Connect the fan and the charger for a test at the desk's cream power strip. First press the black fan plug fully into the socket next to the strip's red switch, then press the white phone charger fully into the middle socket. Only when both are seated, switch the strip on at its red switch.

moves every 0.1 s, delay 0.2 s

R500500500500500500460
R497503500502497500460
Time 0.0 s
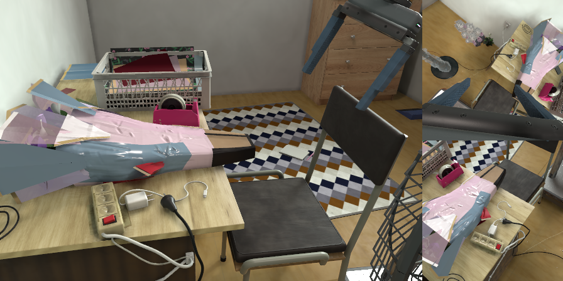C529 R559560408457590497444476580128e693518416

R492507501505493501460
R486512502508489501500
R481516502511485502500
R476520502514481503460
R471523503517477503475
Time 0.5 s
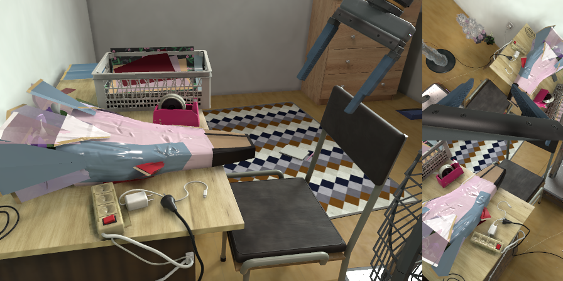C529 R554565408456590500435468569098e690518416

R467527504519474502500
R466528504520473503500
R465529504521472503500
R464529504522472502500
R464530504523472501500
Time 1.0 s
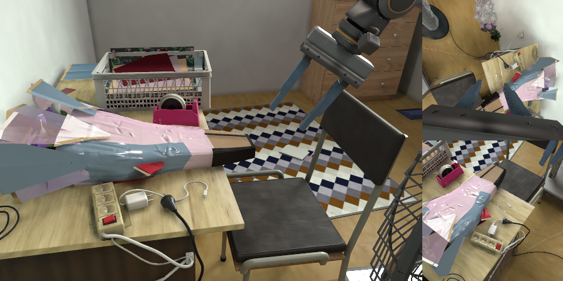C529 R537579410450586508416449517064e679516415

R464530503523473501500
R464529503523474500500
R464529504524474500500
R461530504524474501500
R456532504524474501500
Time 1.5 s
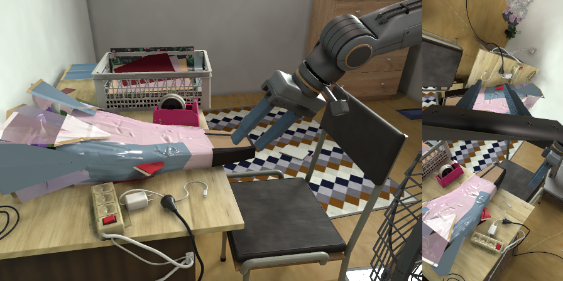C529 R517595412443580517424456452064e662516414

R451533504523476502500
R448532504520479504500
R447531504517481506500
R446530504514484507500
R451527503511487506500
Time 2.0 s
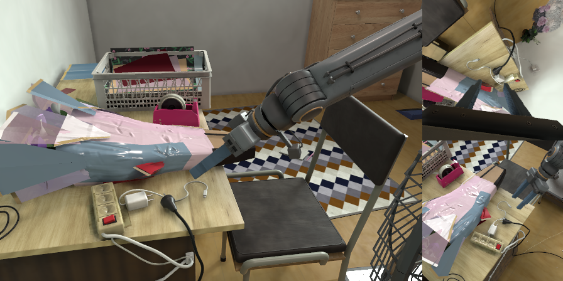C529 R491613414432570520457484411064e639521411

R457523502510488506500
R463520503507491505500
R471519503504495503500
R479514503502498502500
R485512503
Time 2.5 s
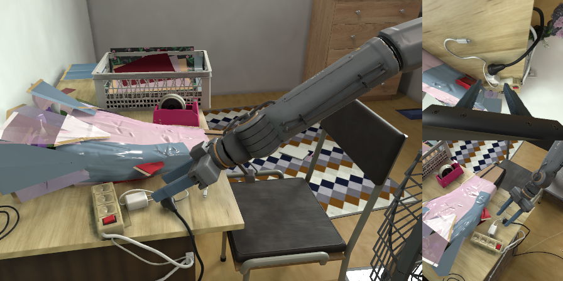C529 R467628416422560516480499402064e616531411

R491507502
hold
hold
R500500500
hold
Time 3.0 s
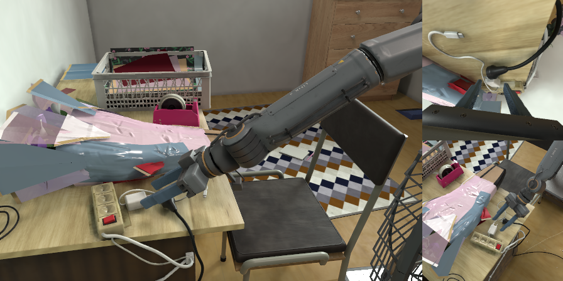C529 R462632416421559516481500402064e609536411

R500500500500500500504
R496502501
R490507503500500501500
R487511504
R486510503
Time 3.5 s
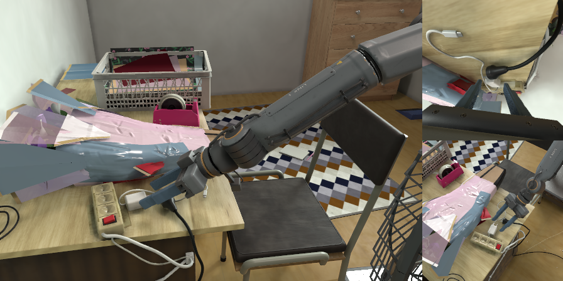C529 R461633417421559516480500402064e608536411

R487508503501499500500
R489508503
R493505502
R497502500
hold
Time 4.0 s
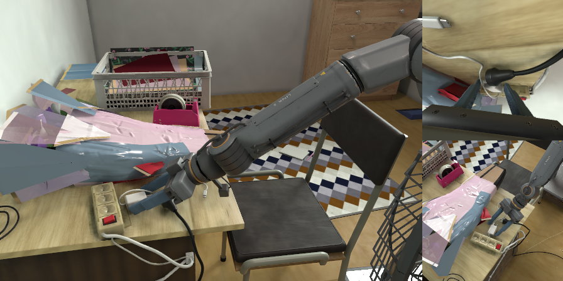C529 R454639419421559516481501402068e601542412

R500499500500500500460
R500500500500500500460
R500500500500500500460
hold
hold
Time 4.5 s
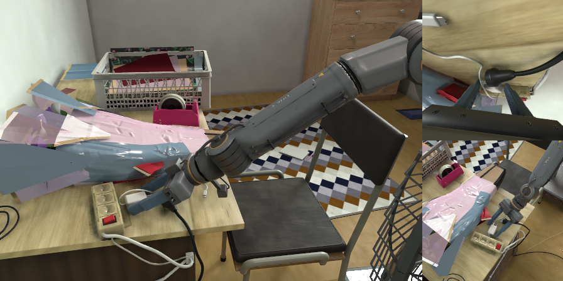C529 R453639419420559516481501402068e600542412

R500500500500500500460
R500500500500500500490
R500500500500500500490
R500500500500500500490
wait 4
R504492496
R509485492
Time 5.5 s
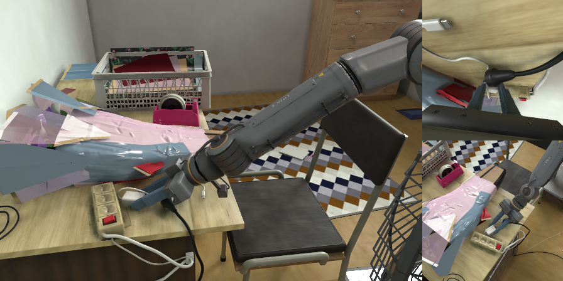C529 R453639419421559516481501402035e600542412

R514478490500502501500
R518477490500505500500
R524480492500512500500
R528487495499519500500
R529492497500522500500
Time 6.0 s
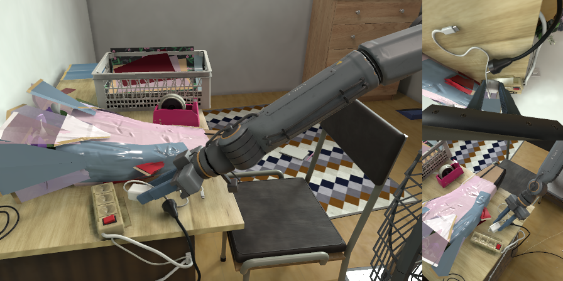C529 R461629414421558520475501403035e607537409

R529495499500524500500
R529498500500524500500
R528501500500524499500
R527504499500525500500
R527508499500525500500
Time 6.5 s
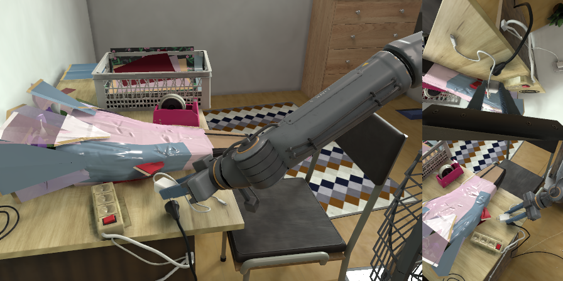C529 R477626413436558550438500422035e612534401

R526511499500524500500
R525513499500524500500
R523513499500523500500
R521513499500520500500
R515512499501515499500
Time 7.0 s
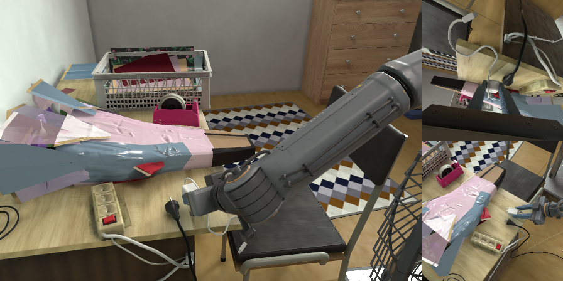C529 R491631412465559573410500457035e606541393

R509512499501509499500
R505512499500504500500
R501511500500501501514
hold
R500502500
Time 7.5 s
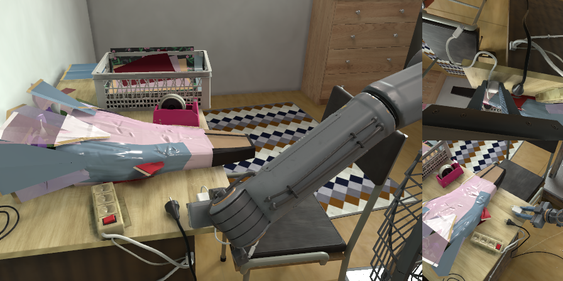C529 R497638412480558579403500476035e599548389

hold
hold
hold
hold
hold
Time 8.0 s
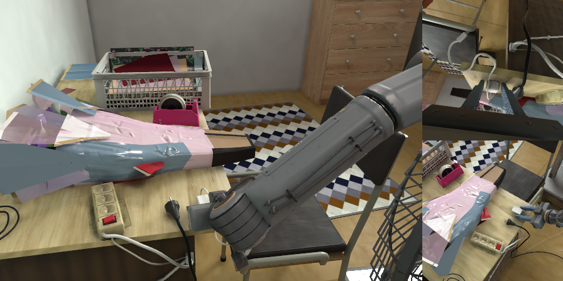C529 R497639412480558579403500476049e599548388

hold
hold
R501493495
R502485489
R502477483498500499500
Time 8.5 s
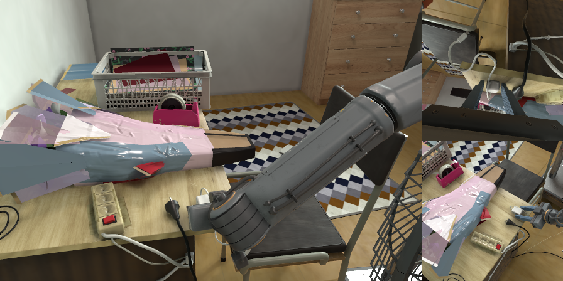C529 R497639412480558579403500476049e599548388

R499475481496499498497
R484479485491496495500
R470487491486493492500
R464492497483492491500
R466496499484493493500
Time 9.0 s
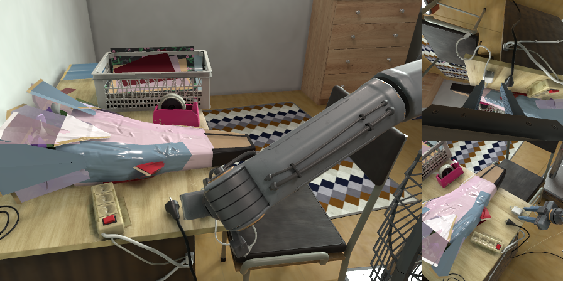C529 R493627403481567572404503471046e601546388

R474507503488495495500
R483514507493497497500
R491515508497498499500
R497513506
R499507503
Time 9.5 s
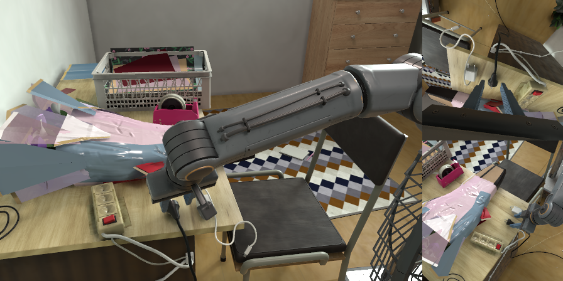C529 R479630404483583553408506462046e592554394

hold
hold
R499504503500500499497
R498509506501500499500
R498512507
R498511507
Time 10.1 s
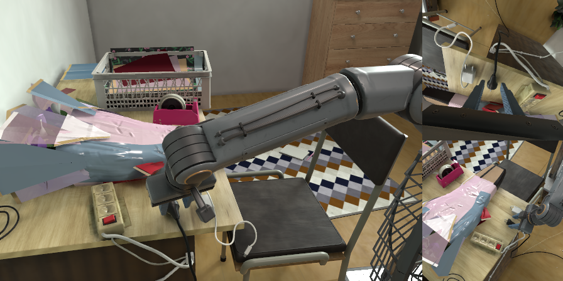C529 R478633406483583553408506461046e591555395

R498510507
R498508505
R499504503
R500501501
hold
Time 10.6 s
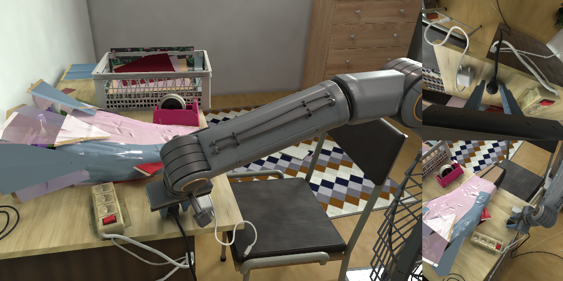C529 R477639410483583554408507461043e589557396

R500500499500500499460
R500500500500500499460
R500500500500500500460
hold
hold
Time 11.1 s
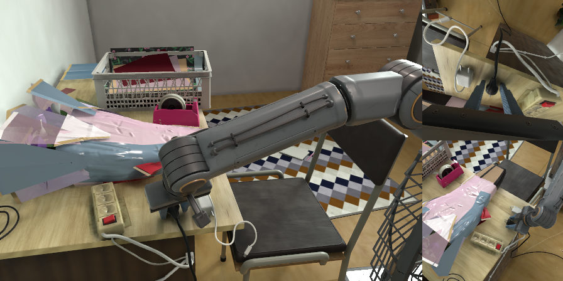C529 R477639410484583554408507461043e589557396

R500500500500500500490
R500500500500500500490
R500500500500500500490
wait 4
R500490500
R499480500501498499500
R496476499503492496500
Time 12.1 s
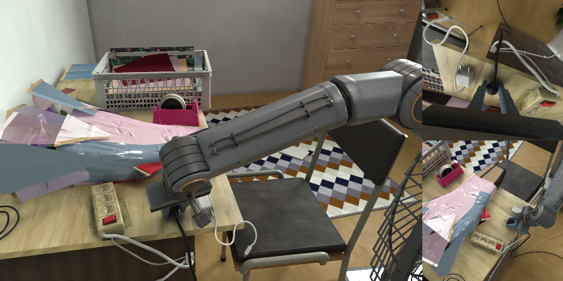C529 R477639410484583554408507461033e589557396

R492478499506485492500
R489479499509479489500
R487480499510476487500
R487482499510476487500
R488483499511476487500
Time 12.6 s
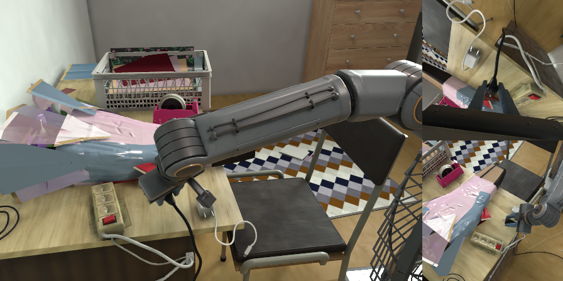C529 R473627409480580557423524440033e589557395

R488485498511476486500
R487486498511477486500
R487488498512477486500
R488490498513477486500
R488493498513477485500
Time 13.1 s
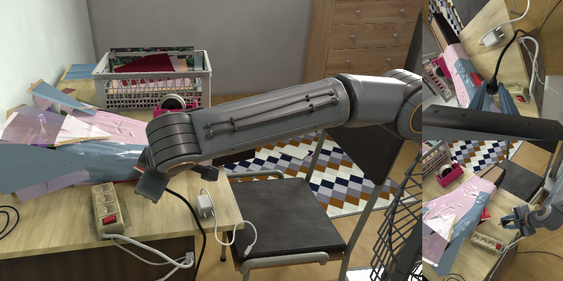C529 R466618408473574562466553422033e587561392

R488494499513478485500
R487495499514479485500
R488496498514479484500
R488499498514479484500
R488499499515479484500
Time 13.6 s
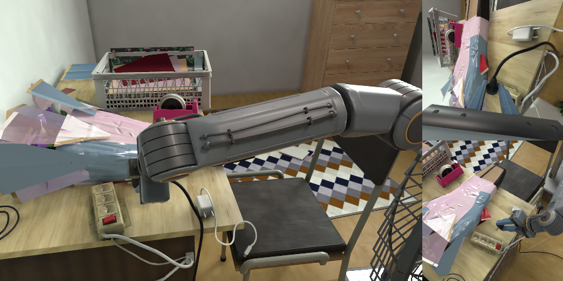C529 R459615407466566567516574435033e585565390

R488501499515480484500
R488500498516480484500
R488500499516481484500
R489502499516482483500
R489502499517482483500
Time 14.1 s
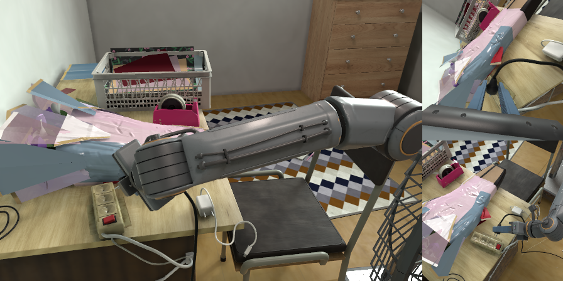C529 R453615406459559570559575471033e582569388

R488502499517482483500
R488503499517483483500
R488503500518483482500
R488504500518483482500
R488504499518484483500
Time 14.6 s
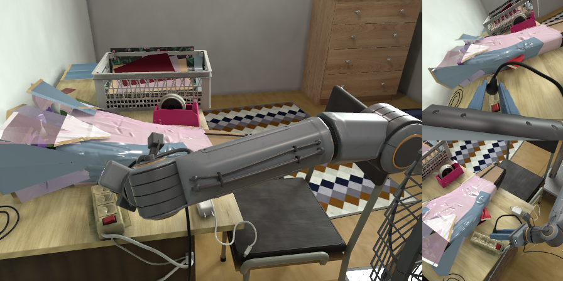C529 R446617406454550573583553516033e580575386

R489503499519485483500
R489505499518486483500
R490505500516487485500
R492506500513490488500
R496510500507494493500
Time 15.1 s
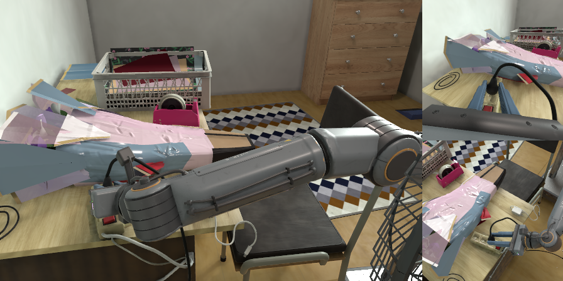C529 R440619406448541575584513552033e577581385

R498513499503497497500
R500506500
R500502500
R500499500
hold
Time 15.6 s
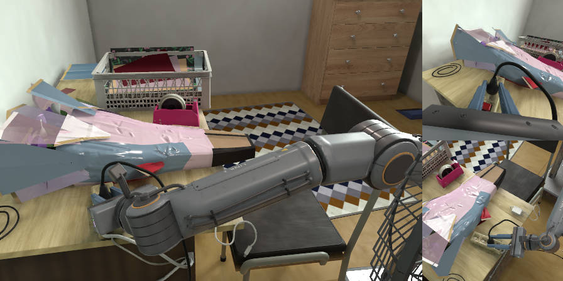C529 R438624405445539574580499559033e577583385

hold
R500505500499500499500
R500510500499500498500
R500511500500500498500
R500510500
R500512500
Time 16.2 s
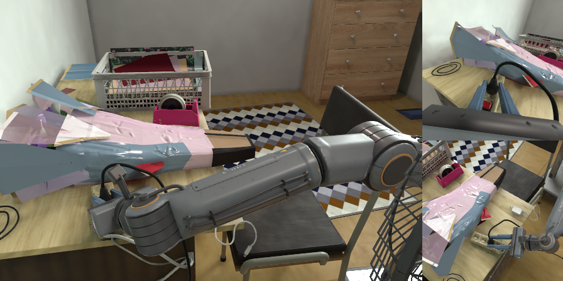C529 R438626405446540574581499559033e576584385

R500514500
R500515500499500499500
R500523499497500497500
R500529500
R500534500496499496500
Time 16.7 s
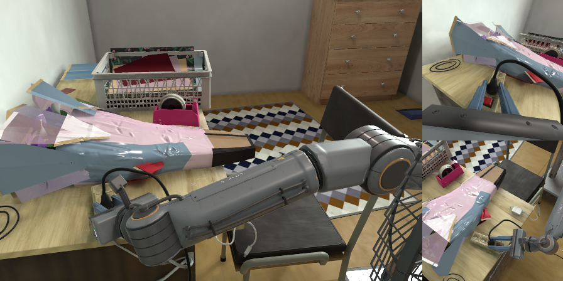C529 R438630405446540574581498559033e576586385

R500535500
hold
hold
R500525500496500496500
R500517500498500498500
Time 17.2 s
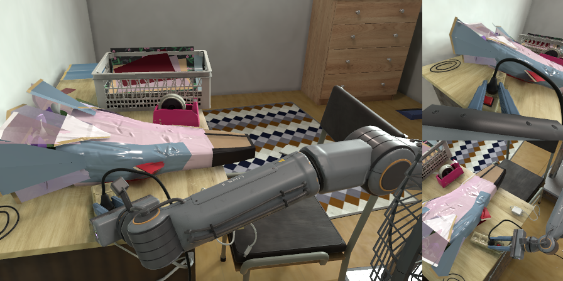C529 R438630405445538575581499559033e576586384

R500510501498500499500
R500505501
R500502500498500499500
R500500500
hold
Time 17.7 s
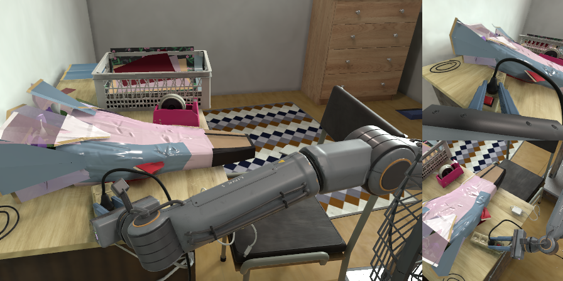C529 R438630405445538575581500559032e576586384

R500499500
hold
hold
hold
hold
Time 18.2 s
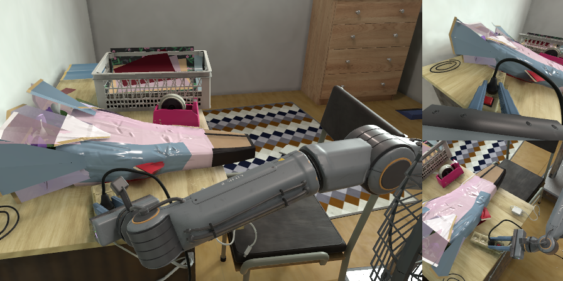C529 R438630405446538575581500559032e576585384

R500501500
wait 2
R500495501
R500489501
R500485500
R500488500
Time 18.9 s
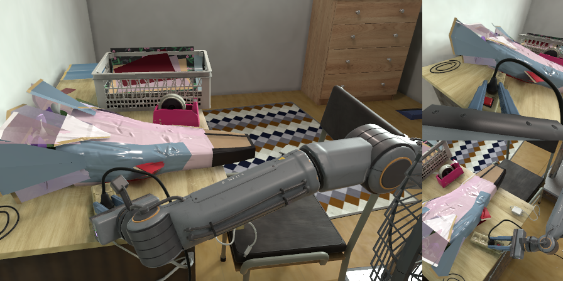C529 R438629405446538575581500559032e576585385

R500493500
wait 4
R500499500
hold
hold
hold
R500504500
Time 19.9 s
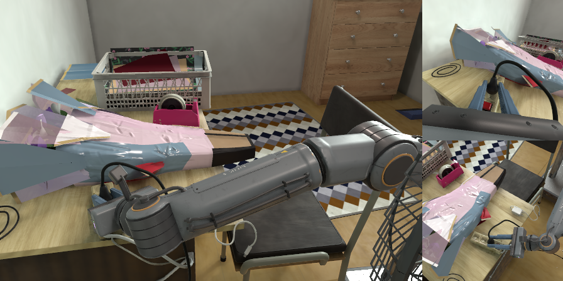C529 R438625405446538575581500559032e577583385

R500508500
R499511500
R499511500
R500512500
R501513500
R500515500499499499500
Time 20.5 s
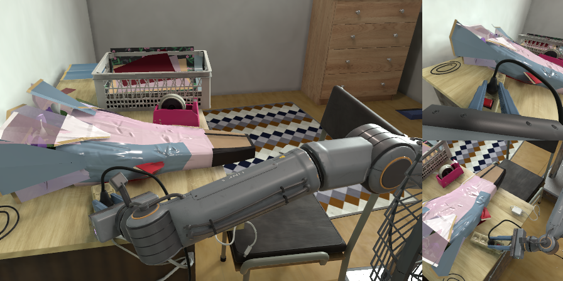C529 R438629405446538575581500559032e576585385

R500522500497499497500
R500528500
R500533500495500497500
R500535500
hold
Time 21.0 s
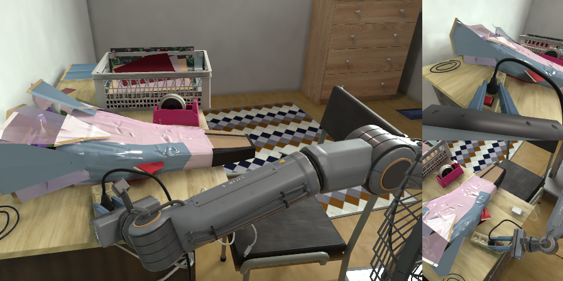C529 R438630405445536575581500559032e576586384

hold
R500529500494500496500
R500524500495500496500
R500519500
R500514500496500497510
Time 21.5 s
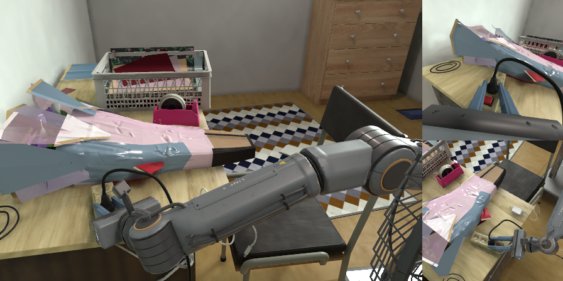C529 R438630405445535575581500559032e576586384

R500513500497500498507
hold
hold
hold
hold
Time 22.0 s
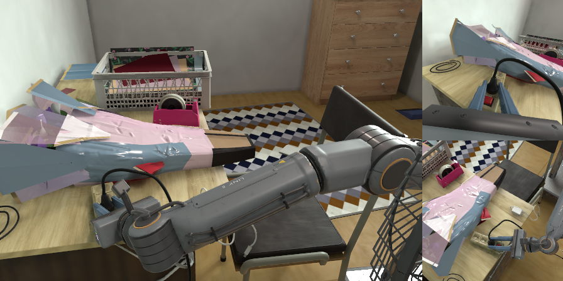C529 R438630405445536575581500559034e576586384

R501512501
R501508501
R501504501
R501500501498501499500
R501498501
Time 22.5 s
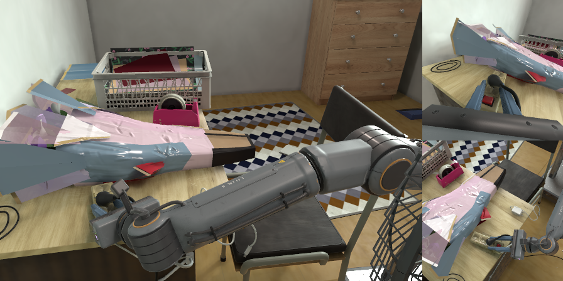C529 R438631405445537575580499560039e576586384

hold
hold
R500499500
hold
hold
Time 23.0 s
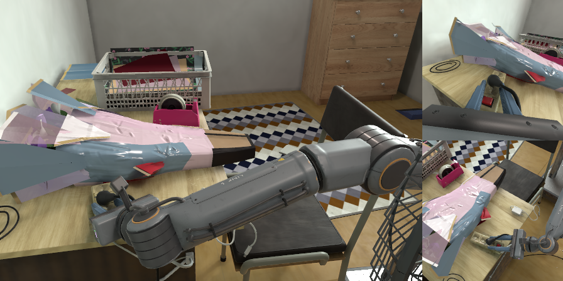C529 R438630405446538575581500559039e576585384

hold
hold
hold
hold
hold
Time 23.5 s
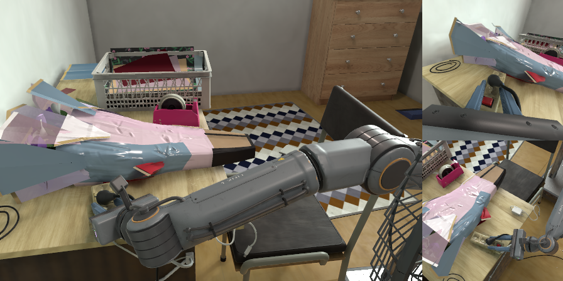C529 R438630405446538575581500559039e576585385

hold
hold
hold
hold
hold
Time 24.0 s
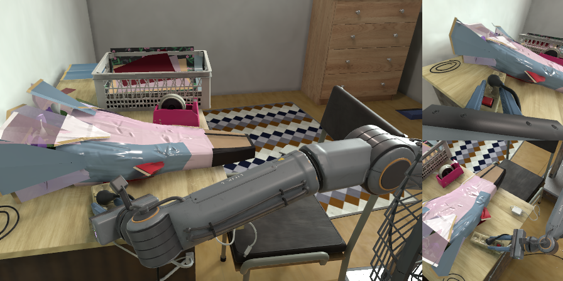C529 R438630405446538575581500559039e576585384

hold
hold
hold
hold
R500499500500500500497
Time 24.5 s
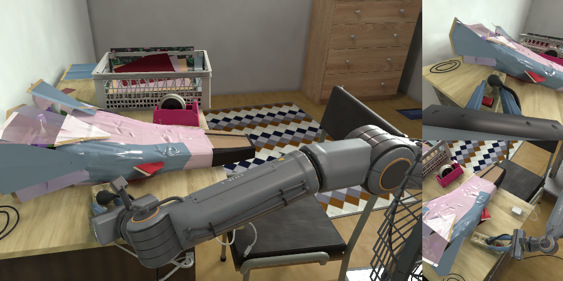C529 R438630405446538575581500559039e576585384

hold
hold
R501500500500500500496
hold
R500500500500500500497
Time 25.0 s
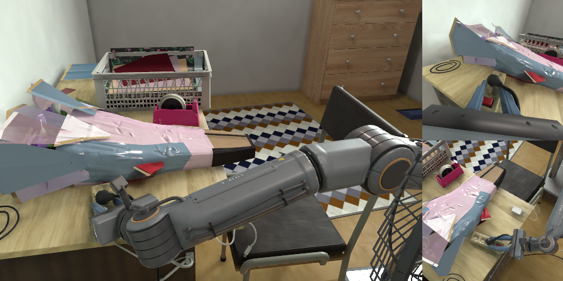C529 R438630405446538575581500559036e576585384

hold
hold
hold
hold
hold
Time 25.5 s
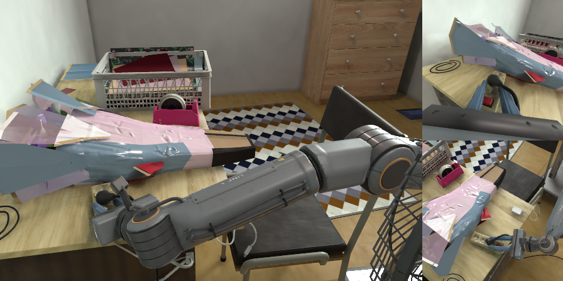C529 R438630405446538575581500559035e576585384

hold
hold
R504494500496501501500
R508488500491504503500
R512484501486507506500
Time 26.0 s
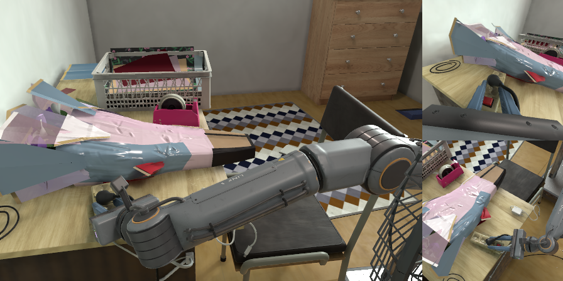C529 R438630405446539575581501559035e576585384

R515487502483510507500
R515489503482513508500
R514497502482515509500
R514499502482515510500
R514499501483516510500
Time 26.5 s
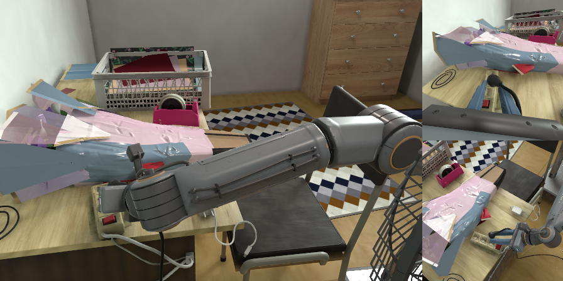C529 R445624406453553571588527539035e579576387

R513499501483516511500
R513501501483516511500
R513500503484516511500
R512501503484516512500
R512500504485516513500
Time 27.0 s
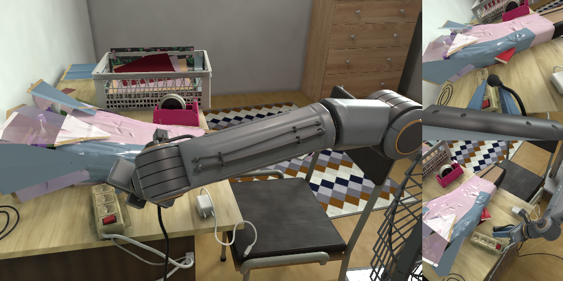C529 R453623407461566564585552499035e582570390

R512501504485516513500
R511502504486516514500
R510501504487517515500
R510502505487517514500
R511502506487517514500
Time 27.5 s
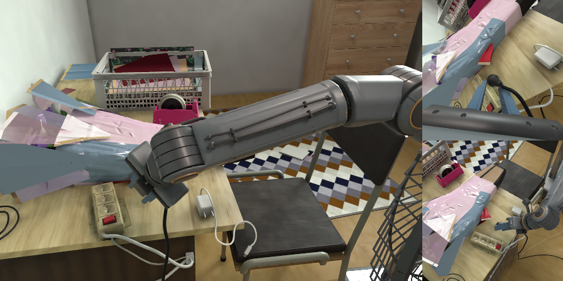C529 R459624409461572557562566459035e587559394

R511502506488516515500
R510502506488516515500
R510503507488517516500
R510504507489517517500
R510505508491517517500
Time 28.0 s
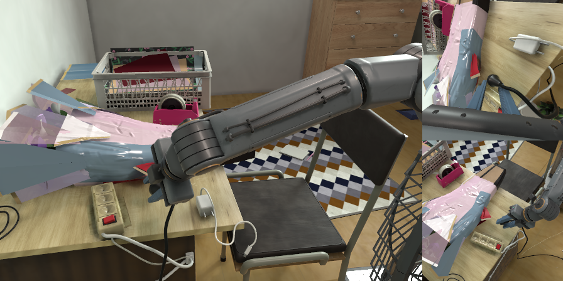C529 R465626412457573553524566429035e594550397

R510506509492517517500
R511508510493516518500
R511510512495516519500
R510510512497515518497
R509510510497514516500
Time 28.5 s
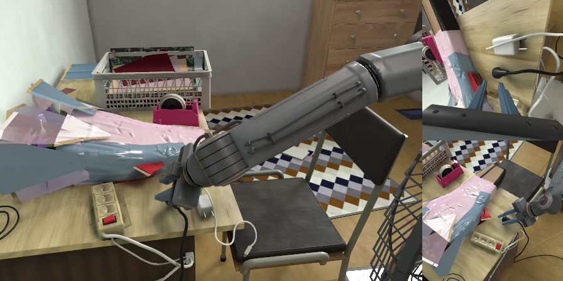C529 R470629418451566557479555419033e600544399

R507507508498511512500
R505505506499507508496
R503502503499503504497
hold
R500500500500500500497
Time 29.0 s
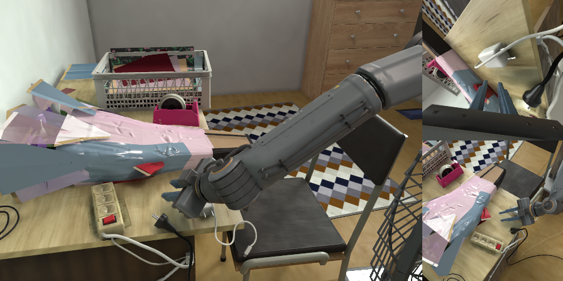C529 R474633422448556565451543424027e601544398

hold
R500500500500500500497
hold
R500500500500500500497
hold
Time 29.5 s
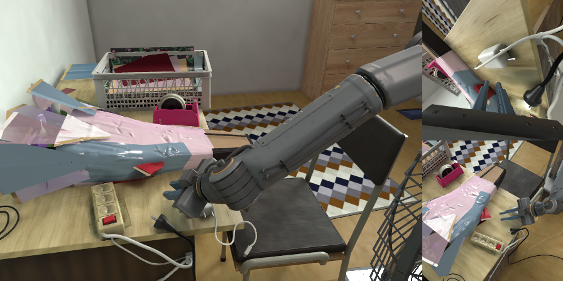C529 R474633422448556565451543424021e601543398

R500500500500500500497
hold
R500500500500500500497
hold
R500499500500500500497
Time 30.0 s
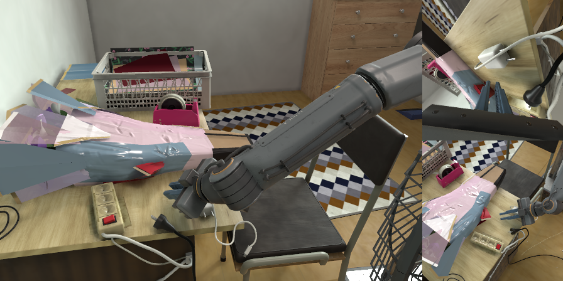C529 R474634422448556565451543424012e601543398

hold
R500500500500500500497
hold
R500498499499500499533
R500493493497501497500
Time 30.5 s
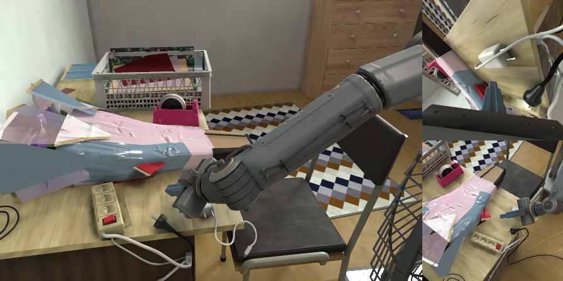C529 R474633422448556565451543424000e601543398

R500488487494502495500
R500483481492503493500
R501481474490504491500
R504486464487505488500
R507492457485506487500
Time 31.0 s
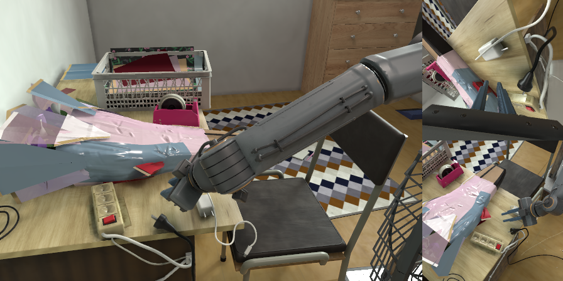C529 R474627415456566561452540422033e602543397

R509497454485505487500
R509503459487505488500
R506512472491504491500
R502518486494502494500
R500517497
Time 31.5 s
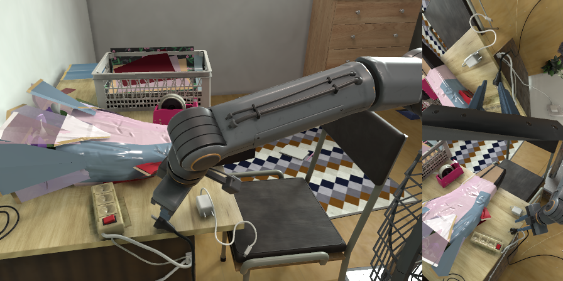C529 R478625393479587544452530417033e595551393

R499513503
R499507503
hold
hold
R499506503
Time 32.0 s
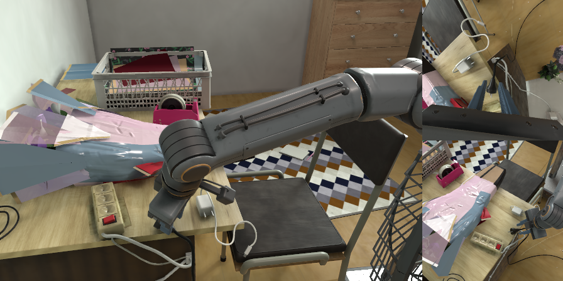C529 R478632392483590541452529417033e591555392

R498513505500501499500
R498515506
R498512505
R498510505
R498510505
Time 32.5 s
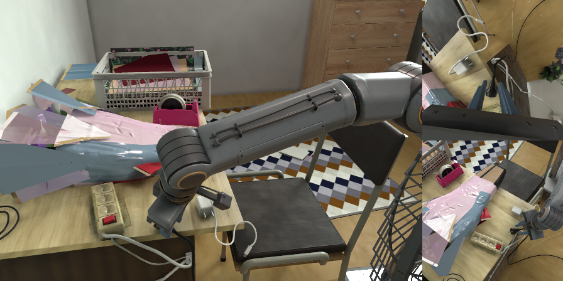C529 R477637394484590541452529417033e590557392

R499506503
hold
hold
R500500500500500500496
hold
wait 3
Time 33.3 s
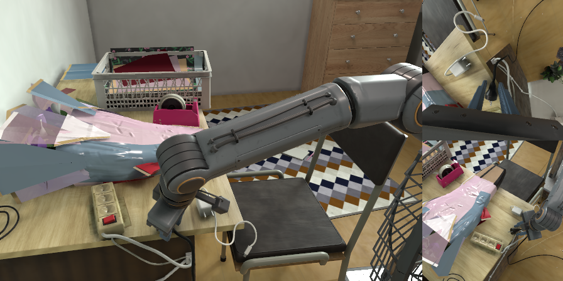C529 R477641395484590541452529417033e589558393

R500500500500500500496
hold
R500500500500500500496
hold
R500499500500500500496
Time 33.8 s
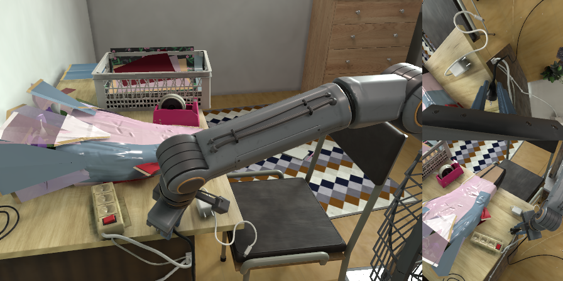C529 R477641395484590541452529417025e589558393

hold
R500500500500500500496
R500500500
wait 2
R501495503496502501500
R501491507492506502500
R501491511488509502500
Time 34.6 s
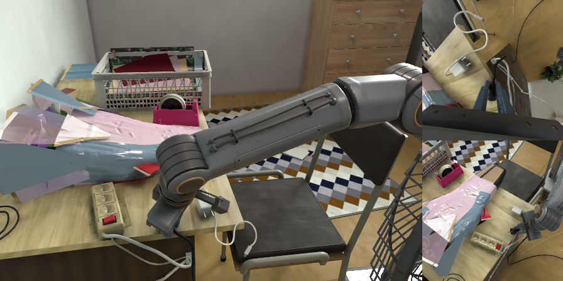C529 R477641395484590541452529417020e589558393

R501495513485512502500
R502496513483513503500
R501497514482514503500
R501497514482515503500
R501498514482515503500
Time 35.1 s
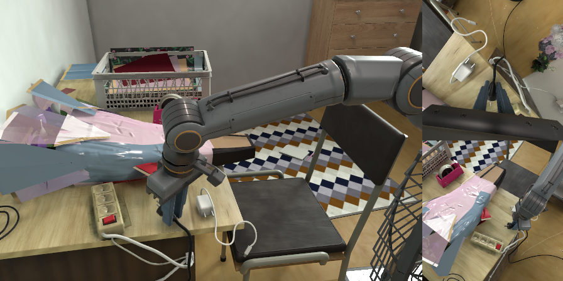C529 R477637402485597519434505425020e591553402

R501498515482514504500
R501501515482514504500
R501501513484513503500
R500502512486510502500
R500503508491507502500
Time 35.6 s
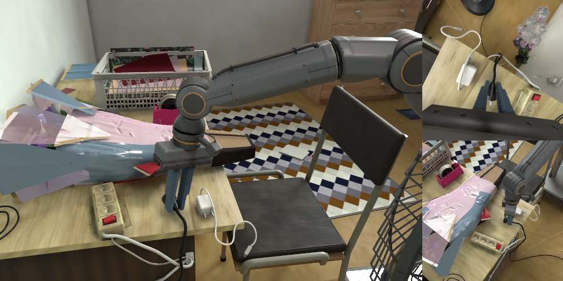C529 R478637410480598490417478449020e595547415

R500504505495504501510
R500503502498502501506
hold
R500500500500500500500
R500501500
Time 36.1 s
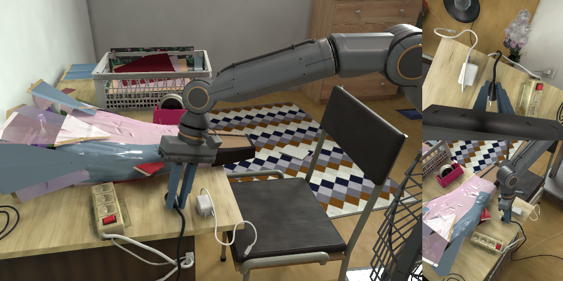C529 R478638413477595480413470461021e597546420

hold
R500500500501500500500
R500500500506500497500
R501501500511501494500
R501501500516501492500
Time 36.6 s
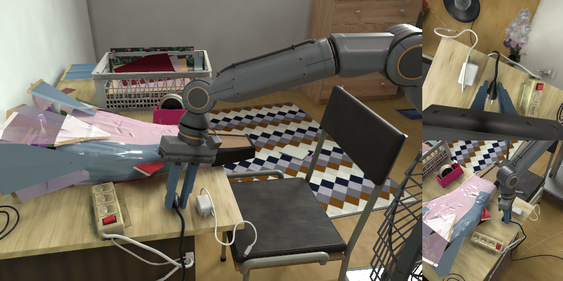C529 R478639413477596481413472460027e597546420

R500500501520501491500
R500501501521502491500
R500501502519502491500
R500500501515501493500
R501500501510501495500
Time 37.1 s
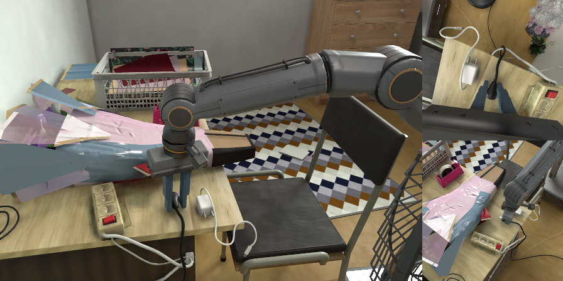C529 R478639413493599514409500458027e589554411

R501500501505501498500
R500501500
hold
hold
R499499500500502505500
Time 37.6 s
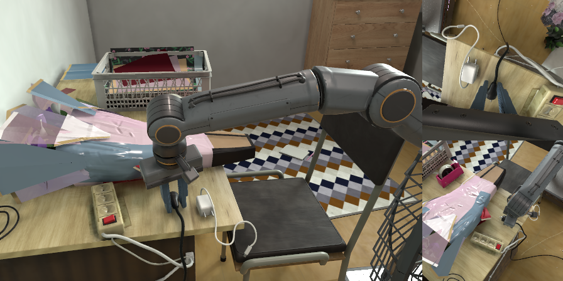C529 R478639414499596526409510460027e583562406

R499499499500504511500
R499498498500505514500
R499499498500505515500
R499498498500504517500
R500498498499502517500
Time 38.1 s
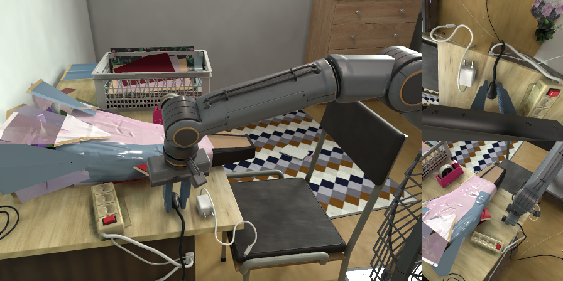C529 R478639413485595527406495465026e590554406

R500498498499501517500
R500498498500502516500
R500498498500502513500
R500499498499501510500
hold
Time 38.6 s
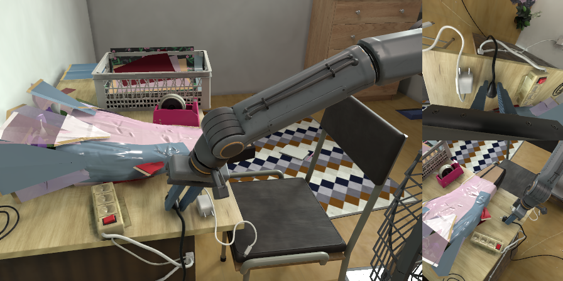C529 R478638412458586528411466470026e604540406

hold
R500500500500500500500
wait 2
R498500500501495498500
R496501499503490497500
R494501498503488497500
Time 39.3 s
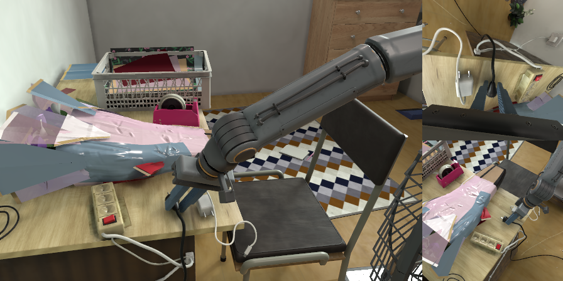C529 R478638412452583527413460471026e608537406

R494501498503487496500
R493501498503487495500
R493501497503487495500
R493501497504487495500
R493501497504487495500
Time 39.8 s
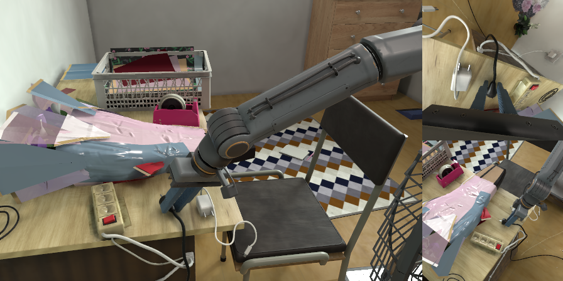C529 R475638410453586521420468450027e605538407

R494502496504487496500
R494501495504488496500
R495501495504490496500
R496501497503492497500
R497500498501495499500
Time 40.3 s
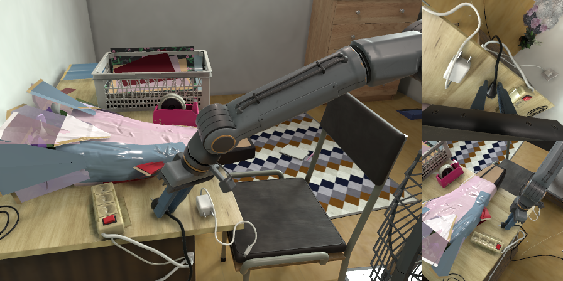C529 R471639408456588517432480429027e601542407

hold
hold
R500499499498501502500
R500499498496503505500
R500498498495503507500
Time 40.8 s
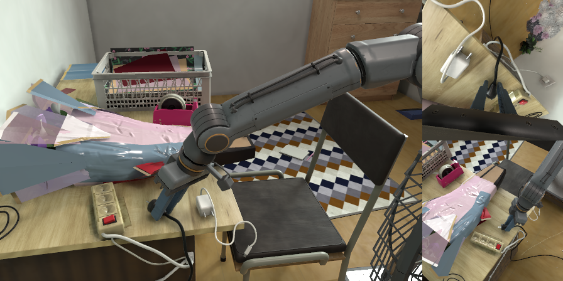C529 R470639407457589515438483424026e600543407

R501498498494502507500
R501499498494501506500
R500499497495500506500
R499499496497499504500
R498500495498499502500
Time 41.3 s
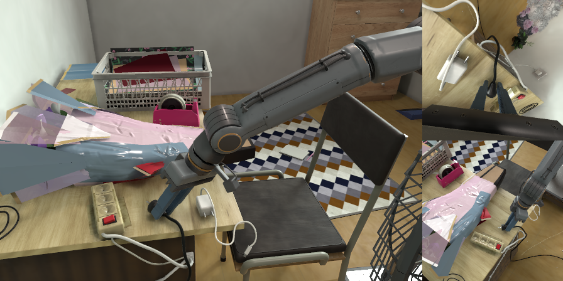C529 R470638406448585509437469428027e605539409

R498500496499499501500
hold
hold
hold
R499501499496500498500
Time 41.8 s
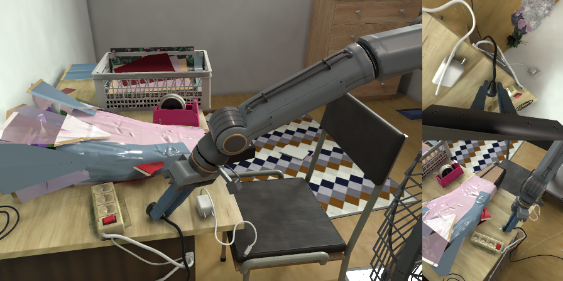C529 R469638405444583505440464428027e606538409

R499501499493499497500
R499501499492498496500
R498501498493497497500
R498501499496498499500
hold
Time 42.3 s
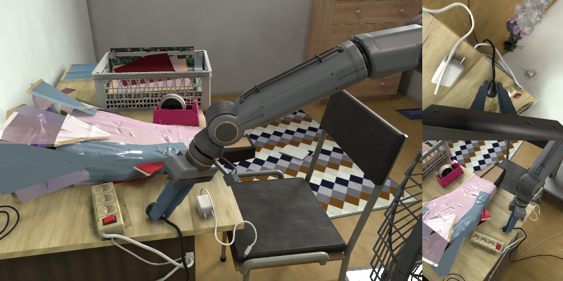C529 R469638404448585496440460431027e605539411

hold
R499501500500500500500
R499500501
R498500502
R497500502
R497500502
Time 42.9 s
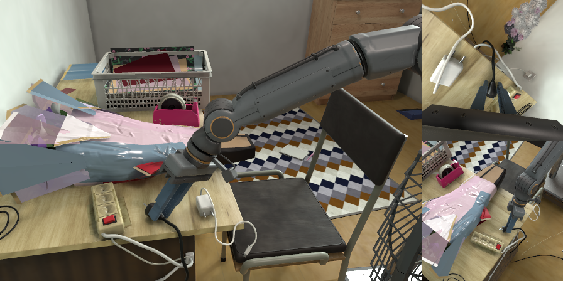C529 R469638404449586493440459431027e604540412

R497500503
R497501502
R498502501
R499502501500500500496
hold
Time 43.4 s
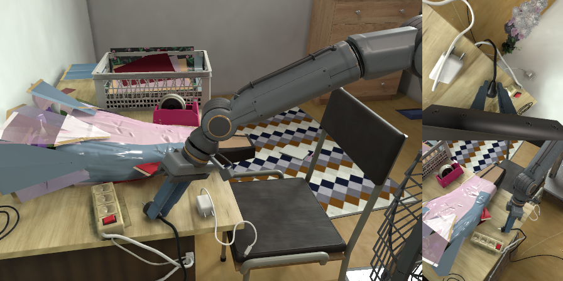C529 R468638405449586493440459431027e603540413

hold
hold
hold
R500501500500500500496
hold
R500501500500500500496
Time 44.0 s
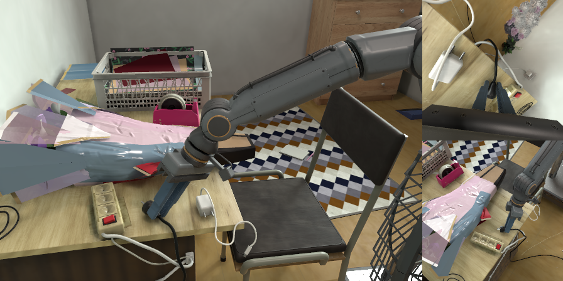C529 R467638405449586493440459431023e603541413

hold
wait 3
R499491500
R499482500498501500500
R495478499493504500500
R491480498488508501500
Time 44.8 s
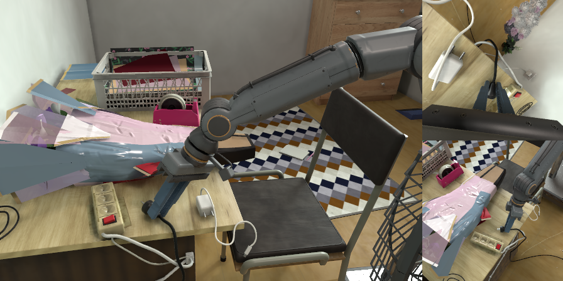C529 R467637405449586493440459431021e603540413

R490483498485509501500
R489484497484510501500
R489486497484510499500
R489486497484509499500
R489487498484509499500
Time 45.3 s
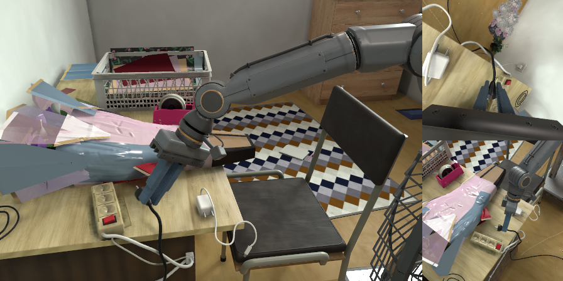C529 R463627404446583482432445451021e603540416

R490488498484509499500
R490488498484509498500
R491489498483509498500
R491490499483508498500
R491490499483508497500
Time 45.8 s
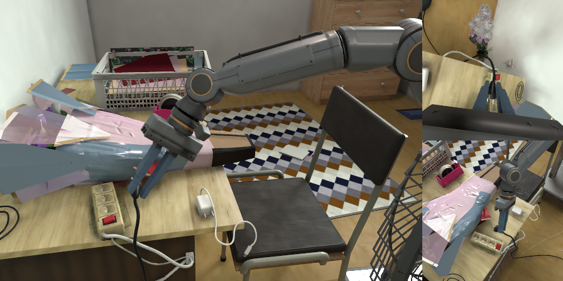C529 R457620403445577468424438482021e599543419

R490491499484508496500
R490493499484507496500
R491494499483507496500
R491494499483507495500
R491495499483507495500
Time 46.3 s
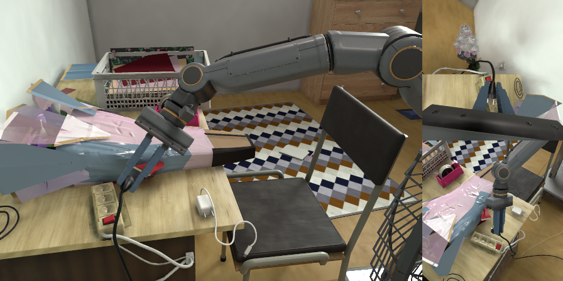C529 R452615402444568453419443514021e595548424

R490496500483506495500
R490496500484506494500
R490498500484506493500
R490499499483506493500
R489501500483505493500
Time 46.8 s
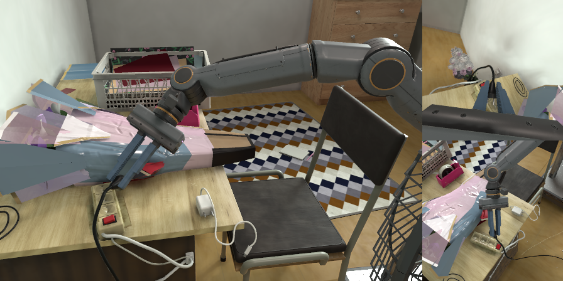C529 R446613402444558441417460540020e589555428

R489501500483504493500
R488503500484504493500
R489505500485504493500
R491507500487503494500
R495510500492502497500
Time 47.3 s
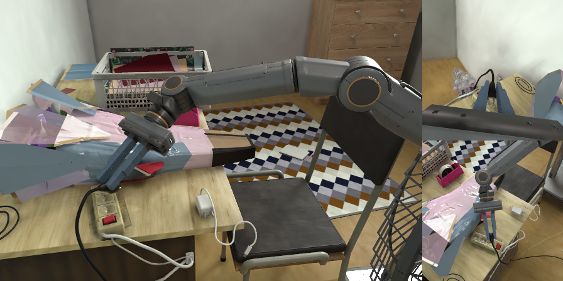C529 R440614402446546430418488556020e582567432

R498512500497501499506
R500507500
hold
R500499500
hold
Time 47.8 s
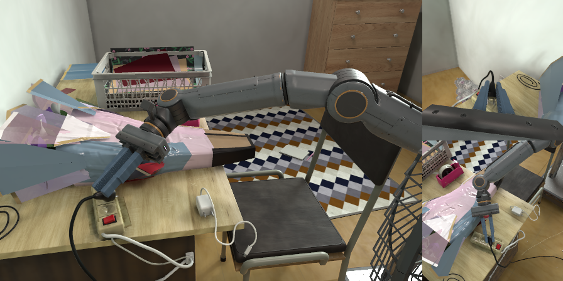C529 R438619401446540426419500559020e578573434

hold
hold
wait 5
R505496500504499502500
R510492499508497503500
R514491499512495503500
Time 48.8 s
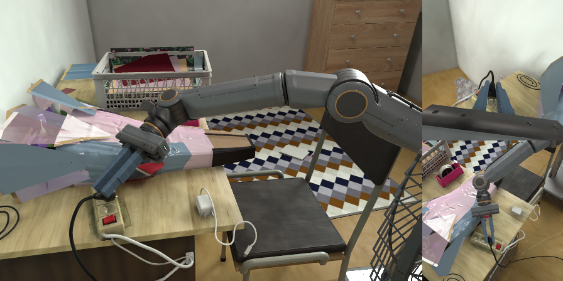C529 R438619401446540426419500559020e578573434

R516494499514493504500
R518496500514492504500
R519500500513492503500
R518500501513492503500
R518500501514492503500
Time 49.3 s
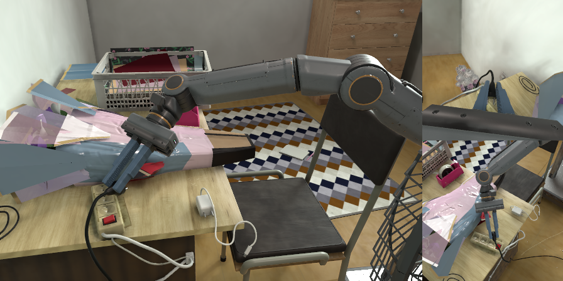C529 R445615401450553431414482548020e584563431

R519502502514491503500
R519502503513491503500
R519503504513491503500
R519504505513491502500
R518504507513491502500
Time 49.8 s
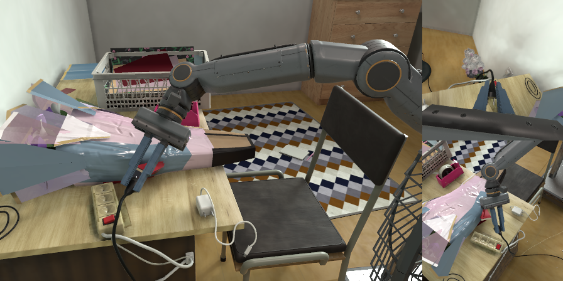C529 R456616402457566439410466527020e590555429

R518505507513490502500
R518505507512489502500
R518508508512489501500
R518508511512490501500
R517510513512490501500
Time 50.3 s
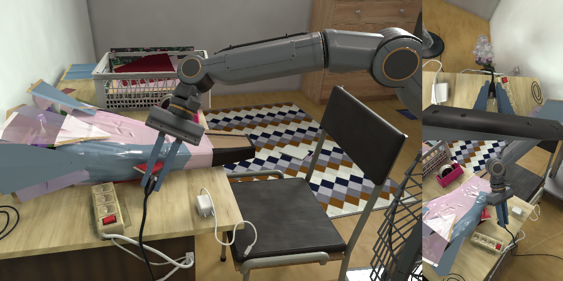C529 R466619406464578449409458501020e595548426

R515512518512489500500
R513515520511489500500
R511516520509491500500
R508515518508493499500
R505513512506495499500
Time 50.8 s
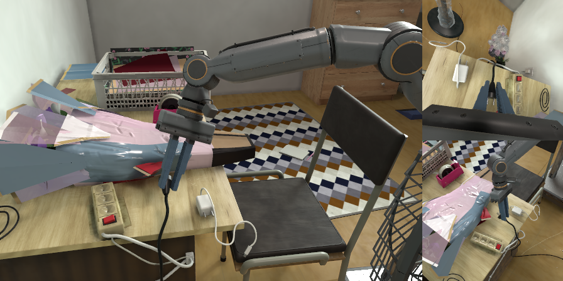C529 R475626414472587460413459473020e598546426

R503511506
R502511501502499500506
R501511499
R501509498
R501508498
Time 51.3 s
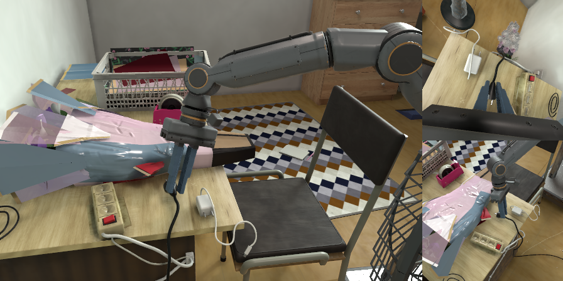C529 R477633419475591466415463463019e597546427

R500505498
hold
hold
hold
hold
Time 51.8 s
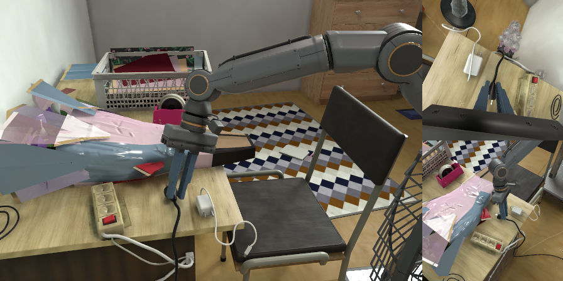C529 R477636418475591467415462462019e597547427

hold
hold
hold
R500503500500500500510
R500503500500500500508
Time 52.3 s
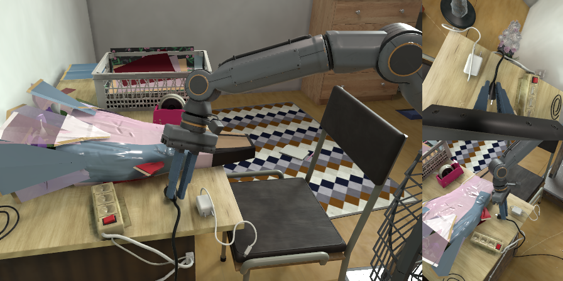C529 R477636418475591467415462462019e597547427

hold
hold
hold
R500499500500500499497
hold
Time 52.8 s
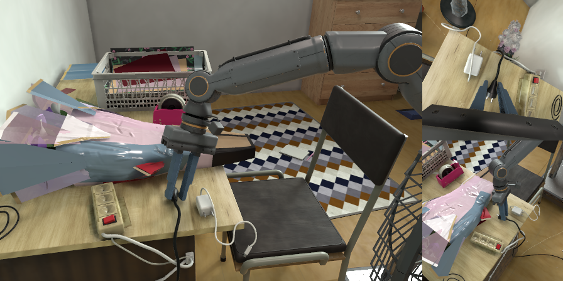C529 R477637418474591466415462462027e597547427

hold
R500501499501502501500
R498502499504506502500
R498503498507508503500
R498504497509508503500
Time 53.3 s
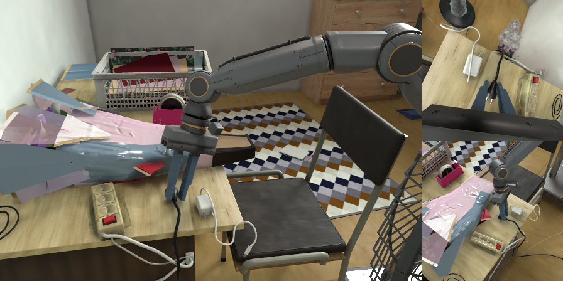C529 R477637418473591468414463464025e597547426

R499503498511507504500
R500502498512505504503
R501500497512505504500
R501501496512505503500
R501500495512505503500
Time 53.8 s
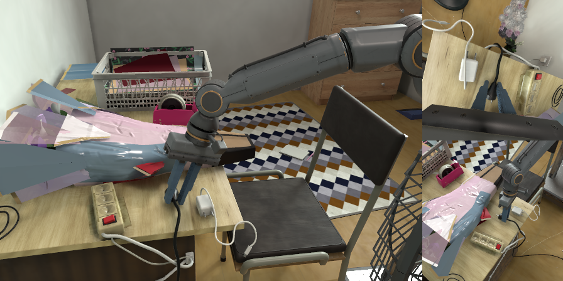C529 R477638417464593490413463468024e602541420

R502500495512505503503
R502499495511504502500
R502500496509503501500
R501499497506502501500
hold
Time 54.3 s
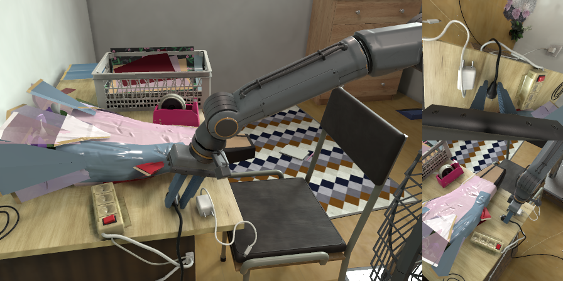C529 R477639414460591513412466468027e605538412

hold
R500500500500500500497
R500500500500500500496
hold
hold
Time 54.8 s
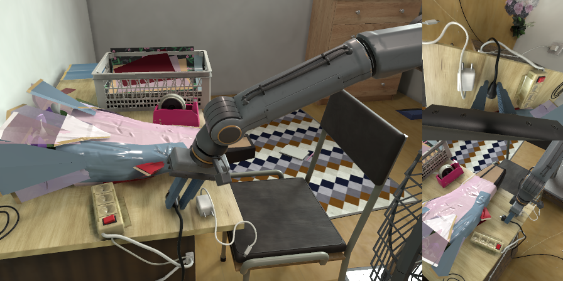C529 R478638414459590517412466468024e605538410

R501500498
R502500495
R502500493500500500503
R502500493
R502500493
R502500493
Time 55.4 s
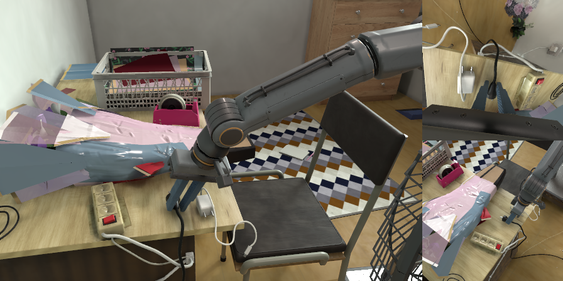C529 R478638411459590517412466468023e606538409

R502500493
R502500493
hold
hold
hold
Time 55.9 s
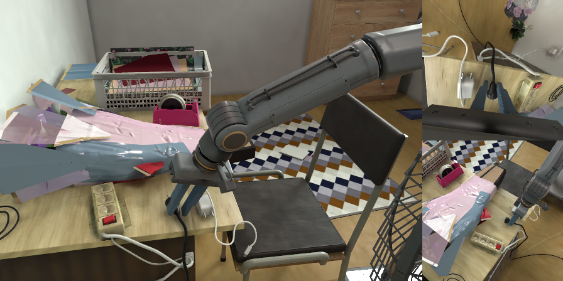C529 R479639408459590517412466468027e606538408

hold
R501499497500495502500
R502499494499491503500
R504498492499493504500
R505499492500497504500
R505499491500500504500
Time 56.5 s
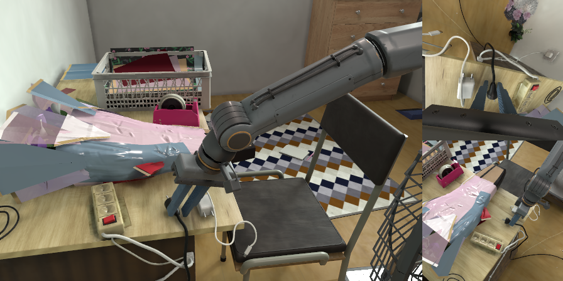C529 R480638406456589513415464462027e608536408

R504500492499500503500
R502499495
R500500499500500501500
R500500500
hold
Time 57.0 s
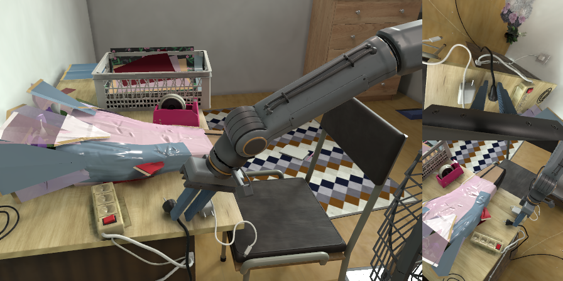C529 R482638403451586511418458460027e613533407

hold
hold
R501501496501497495500
R501502492502494491500
R500503493503492488500
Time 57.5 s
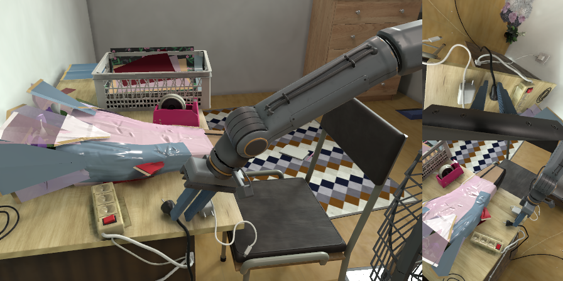C529 R482638403450586512418458460027e613533407

R500503495502491487500
R500503497501492489500
R500502499501494492500
R500501500501496496500
hold
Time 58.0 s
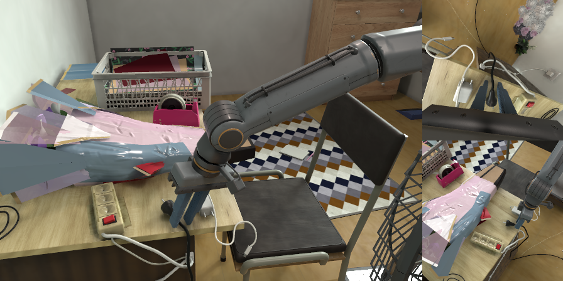C529 R482639399467594509418477447027e605539406

hold
R499500500500500500496
hold
hold
hold
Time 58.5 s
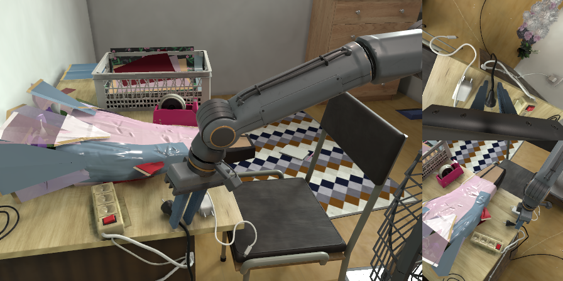C529 R482640399470595509420480444027e603541406

R501500500500500500496
hold
R500500500500500500496
hold
hold
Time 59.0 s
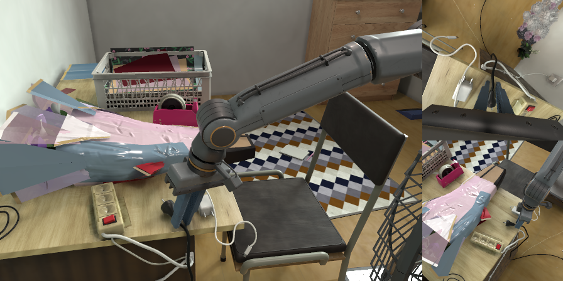C529 R482640399470595509420480444015e603541406

R498500502
R496501505
R496501507
R496500508
R495500508
R495500508500501500497
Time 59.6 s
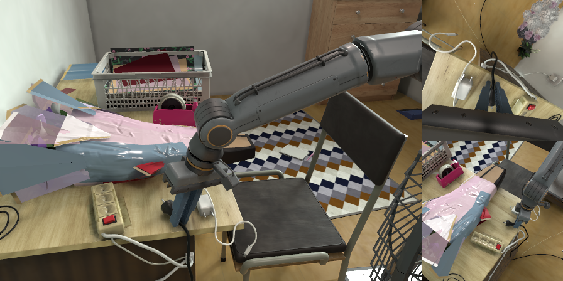C529 R481640401471595509420480444015e602541407

R495500507
R495500507
R495500508
R496500508
R498500505
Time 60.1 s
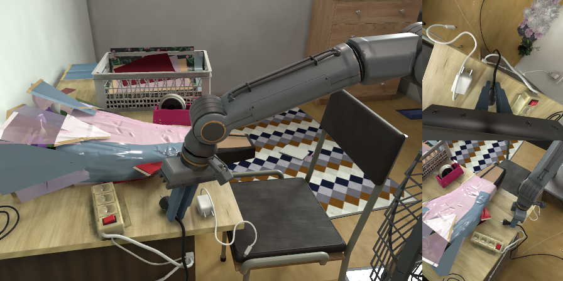C529 R478640405471595509419480445015e600543408

hold
hold
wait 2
R499500501499502505500
R498499501497504510500
R498498501496504512500
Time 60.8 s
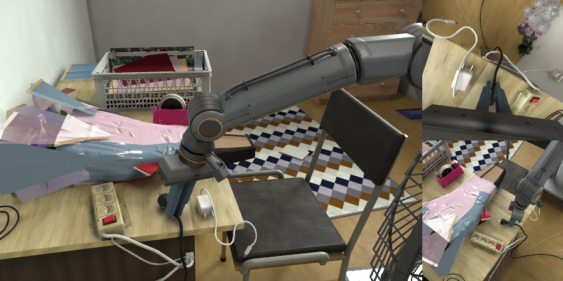C529 R477640407471595509419480445013e599544409

R499499501497504511500
R499498501497503511500
R499498500498502510500
R500499501499501506500
R500499500
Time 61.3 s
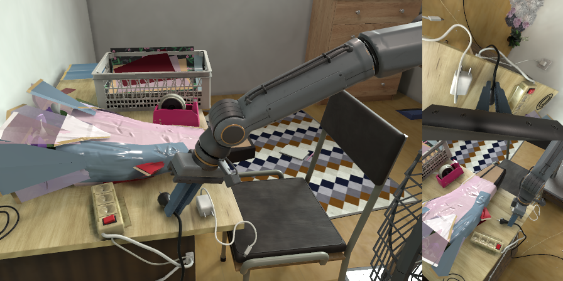C529 R476639408453588506422461452012e607537410

hold
hold
R500500499499501501500
R500500498498502503500
R501499498498502504500
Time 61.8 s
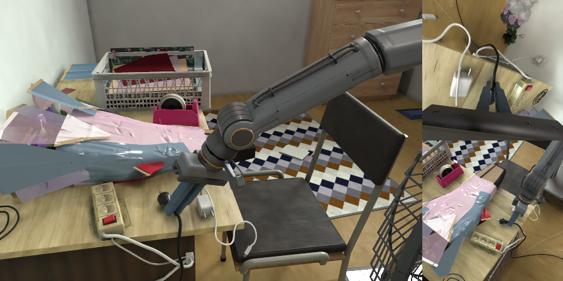C529 R476639408448585506423456453012e609535411

R501499498498502503500
R501499498
hold
R500500500
hold
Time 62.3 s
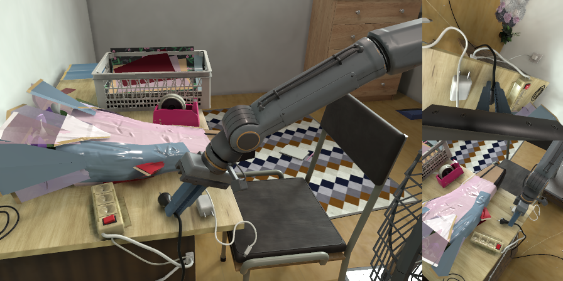C529 R476639407444583505424451457012e611534411

hold
hold
R500500500500500500497
hold
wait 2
R500500501500500500497
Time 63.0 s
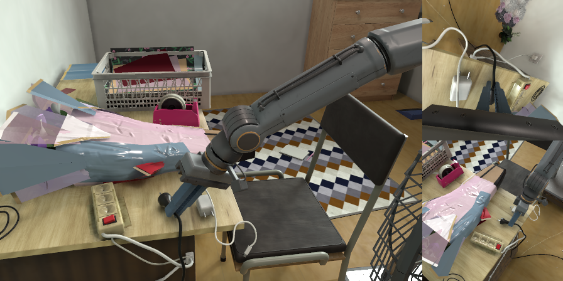C529 R476639407444583505424451457012e611534411

hold
hold
R500499500
hold
hold
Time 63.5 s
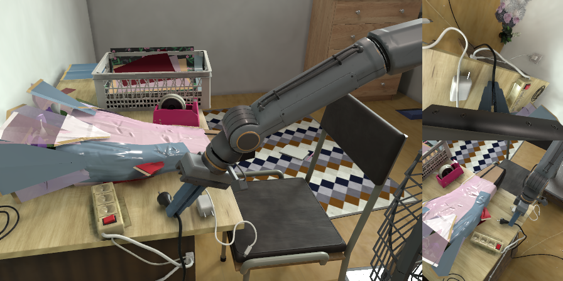C529 R476639407444583504424451457007e611534411

hold
R500491497
R499482494499501501500
R494478492493503501500
R489480492487504501500
R485481493484505502500
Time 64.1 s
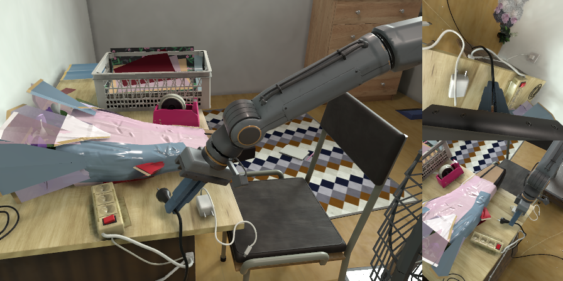C529 R476634405444582503424450459007e612533410

R484482493483506502500
R484483494482506501500
R485483494482506501500
R486484496482506500500
R486485497482505500500
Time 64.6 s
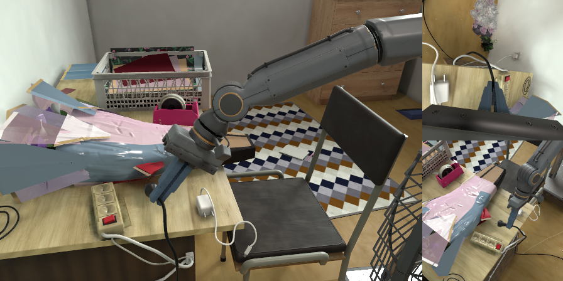C529 R468624401441579484422439485007e610535414

R486486498482505499500
R487485499482505499500
R487487499482505498500
R487488500482504498500
R487490500482504497500
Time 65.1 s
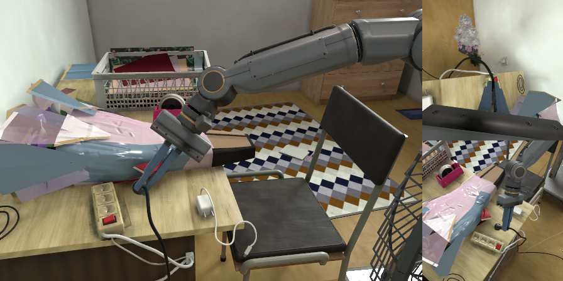C529 R460616400440572465421441515007e605538418

R487490501482504496500
R486491501482503496500
R486492502482503496500
R486494502481503495500
R486495503482503494500
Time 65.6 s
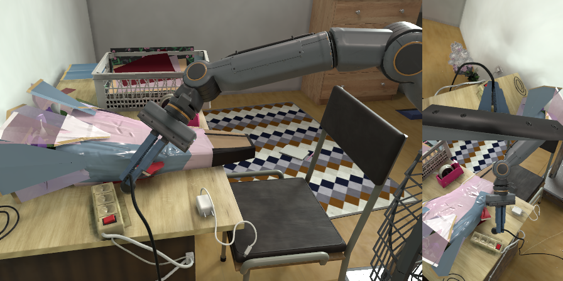C529 R452610400442561446419456538007e598546424

R485497502482502494500
R485497501482502494500
R484500502483501493500
R484501502483501493500
R485504502484501493500
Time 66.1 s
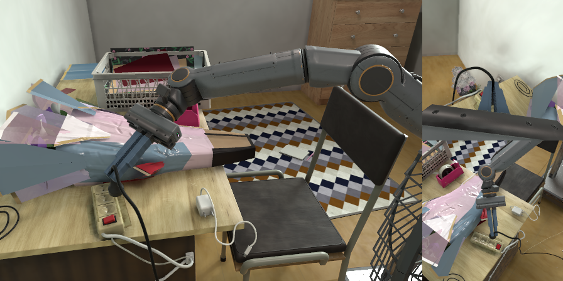C529 R444608401445547431417482553007e587559431

R487503502487501495500
R492508501492500497500
R498510500
R500507500
hold
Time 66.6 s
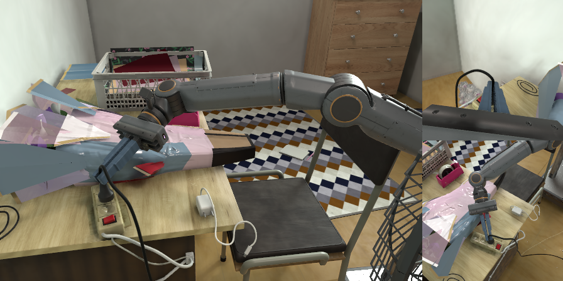C529 R438611402449536422417502555007e577577435

hold
hold
hold
hold
hold
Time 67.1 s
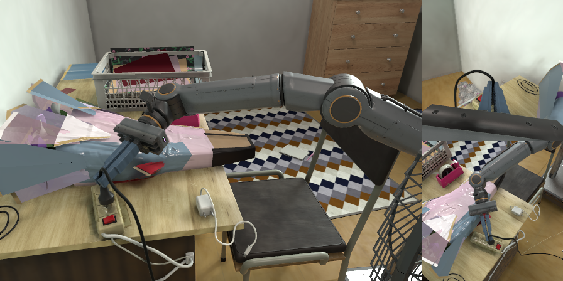C529 R438613402449536422417502555007e577577436

hold
hold
hold
hold
hold
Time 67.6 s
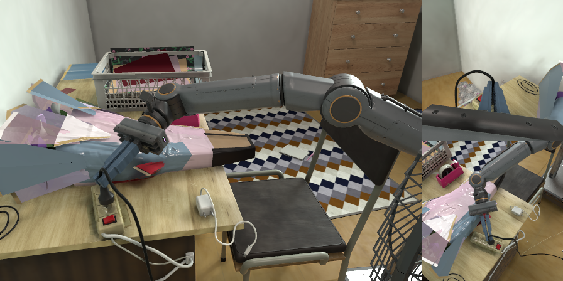C529 R438613402449536422417502555007e577577435

hold
hold
hold
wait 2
R499499499499501500500
R499499499499506500500
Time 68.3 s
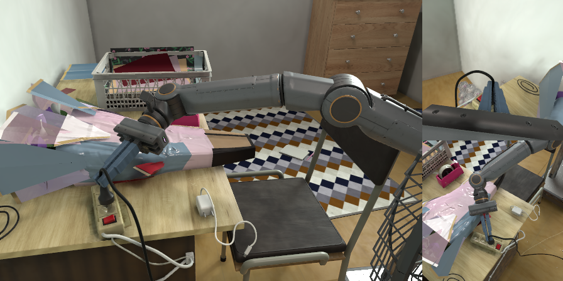C529 R438613402449536422417502555007e577577435

R499499500500511500500
R499498500501514500500
R499501501501515500500
R499500501501515501500
R499500501501515500500
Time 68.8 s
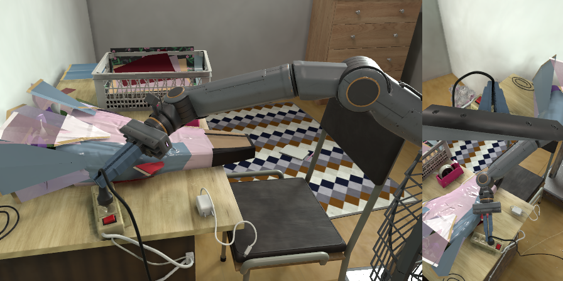C529 R437612402436535432427502569007e583566432

R499499500501515500500
R499499501501515500500
R500500500500513500500
R500499501500510500500
R500500500500506500500
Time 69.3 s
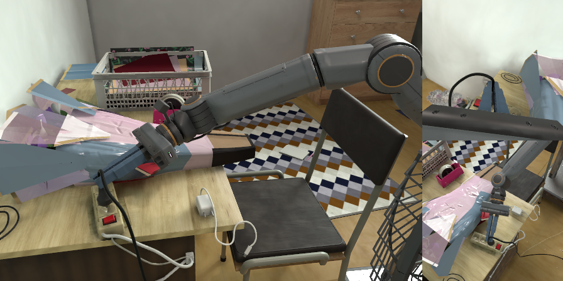C529 R437613402419536453449500586007e592552425

hold
hold
hold
R499500499502500497500
R497500499504500494500
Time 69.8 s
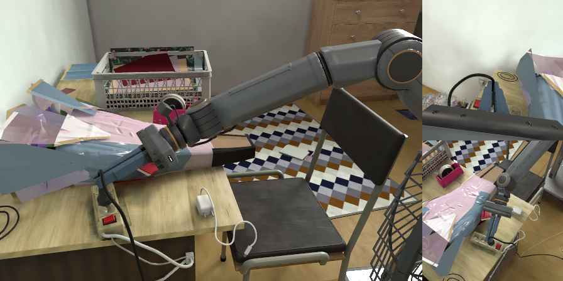C529 R437613402416535459456500590007e594549422

R497499499503500494500
R498500499502500495500
hold
R500499500501500499500
hold
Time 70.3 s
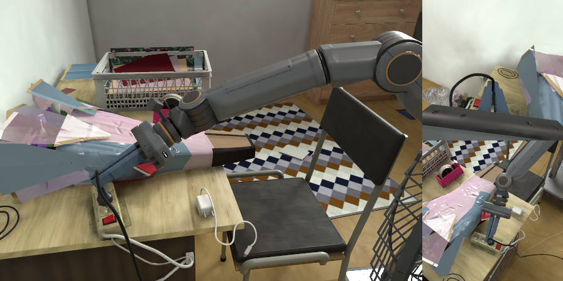C529 R435613402420545461456499590007e593550422

hold
R500500500
hold
hold
hold
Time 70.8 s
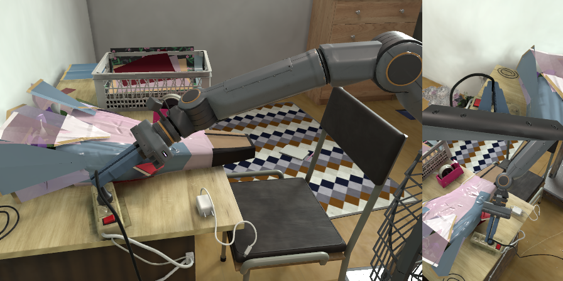C529 R435613402420545461456499590007e593550421

hold
R500500500500502500500
R500500500500505501500
R500499500500508501500
R500499502500511500500
R499499502500513500500
R499499501500513500500
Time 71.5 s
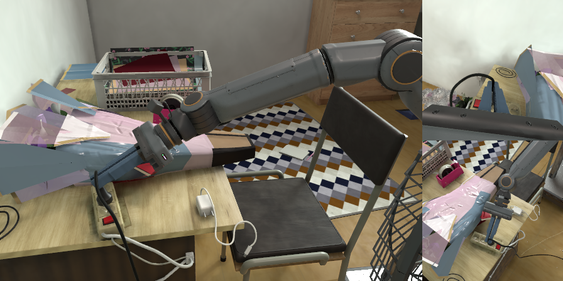C529 R435613402417545467462498593007e595548420

R500499502500514500500
R501500502500514501500
R501500502500514501500
R501500502500515501500
R501499502500515502500
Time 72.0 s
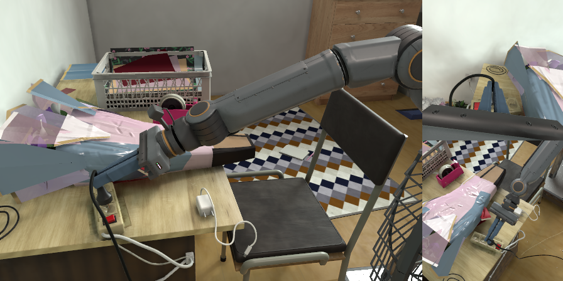C529 R435613403411544489486498599007e598545413

R501499502500514502500
R502499502500513502500
R502499502500513503500
R502500501500513503500
R501500500501511502500
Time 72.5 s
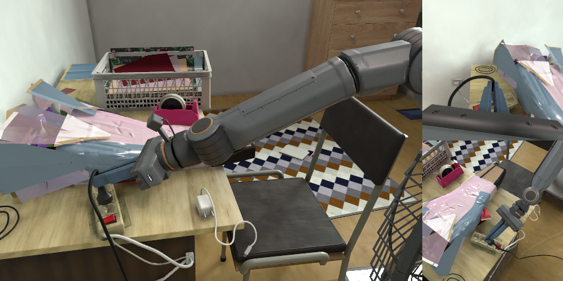C529 R436613404410541513513497599007e598545407

R501499501501507501500
R500499501500505500500
hold
hold
hold
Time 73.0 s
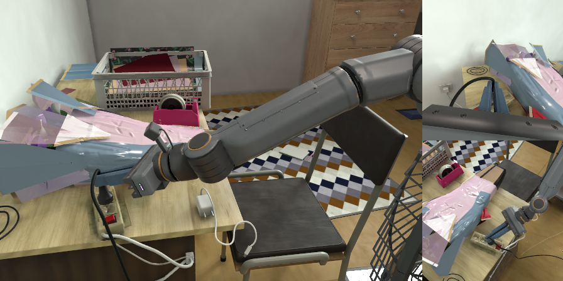C529 R436612405412539529530497595007e596548402

hold
hold
hold
hold
hold
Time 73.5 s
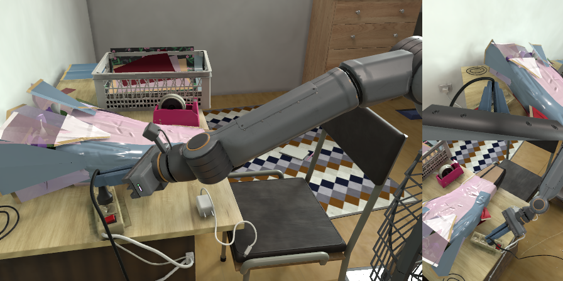C529 R436613405413539529531497595007e596548402

R501500500502506502500
R502500500503513503500
R502500500502517503500
R502498501502518503500
R502500500501518503500
R502499501501518502500
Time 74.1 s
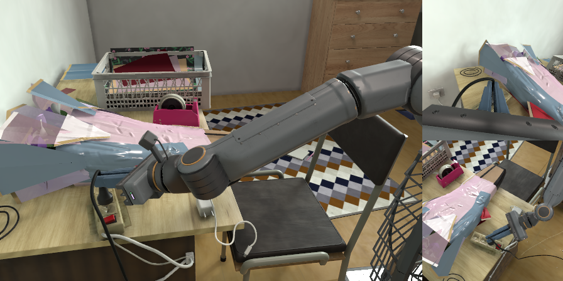C529 R437612405417535544546495589007e592553397

R502499501501518501500
R502500501500516501500
R501501500500509501500
hold
hold
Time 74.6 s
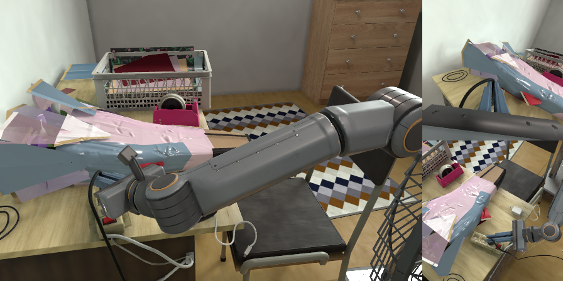C529 R438613405435532569572496569007e582570387

R500499500
hold
hold
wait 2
R500500498504502500500
R500500497507503500500
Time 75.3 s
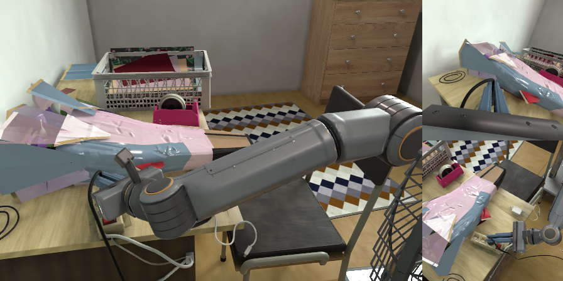C529 R438612405437531571574496568007e582571387

R500502497
R501500500501502500500
R500501500500503500500
R500501500499503500500
R501500500499503500500
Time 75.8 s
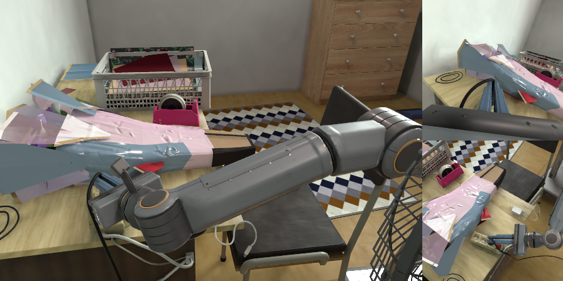C529 R438613405440527575576491564007e580576385

R500500501499503500500
R500501500499503501500
R501501501500503501500
R500501500500502500500
R500500501499502500500
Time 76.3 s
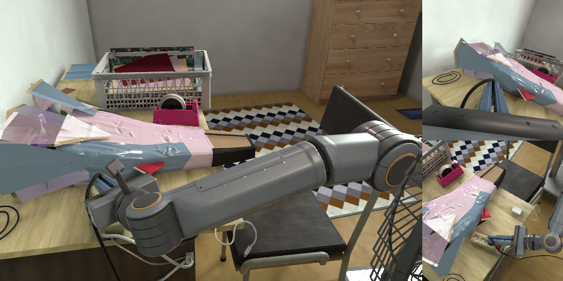C529 R438614405444528578580493560007e577583384

R500500501499503500500
R500500500500503500500
hold
hold
hold
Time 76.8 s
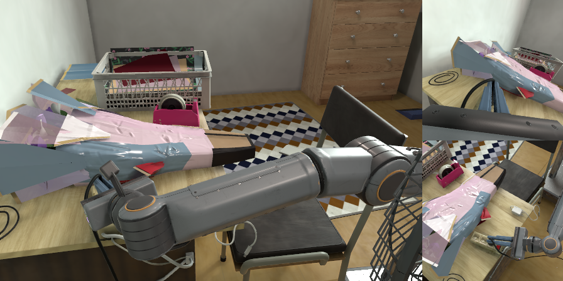C529 R438614405448528580582493556007e575590382

R500500501
hold
hold
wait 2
R500501500498501500500
R501503501498502501500
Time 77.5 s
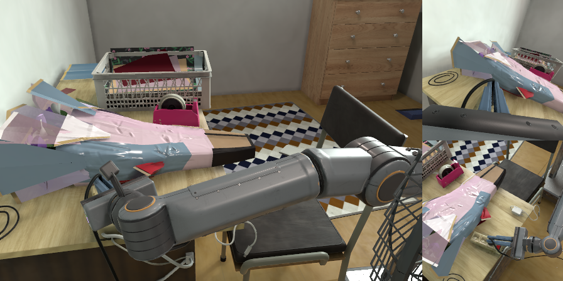C529 R438614405448528580582493556007e575591382

R501506501
R500507500
R500509500499500500500
R500509500
R500508500
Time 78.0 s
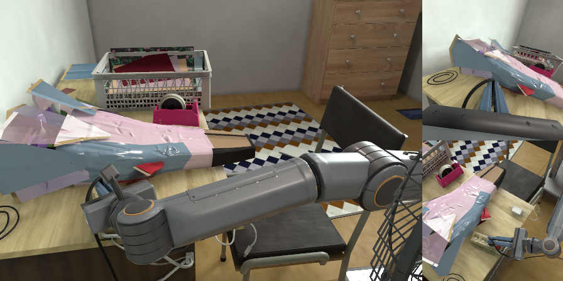C529 R438617405449529581583494555007e574593382

R500510500
R500513500499500499500
R500517500498500498500
R500517500
hold
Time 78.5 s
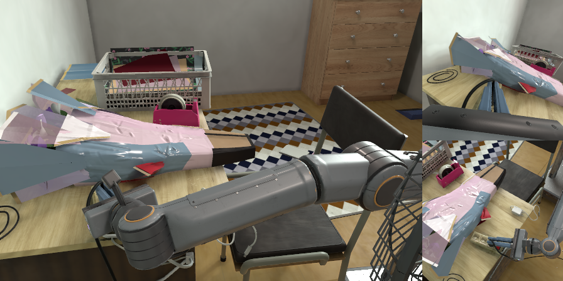C529 R438619405448529581583495555007e574593382

hold
hold
R501520499497500495500
R501524498496501493500
R501528497
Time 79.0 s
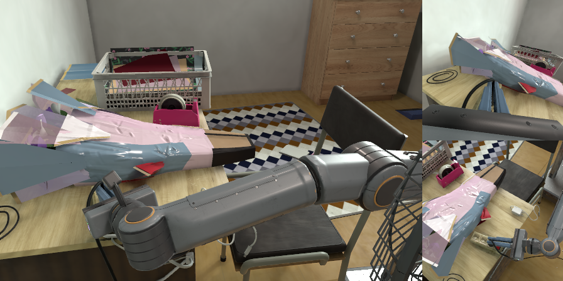C529 R438619406448528581583495555007e574593382

R501531497496500494500
R501533497
R501534497495500494500
R501535497
hold
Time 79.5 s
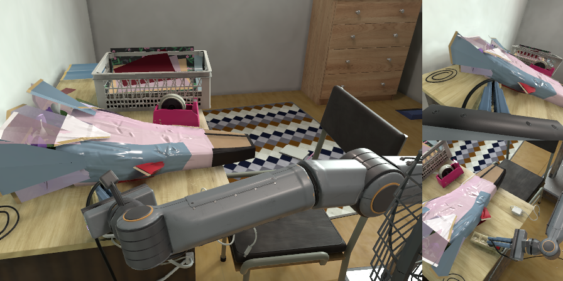C529 R438619406450529581584493554007e573597382

hold
R501526498496500495500
R501517499497500497500
R501511500497500498500
R501506500497500498500
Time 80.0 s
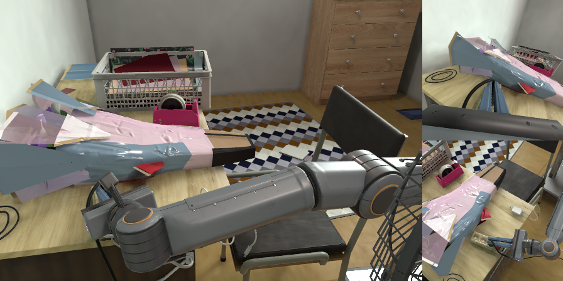C529 R438619406450527582584493554007e573598382

R501503499497500499500
R501500499
hold
R500499499
hold
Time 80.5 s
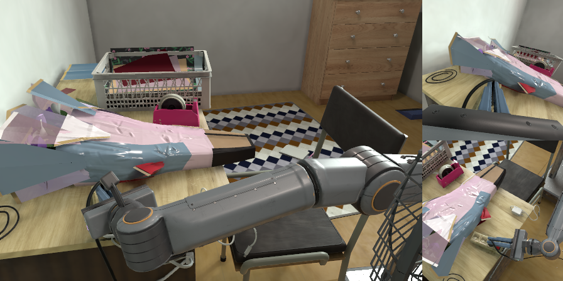C529 R438619406449528582584494554007e573595382

hold
hold
R501498500
hold
hold
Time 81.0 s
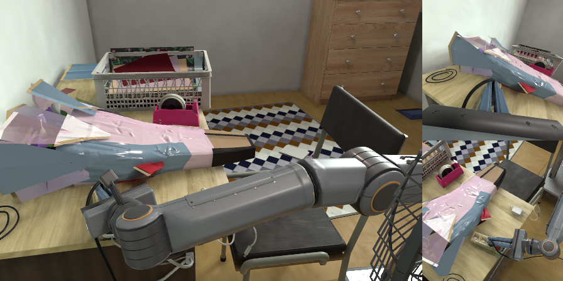C529 R438619406450529581584494554007e573596382

hold
hold
R500498500
hold
R500498500500500500513
hold
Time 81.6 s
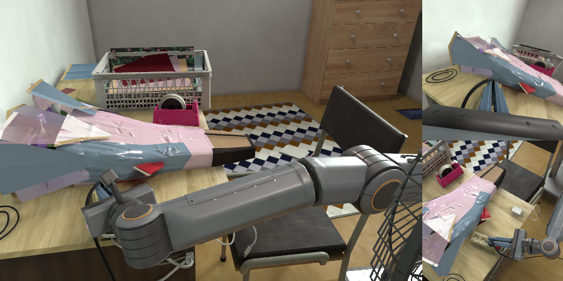C529 R438619406450530581584494554007e573595382

hold
hold
hold
hold
R503501495
R508501487501499500500
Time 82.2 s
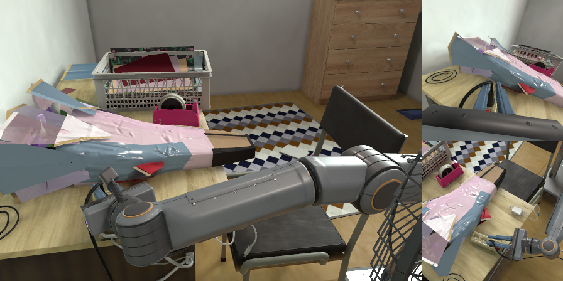C529 R438618406450530581584494554020e573595382

R512500484502496497500
R514500488505491491500
R516499493507487488500
R517499496507482487500
R517499498506479487530
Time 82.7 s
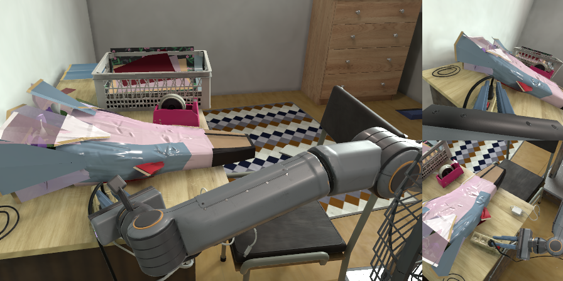C529 R442618400446529579579487560020e579582381

R518498501505476487500
R520499503504473487500
R522497506502471488500
R522498507501470488500
R522497509500470489500
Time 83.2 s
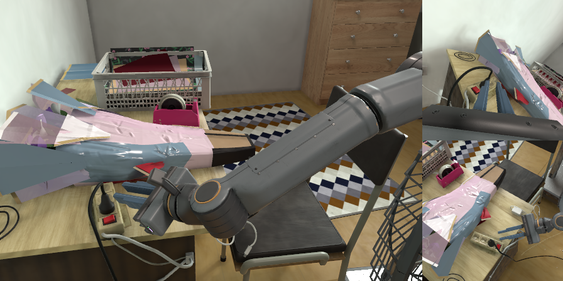C529 R452617400424535555543463583020e597549391

R522498510499470490500
R522498510499470491500
R522500511499470491500
R522501513499469490500
R521502515499469490500
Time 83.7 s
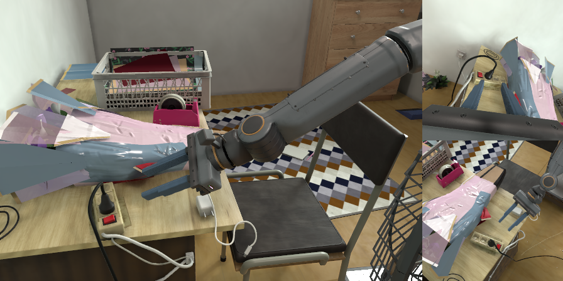C529 R464615404414551508484459590050e618530409

R520503517500470490500
R519502517500470491500
R517502517501470490500
R517502517502469490500
R517503517502469490500
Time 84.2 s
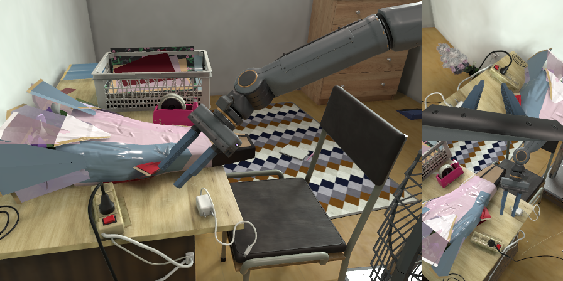C529 R477616412434565462431467565050e620529423

R517504516503470489500
R516507514503471488500
R516510512503472487500
R516516511504473488500
R515520508505476489500
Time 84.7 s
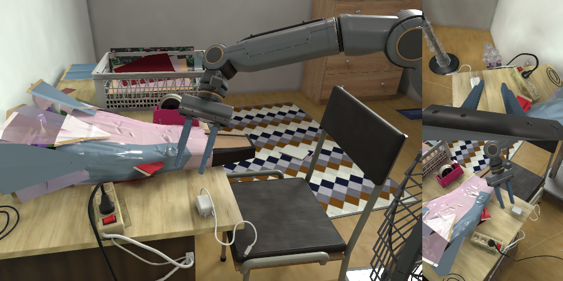C529 R487617421478576440403483514050e603543435

R510524499504483492500
R505526490502490496500
R502521488501495499500
R500514491
R499507495500499500500
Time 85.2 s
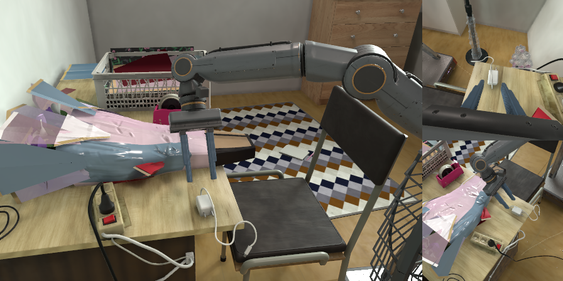C529 R495628423513581444403500477050e587561437

hold
R500500500
hold
R500500499500500500497
R500505496
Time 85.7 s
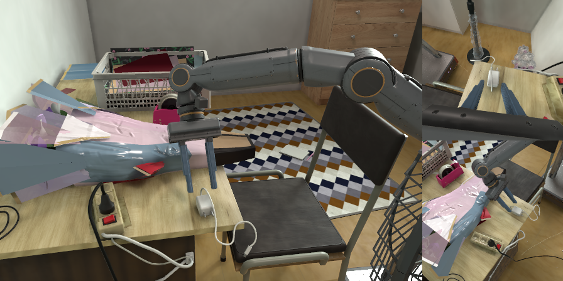C529 R495632420515582444403500475050e586561436

R501510493501500500500
R502512491
R502511492
R502511493
R501509494
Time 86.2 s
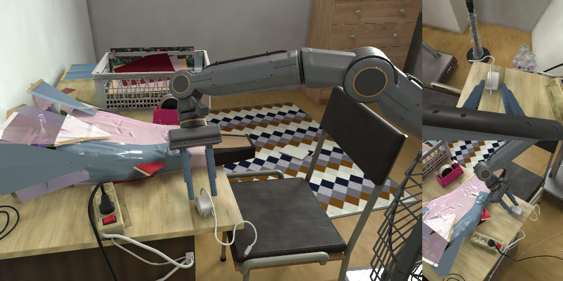C529 R495636417515582445403501475047e586561434

R501505496
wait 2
R500500500500500500460
R500500500500500500460
R500500500500500500460
hold
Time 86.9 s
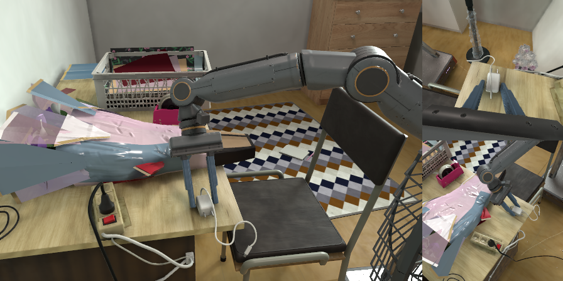C529 R496639415515582445403501475047e587560433

R500500500500500500460
R500500500500500500490
R500500500500500500490
R500500500500500500490
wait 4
R500491500
R498481500500499502500
R492478501500495509500
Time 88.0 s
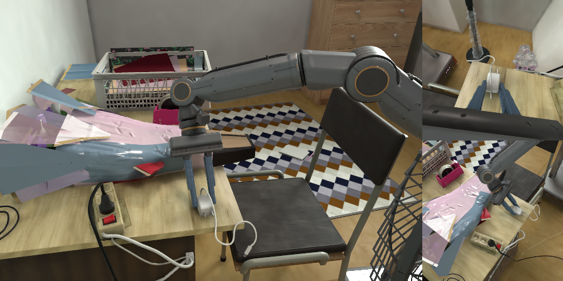C529 R496639415515582445403501475035e586560433

R486481502500491515500
R480484503500488520500
R477484504500486523500
R477483504501486525500
R477482503503486525500
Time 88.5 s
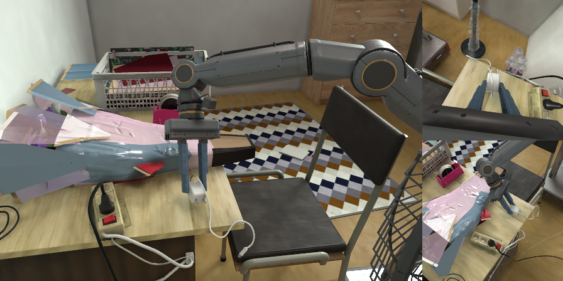C529 R489629416502584446411477460035e589556432

R477481503504486525500
R477481503505486525500
R477480504507486524500
R477480503508486524500
R478481503509486524500
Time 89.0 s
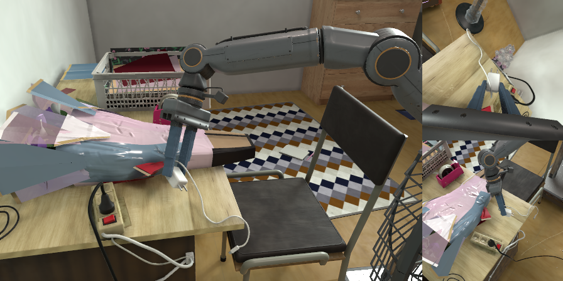C529 R476618418477583449445445437035e595550432

R479482503510487524500
R479486502512488523500
R479490502513488522500
R479493502514488522500
R480495503515489522500
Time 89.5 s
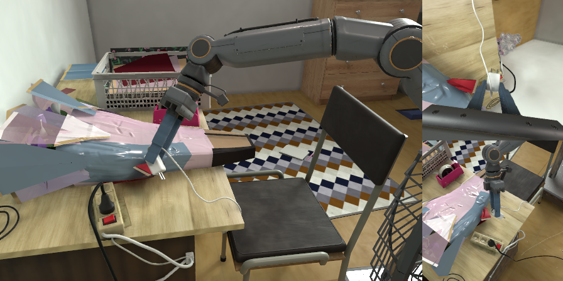C529 R464610419453577456490446417035e599545430

R480498503516489522500
R480498503517489521500
R479498502518490520500
R477499500518492519500
R472504495514494515500
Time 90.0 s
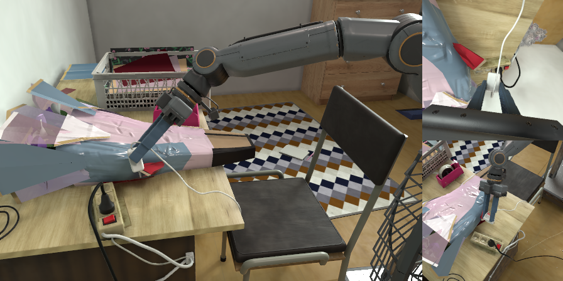C529 R452608421433565465526476406035e602542428

R468507491508496510500
R469510489504498504500
R474510489
R484513491500500501500
R493515493
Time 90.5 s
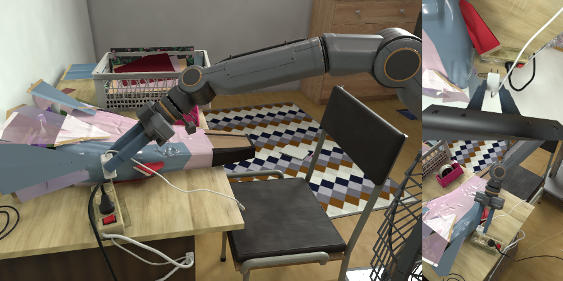C529 R437611417424558470537500407035e595549425

R499514494
R501513495
R501508498
hold
hold
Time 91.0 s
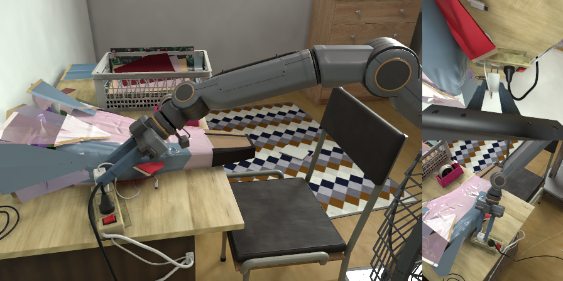C529 R434619413424557470537500407035e590553424

hold
hold
R501501499
R501503498501499500500
R500506498
R500509500
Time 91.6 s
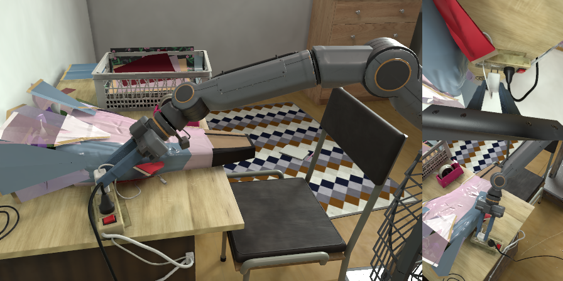C529 R434619414424557470537500407035e590553424

R500510500
R501510500
R501511500
R500512500
R500516500501500498500
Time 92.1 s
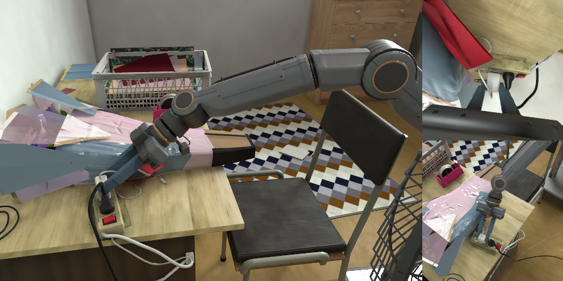C529 R434624413424557470537500407035e589555424

R500523500
R501528500502500496500
R501533500
R501534499
R501535499
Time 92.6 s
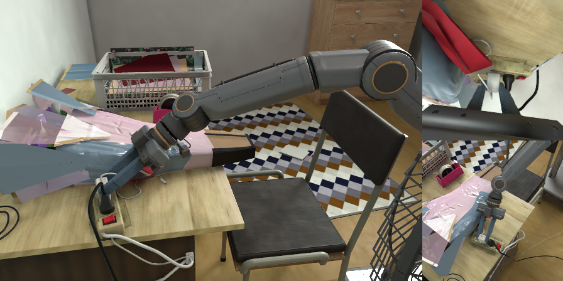C529 R434625413423556469537500407035e589555424

hold
hold
R501525499502500496500
R501516499
R500509499502500497500
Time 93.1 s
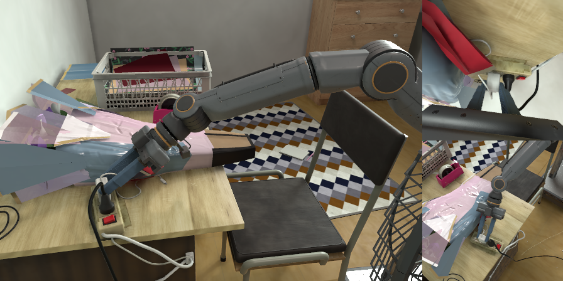C529 R434625413423556469537500407035e589555424

R500504499501500498500
R500501500
R500500500
R500499500
hold
R500498500
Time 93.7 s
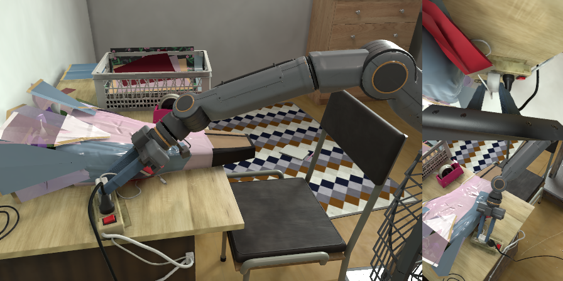C529 R434625413423556469537500407035e589555424

hold
hold
R500498500501500499510
R500498500501500499507
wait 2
R504498501
R510492503
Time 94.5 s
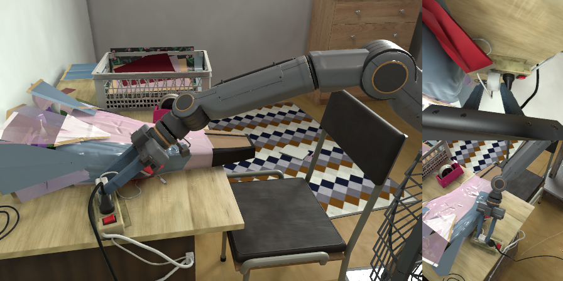C529 R434624413423556469537500407045e589555424

R516486506
R519483508
R522480507501501497500
R525479503502503494500
R523486492502504491460
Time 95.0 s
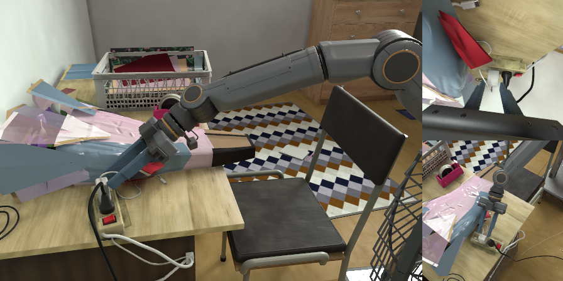C529 R440619416424557470537500407042e595548425

R515497476502505490460
R508506465503506489480
R505509463503507489500
R499512469503507490500
R490515477503506491500
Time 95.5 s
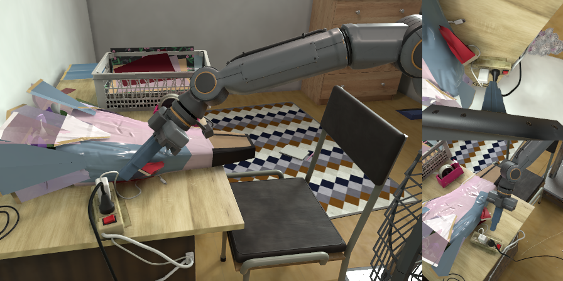C529 R450614407432569478530499404000e601542418

R485517484502506492500
R486517489502504494500
R489515494501502497500
R491513498500501499500
R494509499
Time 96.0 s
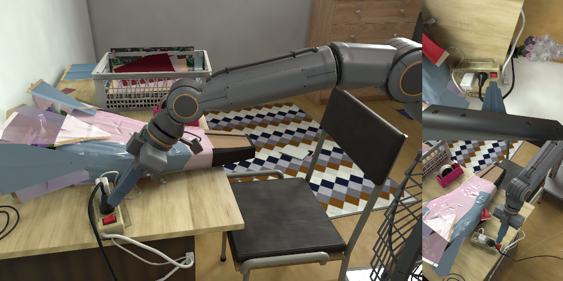C529 R445622395442581489519500402000e591552410

hold
hold
hold
R501507500
R501514500
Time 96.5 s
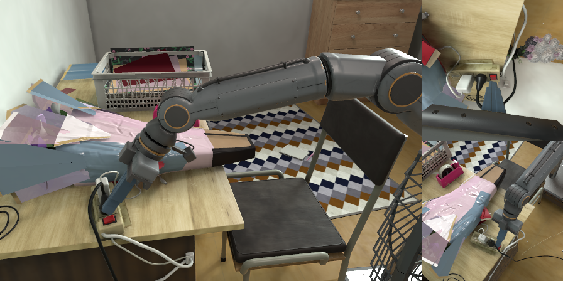C529 R443626395443581490518500402000e588556409

R502517501
R504516501
R505522502
R506528502
R505526502
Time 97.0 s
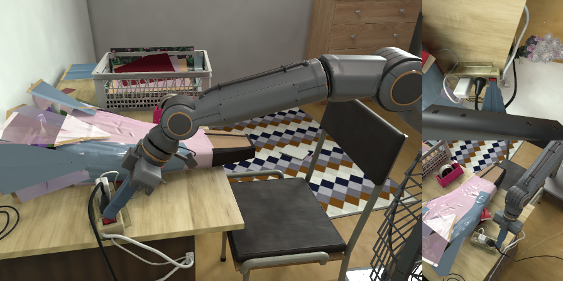C529 R443630395441580489518500402000e589555410

hold
hold
R503517501
R502507500
R501493500
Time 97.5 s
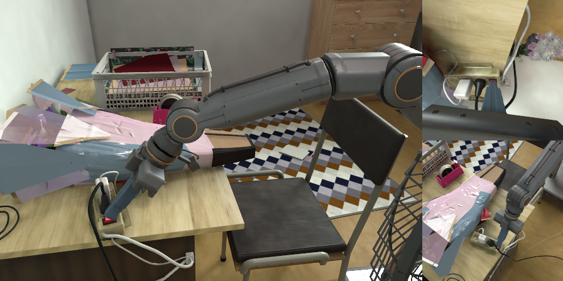C529 R443630395438578489518500402000e590553410

R501477500
R506461501
R514458502501500499540
R518457503500500500540
R518459503500500500540
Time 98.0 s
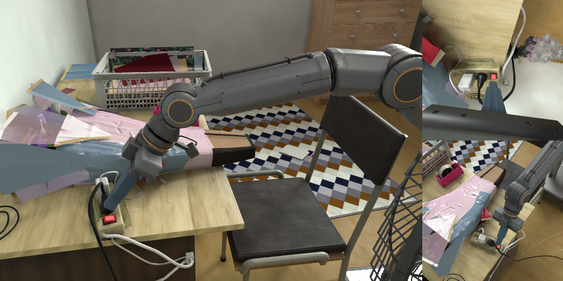C529 R445622395442581489518500402000e591553410

R517464503500500500540
R514470502500500500540
R510478502500500499540
R507485502500500499528
R504493501
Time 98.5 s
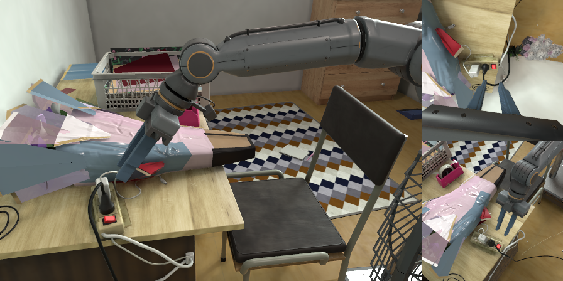C529 R454601397442581490518500402042e601542411

R501498500
hold
hold
hold
hold
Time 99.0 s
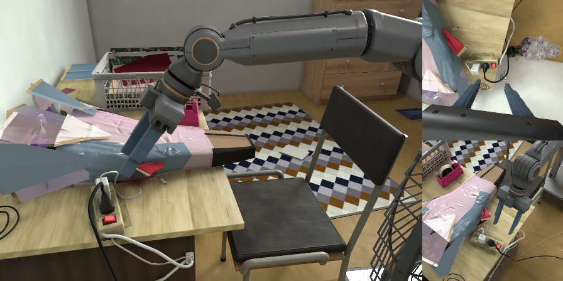C529 R456597397443581490518500402070e602541411

hold
hold
hold
hold
hold
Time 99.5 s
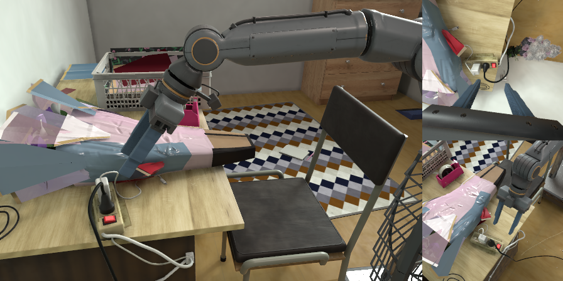C529 R456597397443581490518500402070e602541411

hold
hold
hold
hold
hold
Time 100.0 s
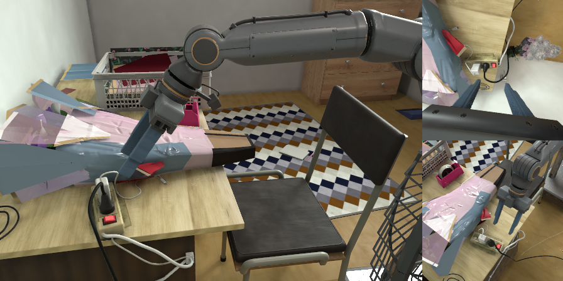C529 R456597397443581490518500402070e602541411

done
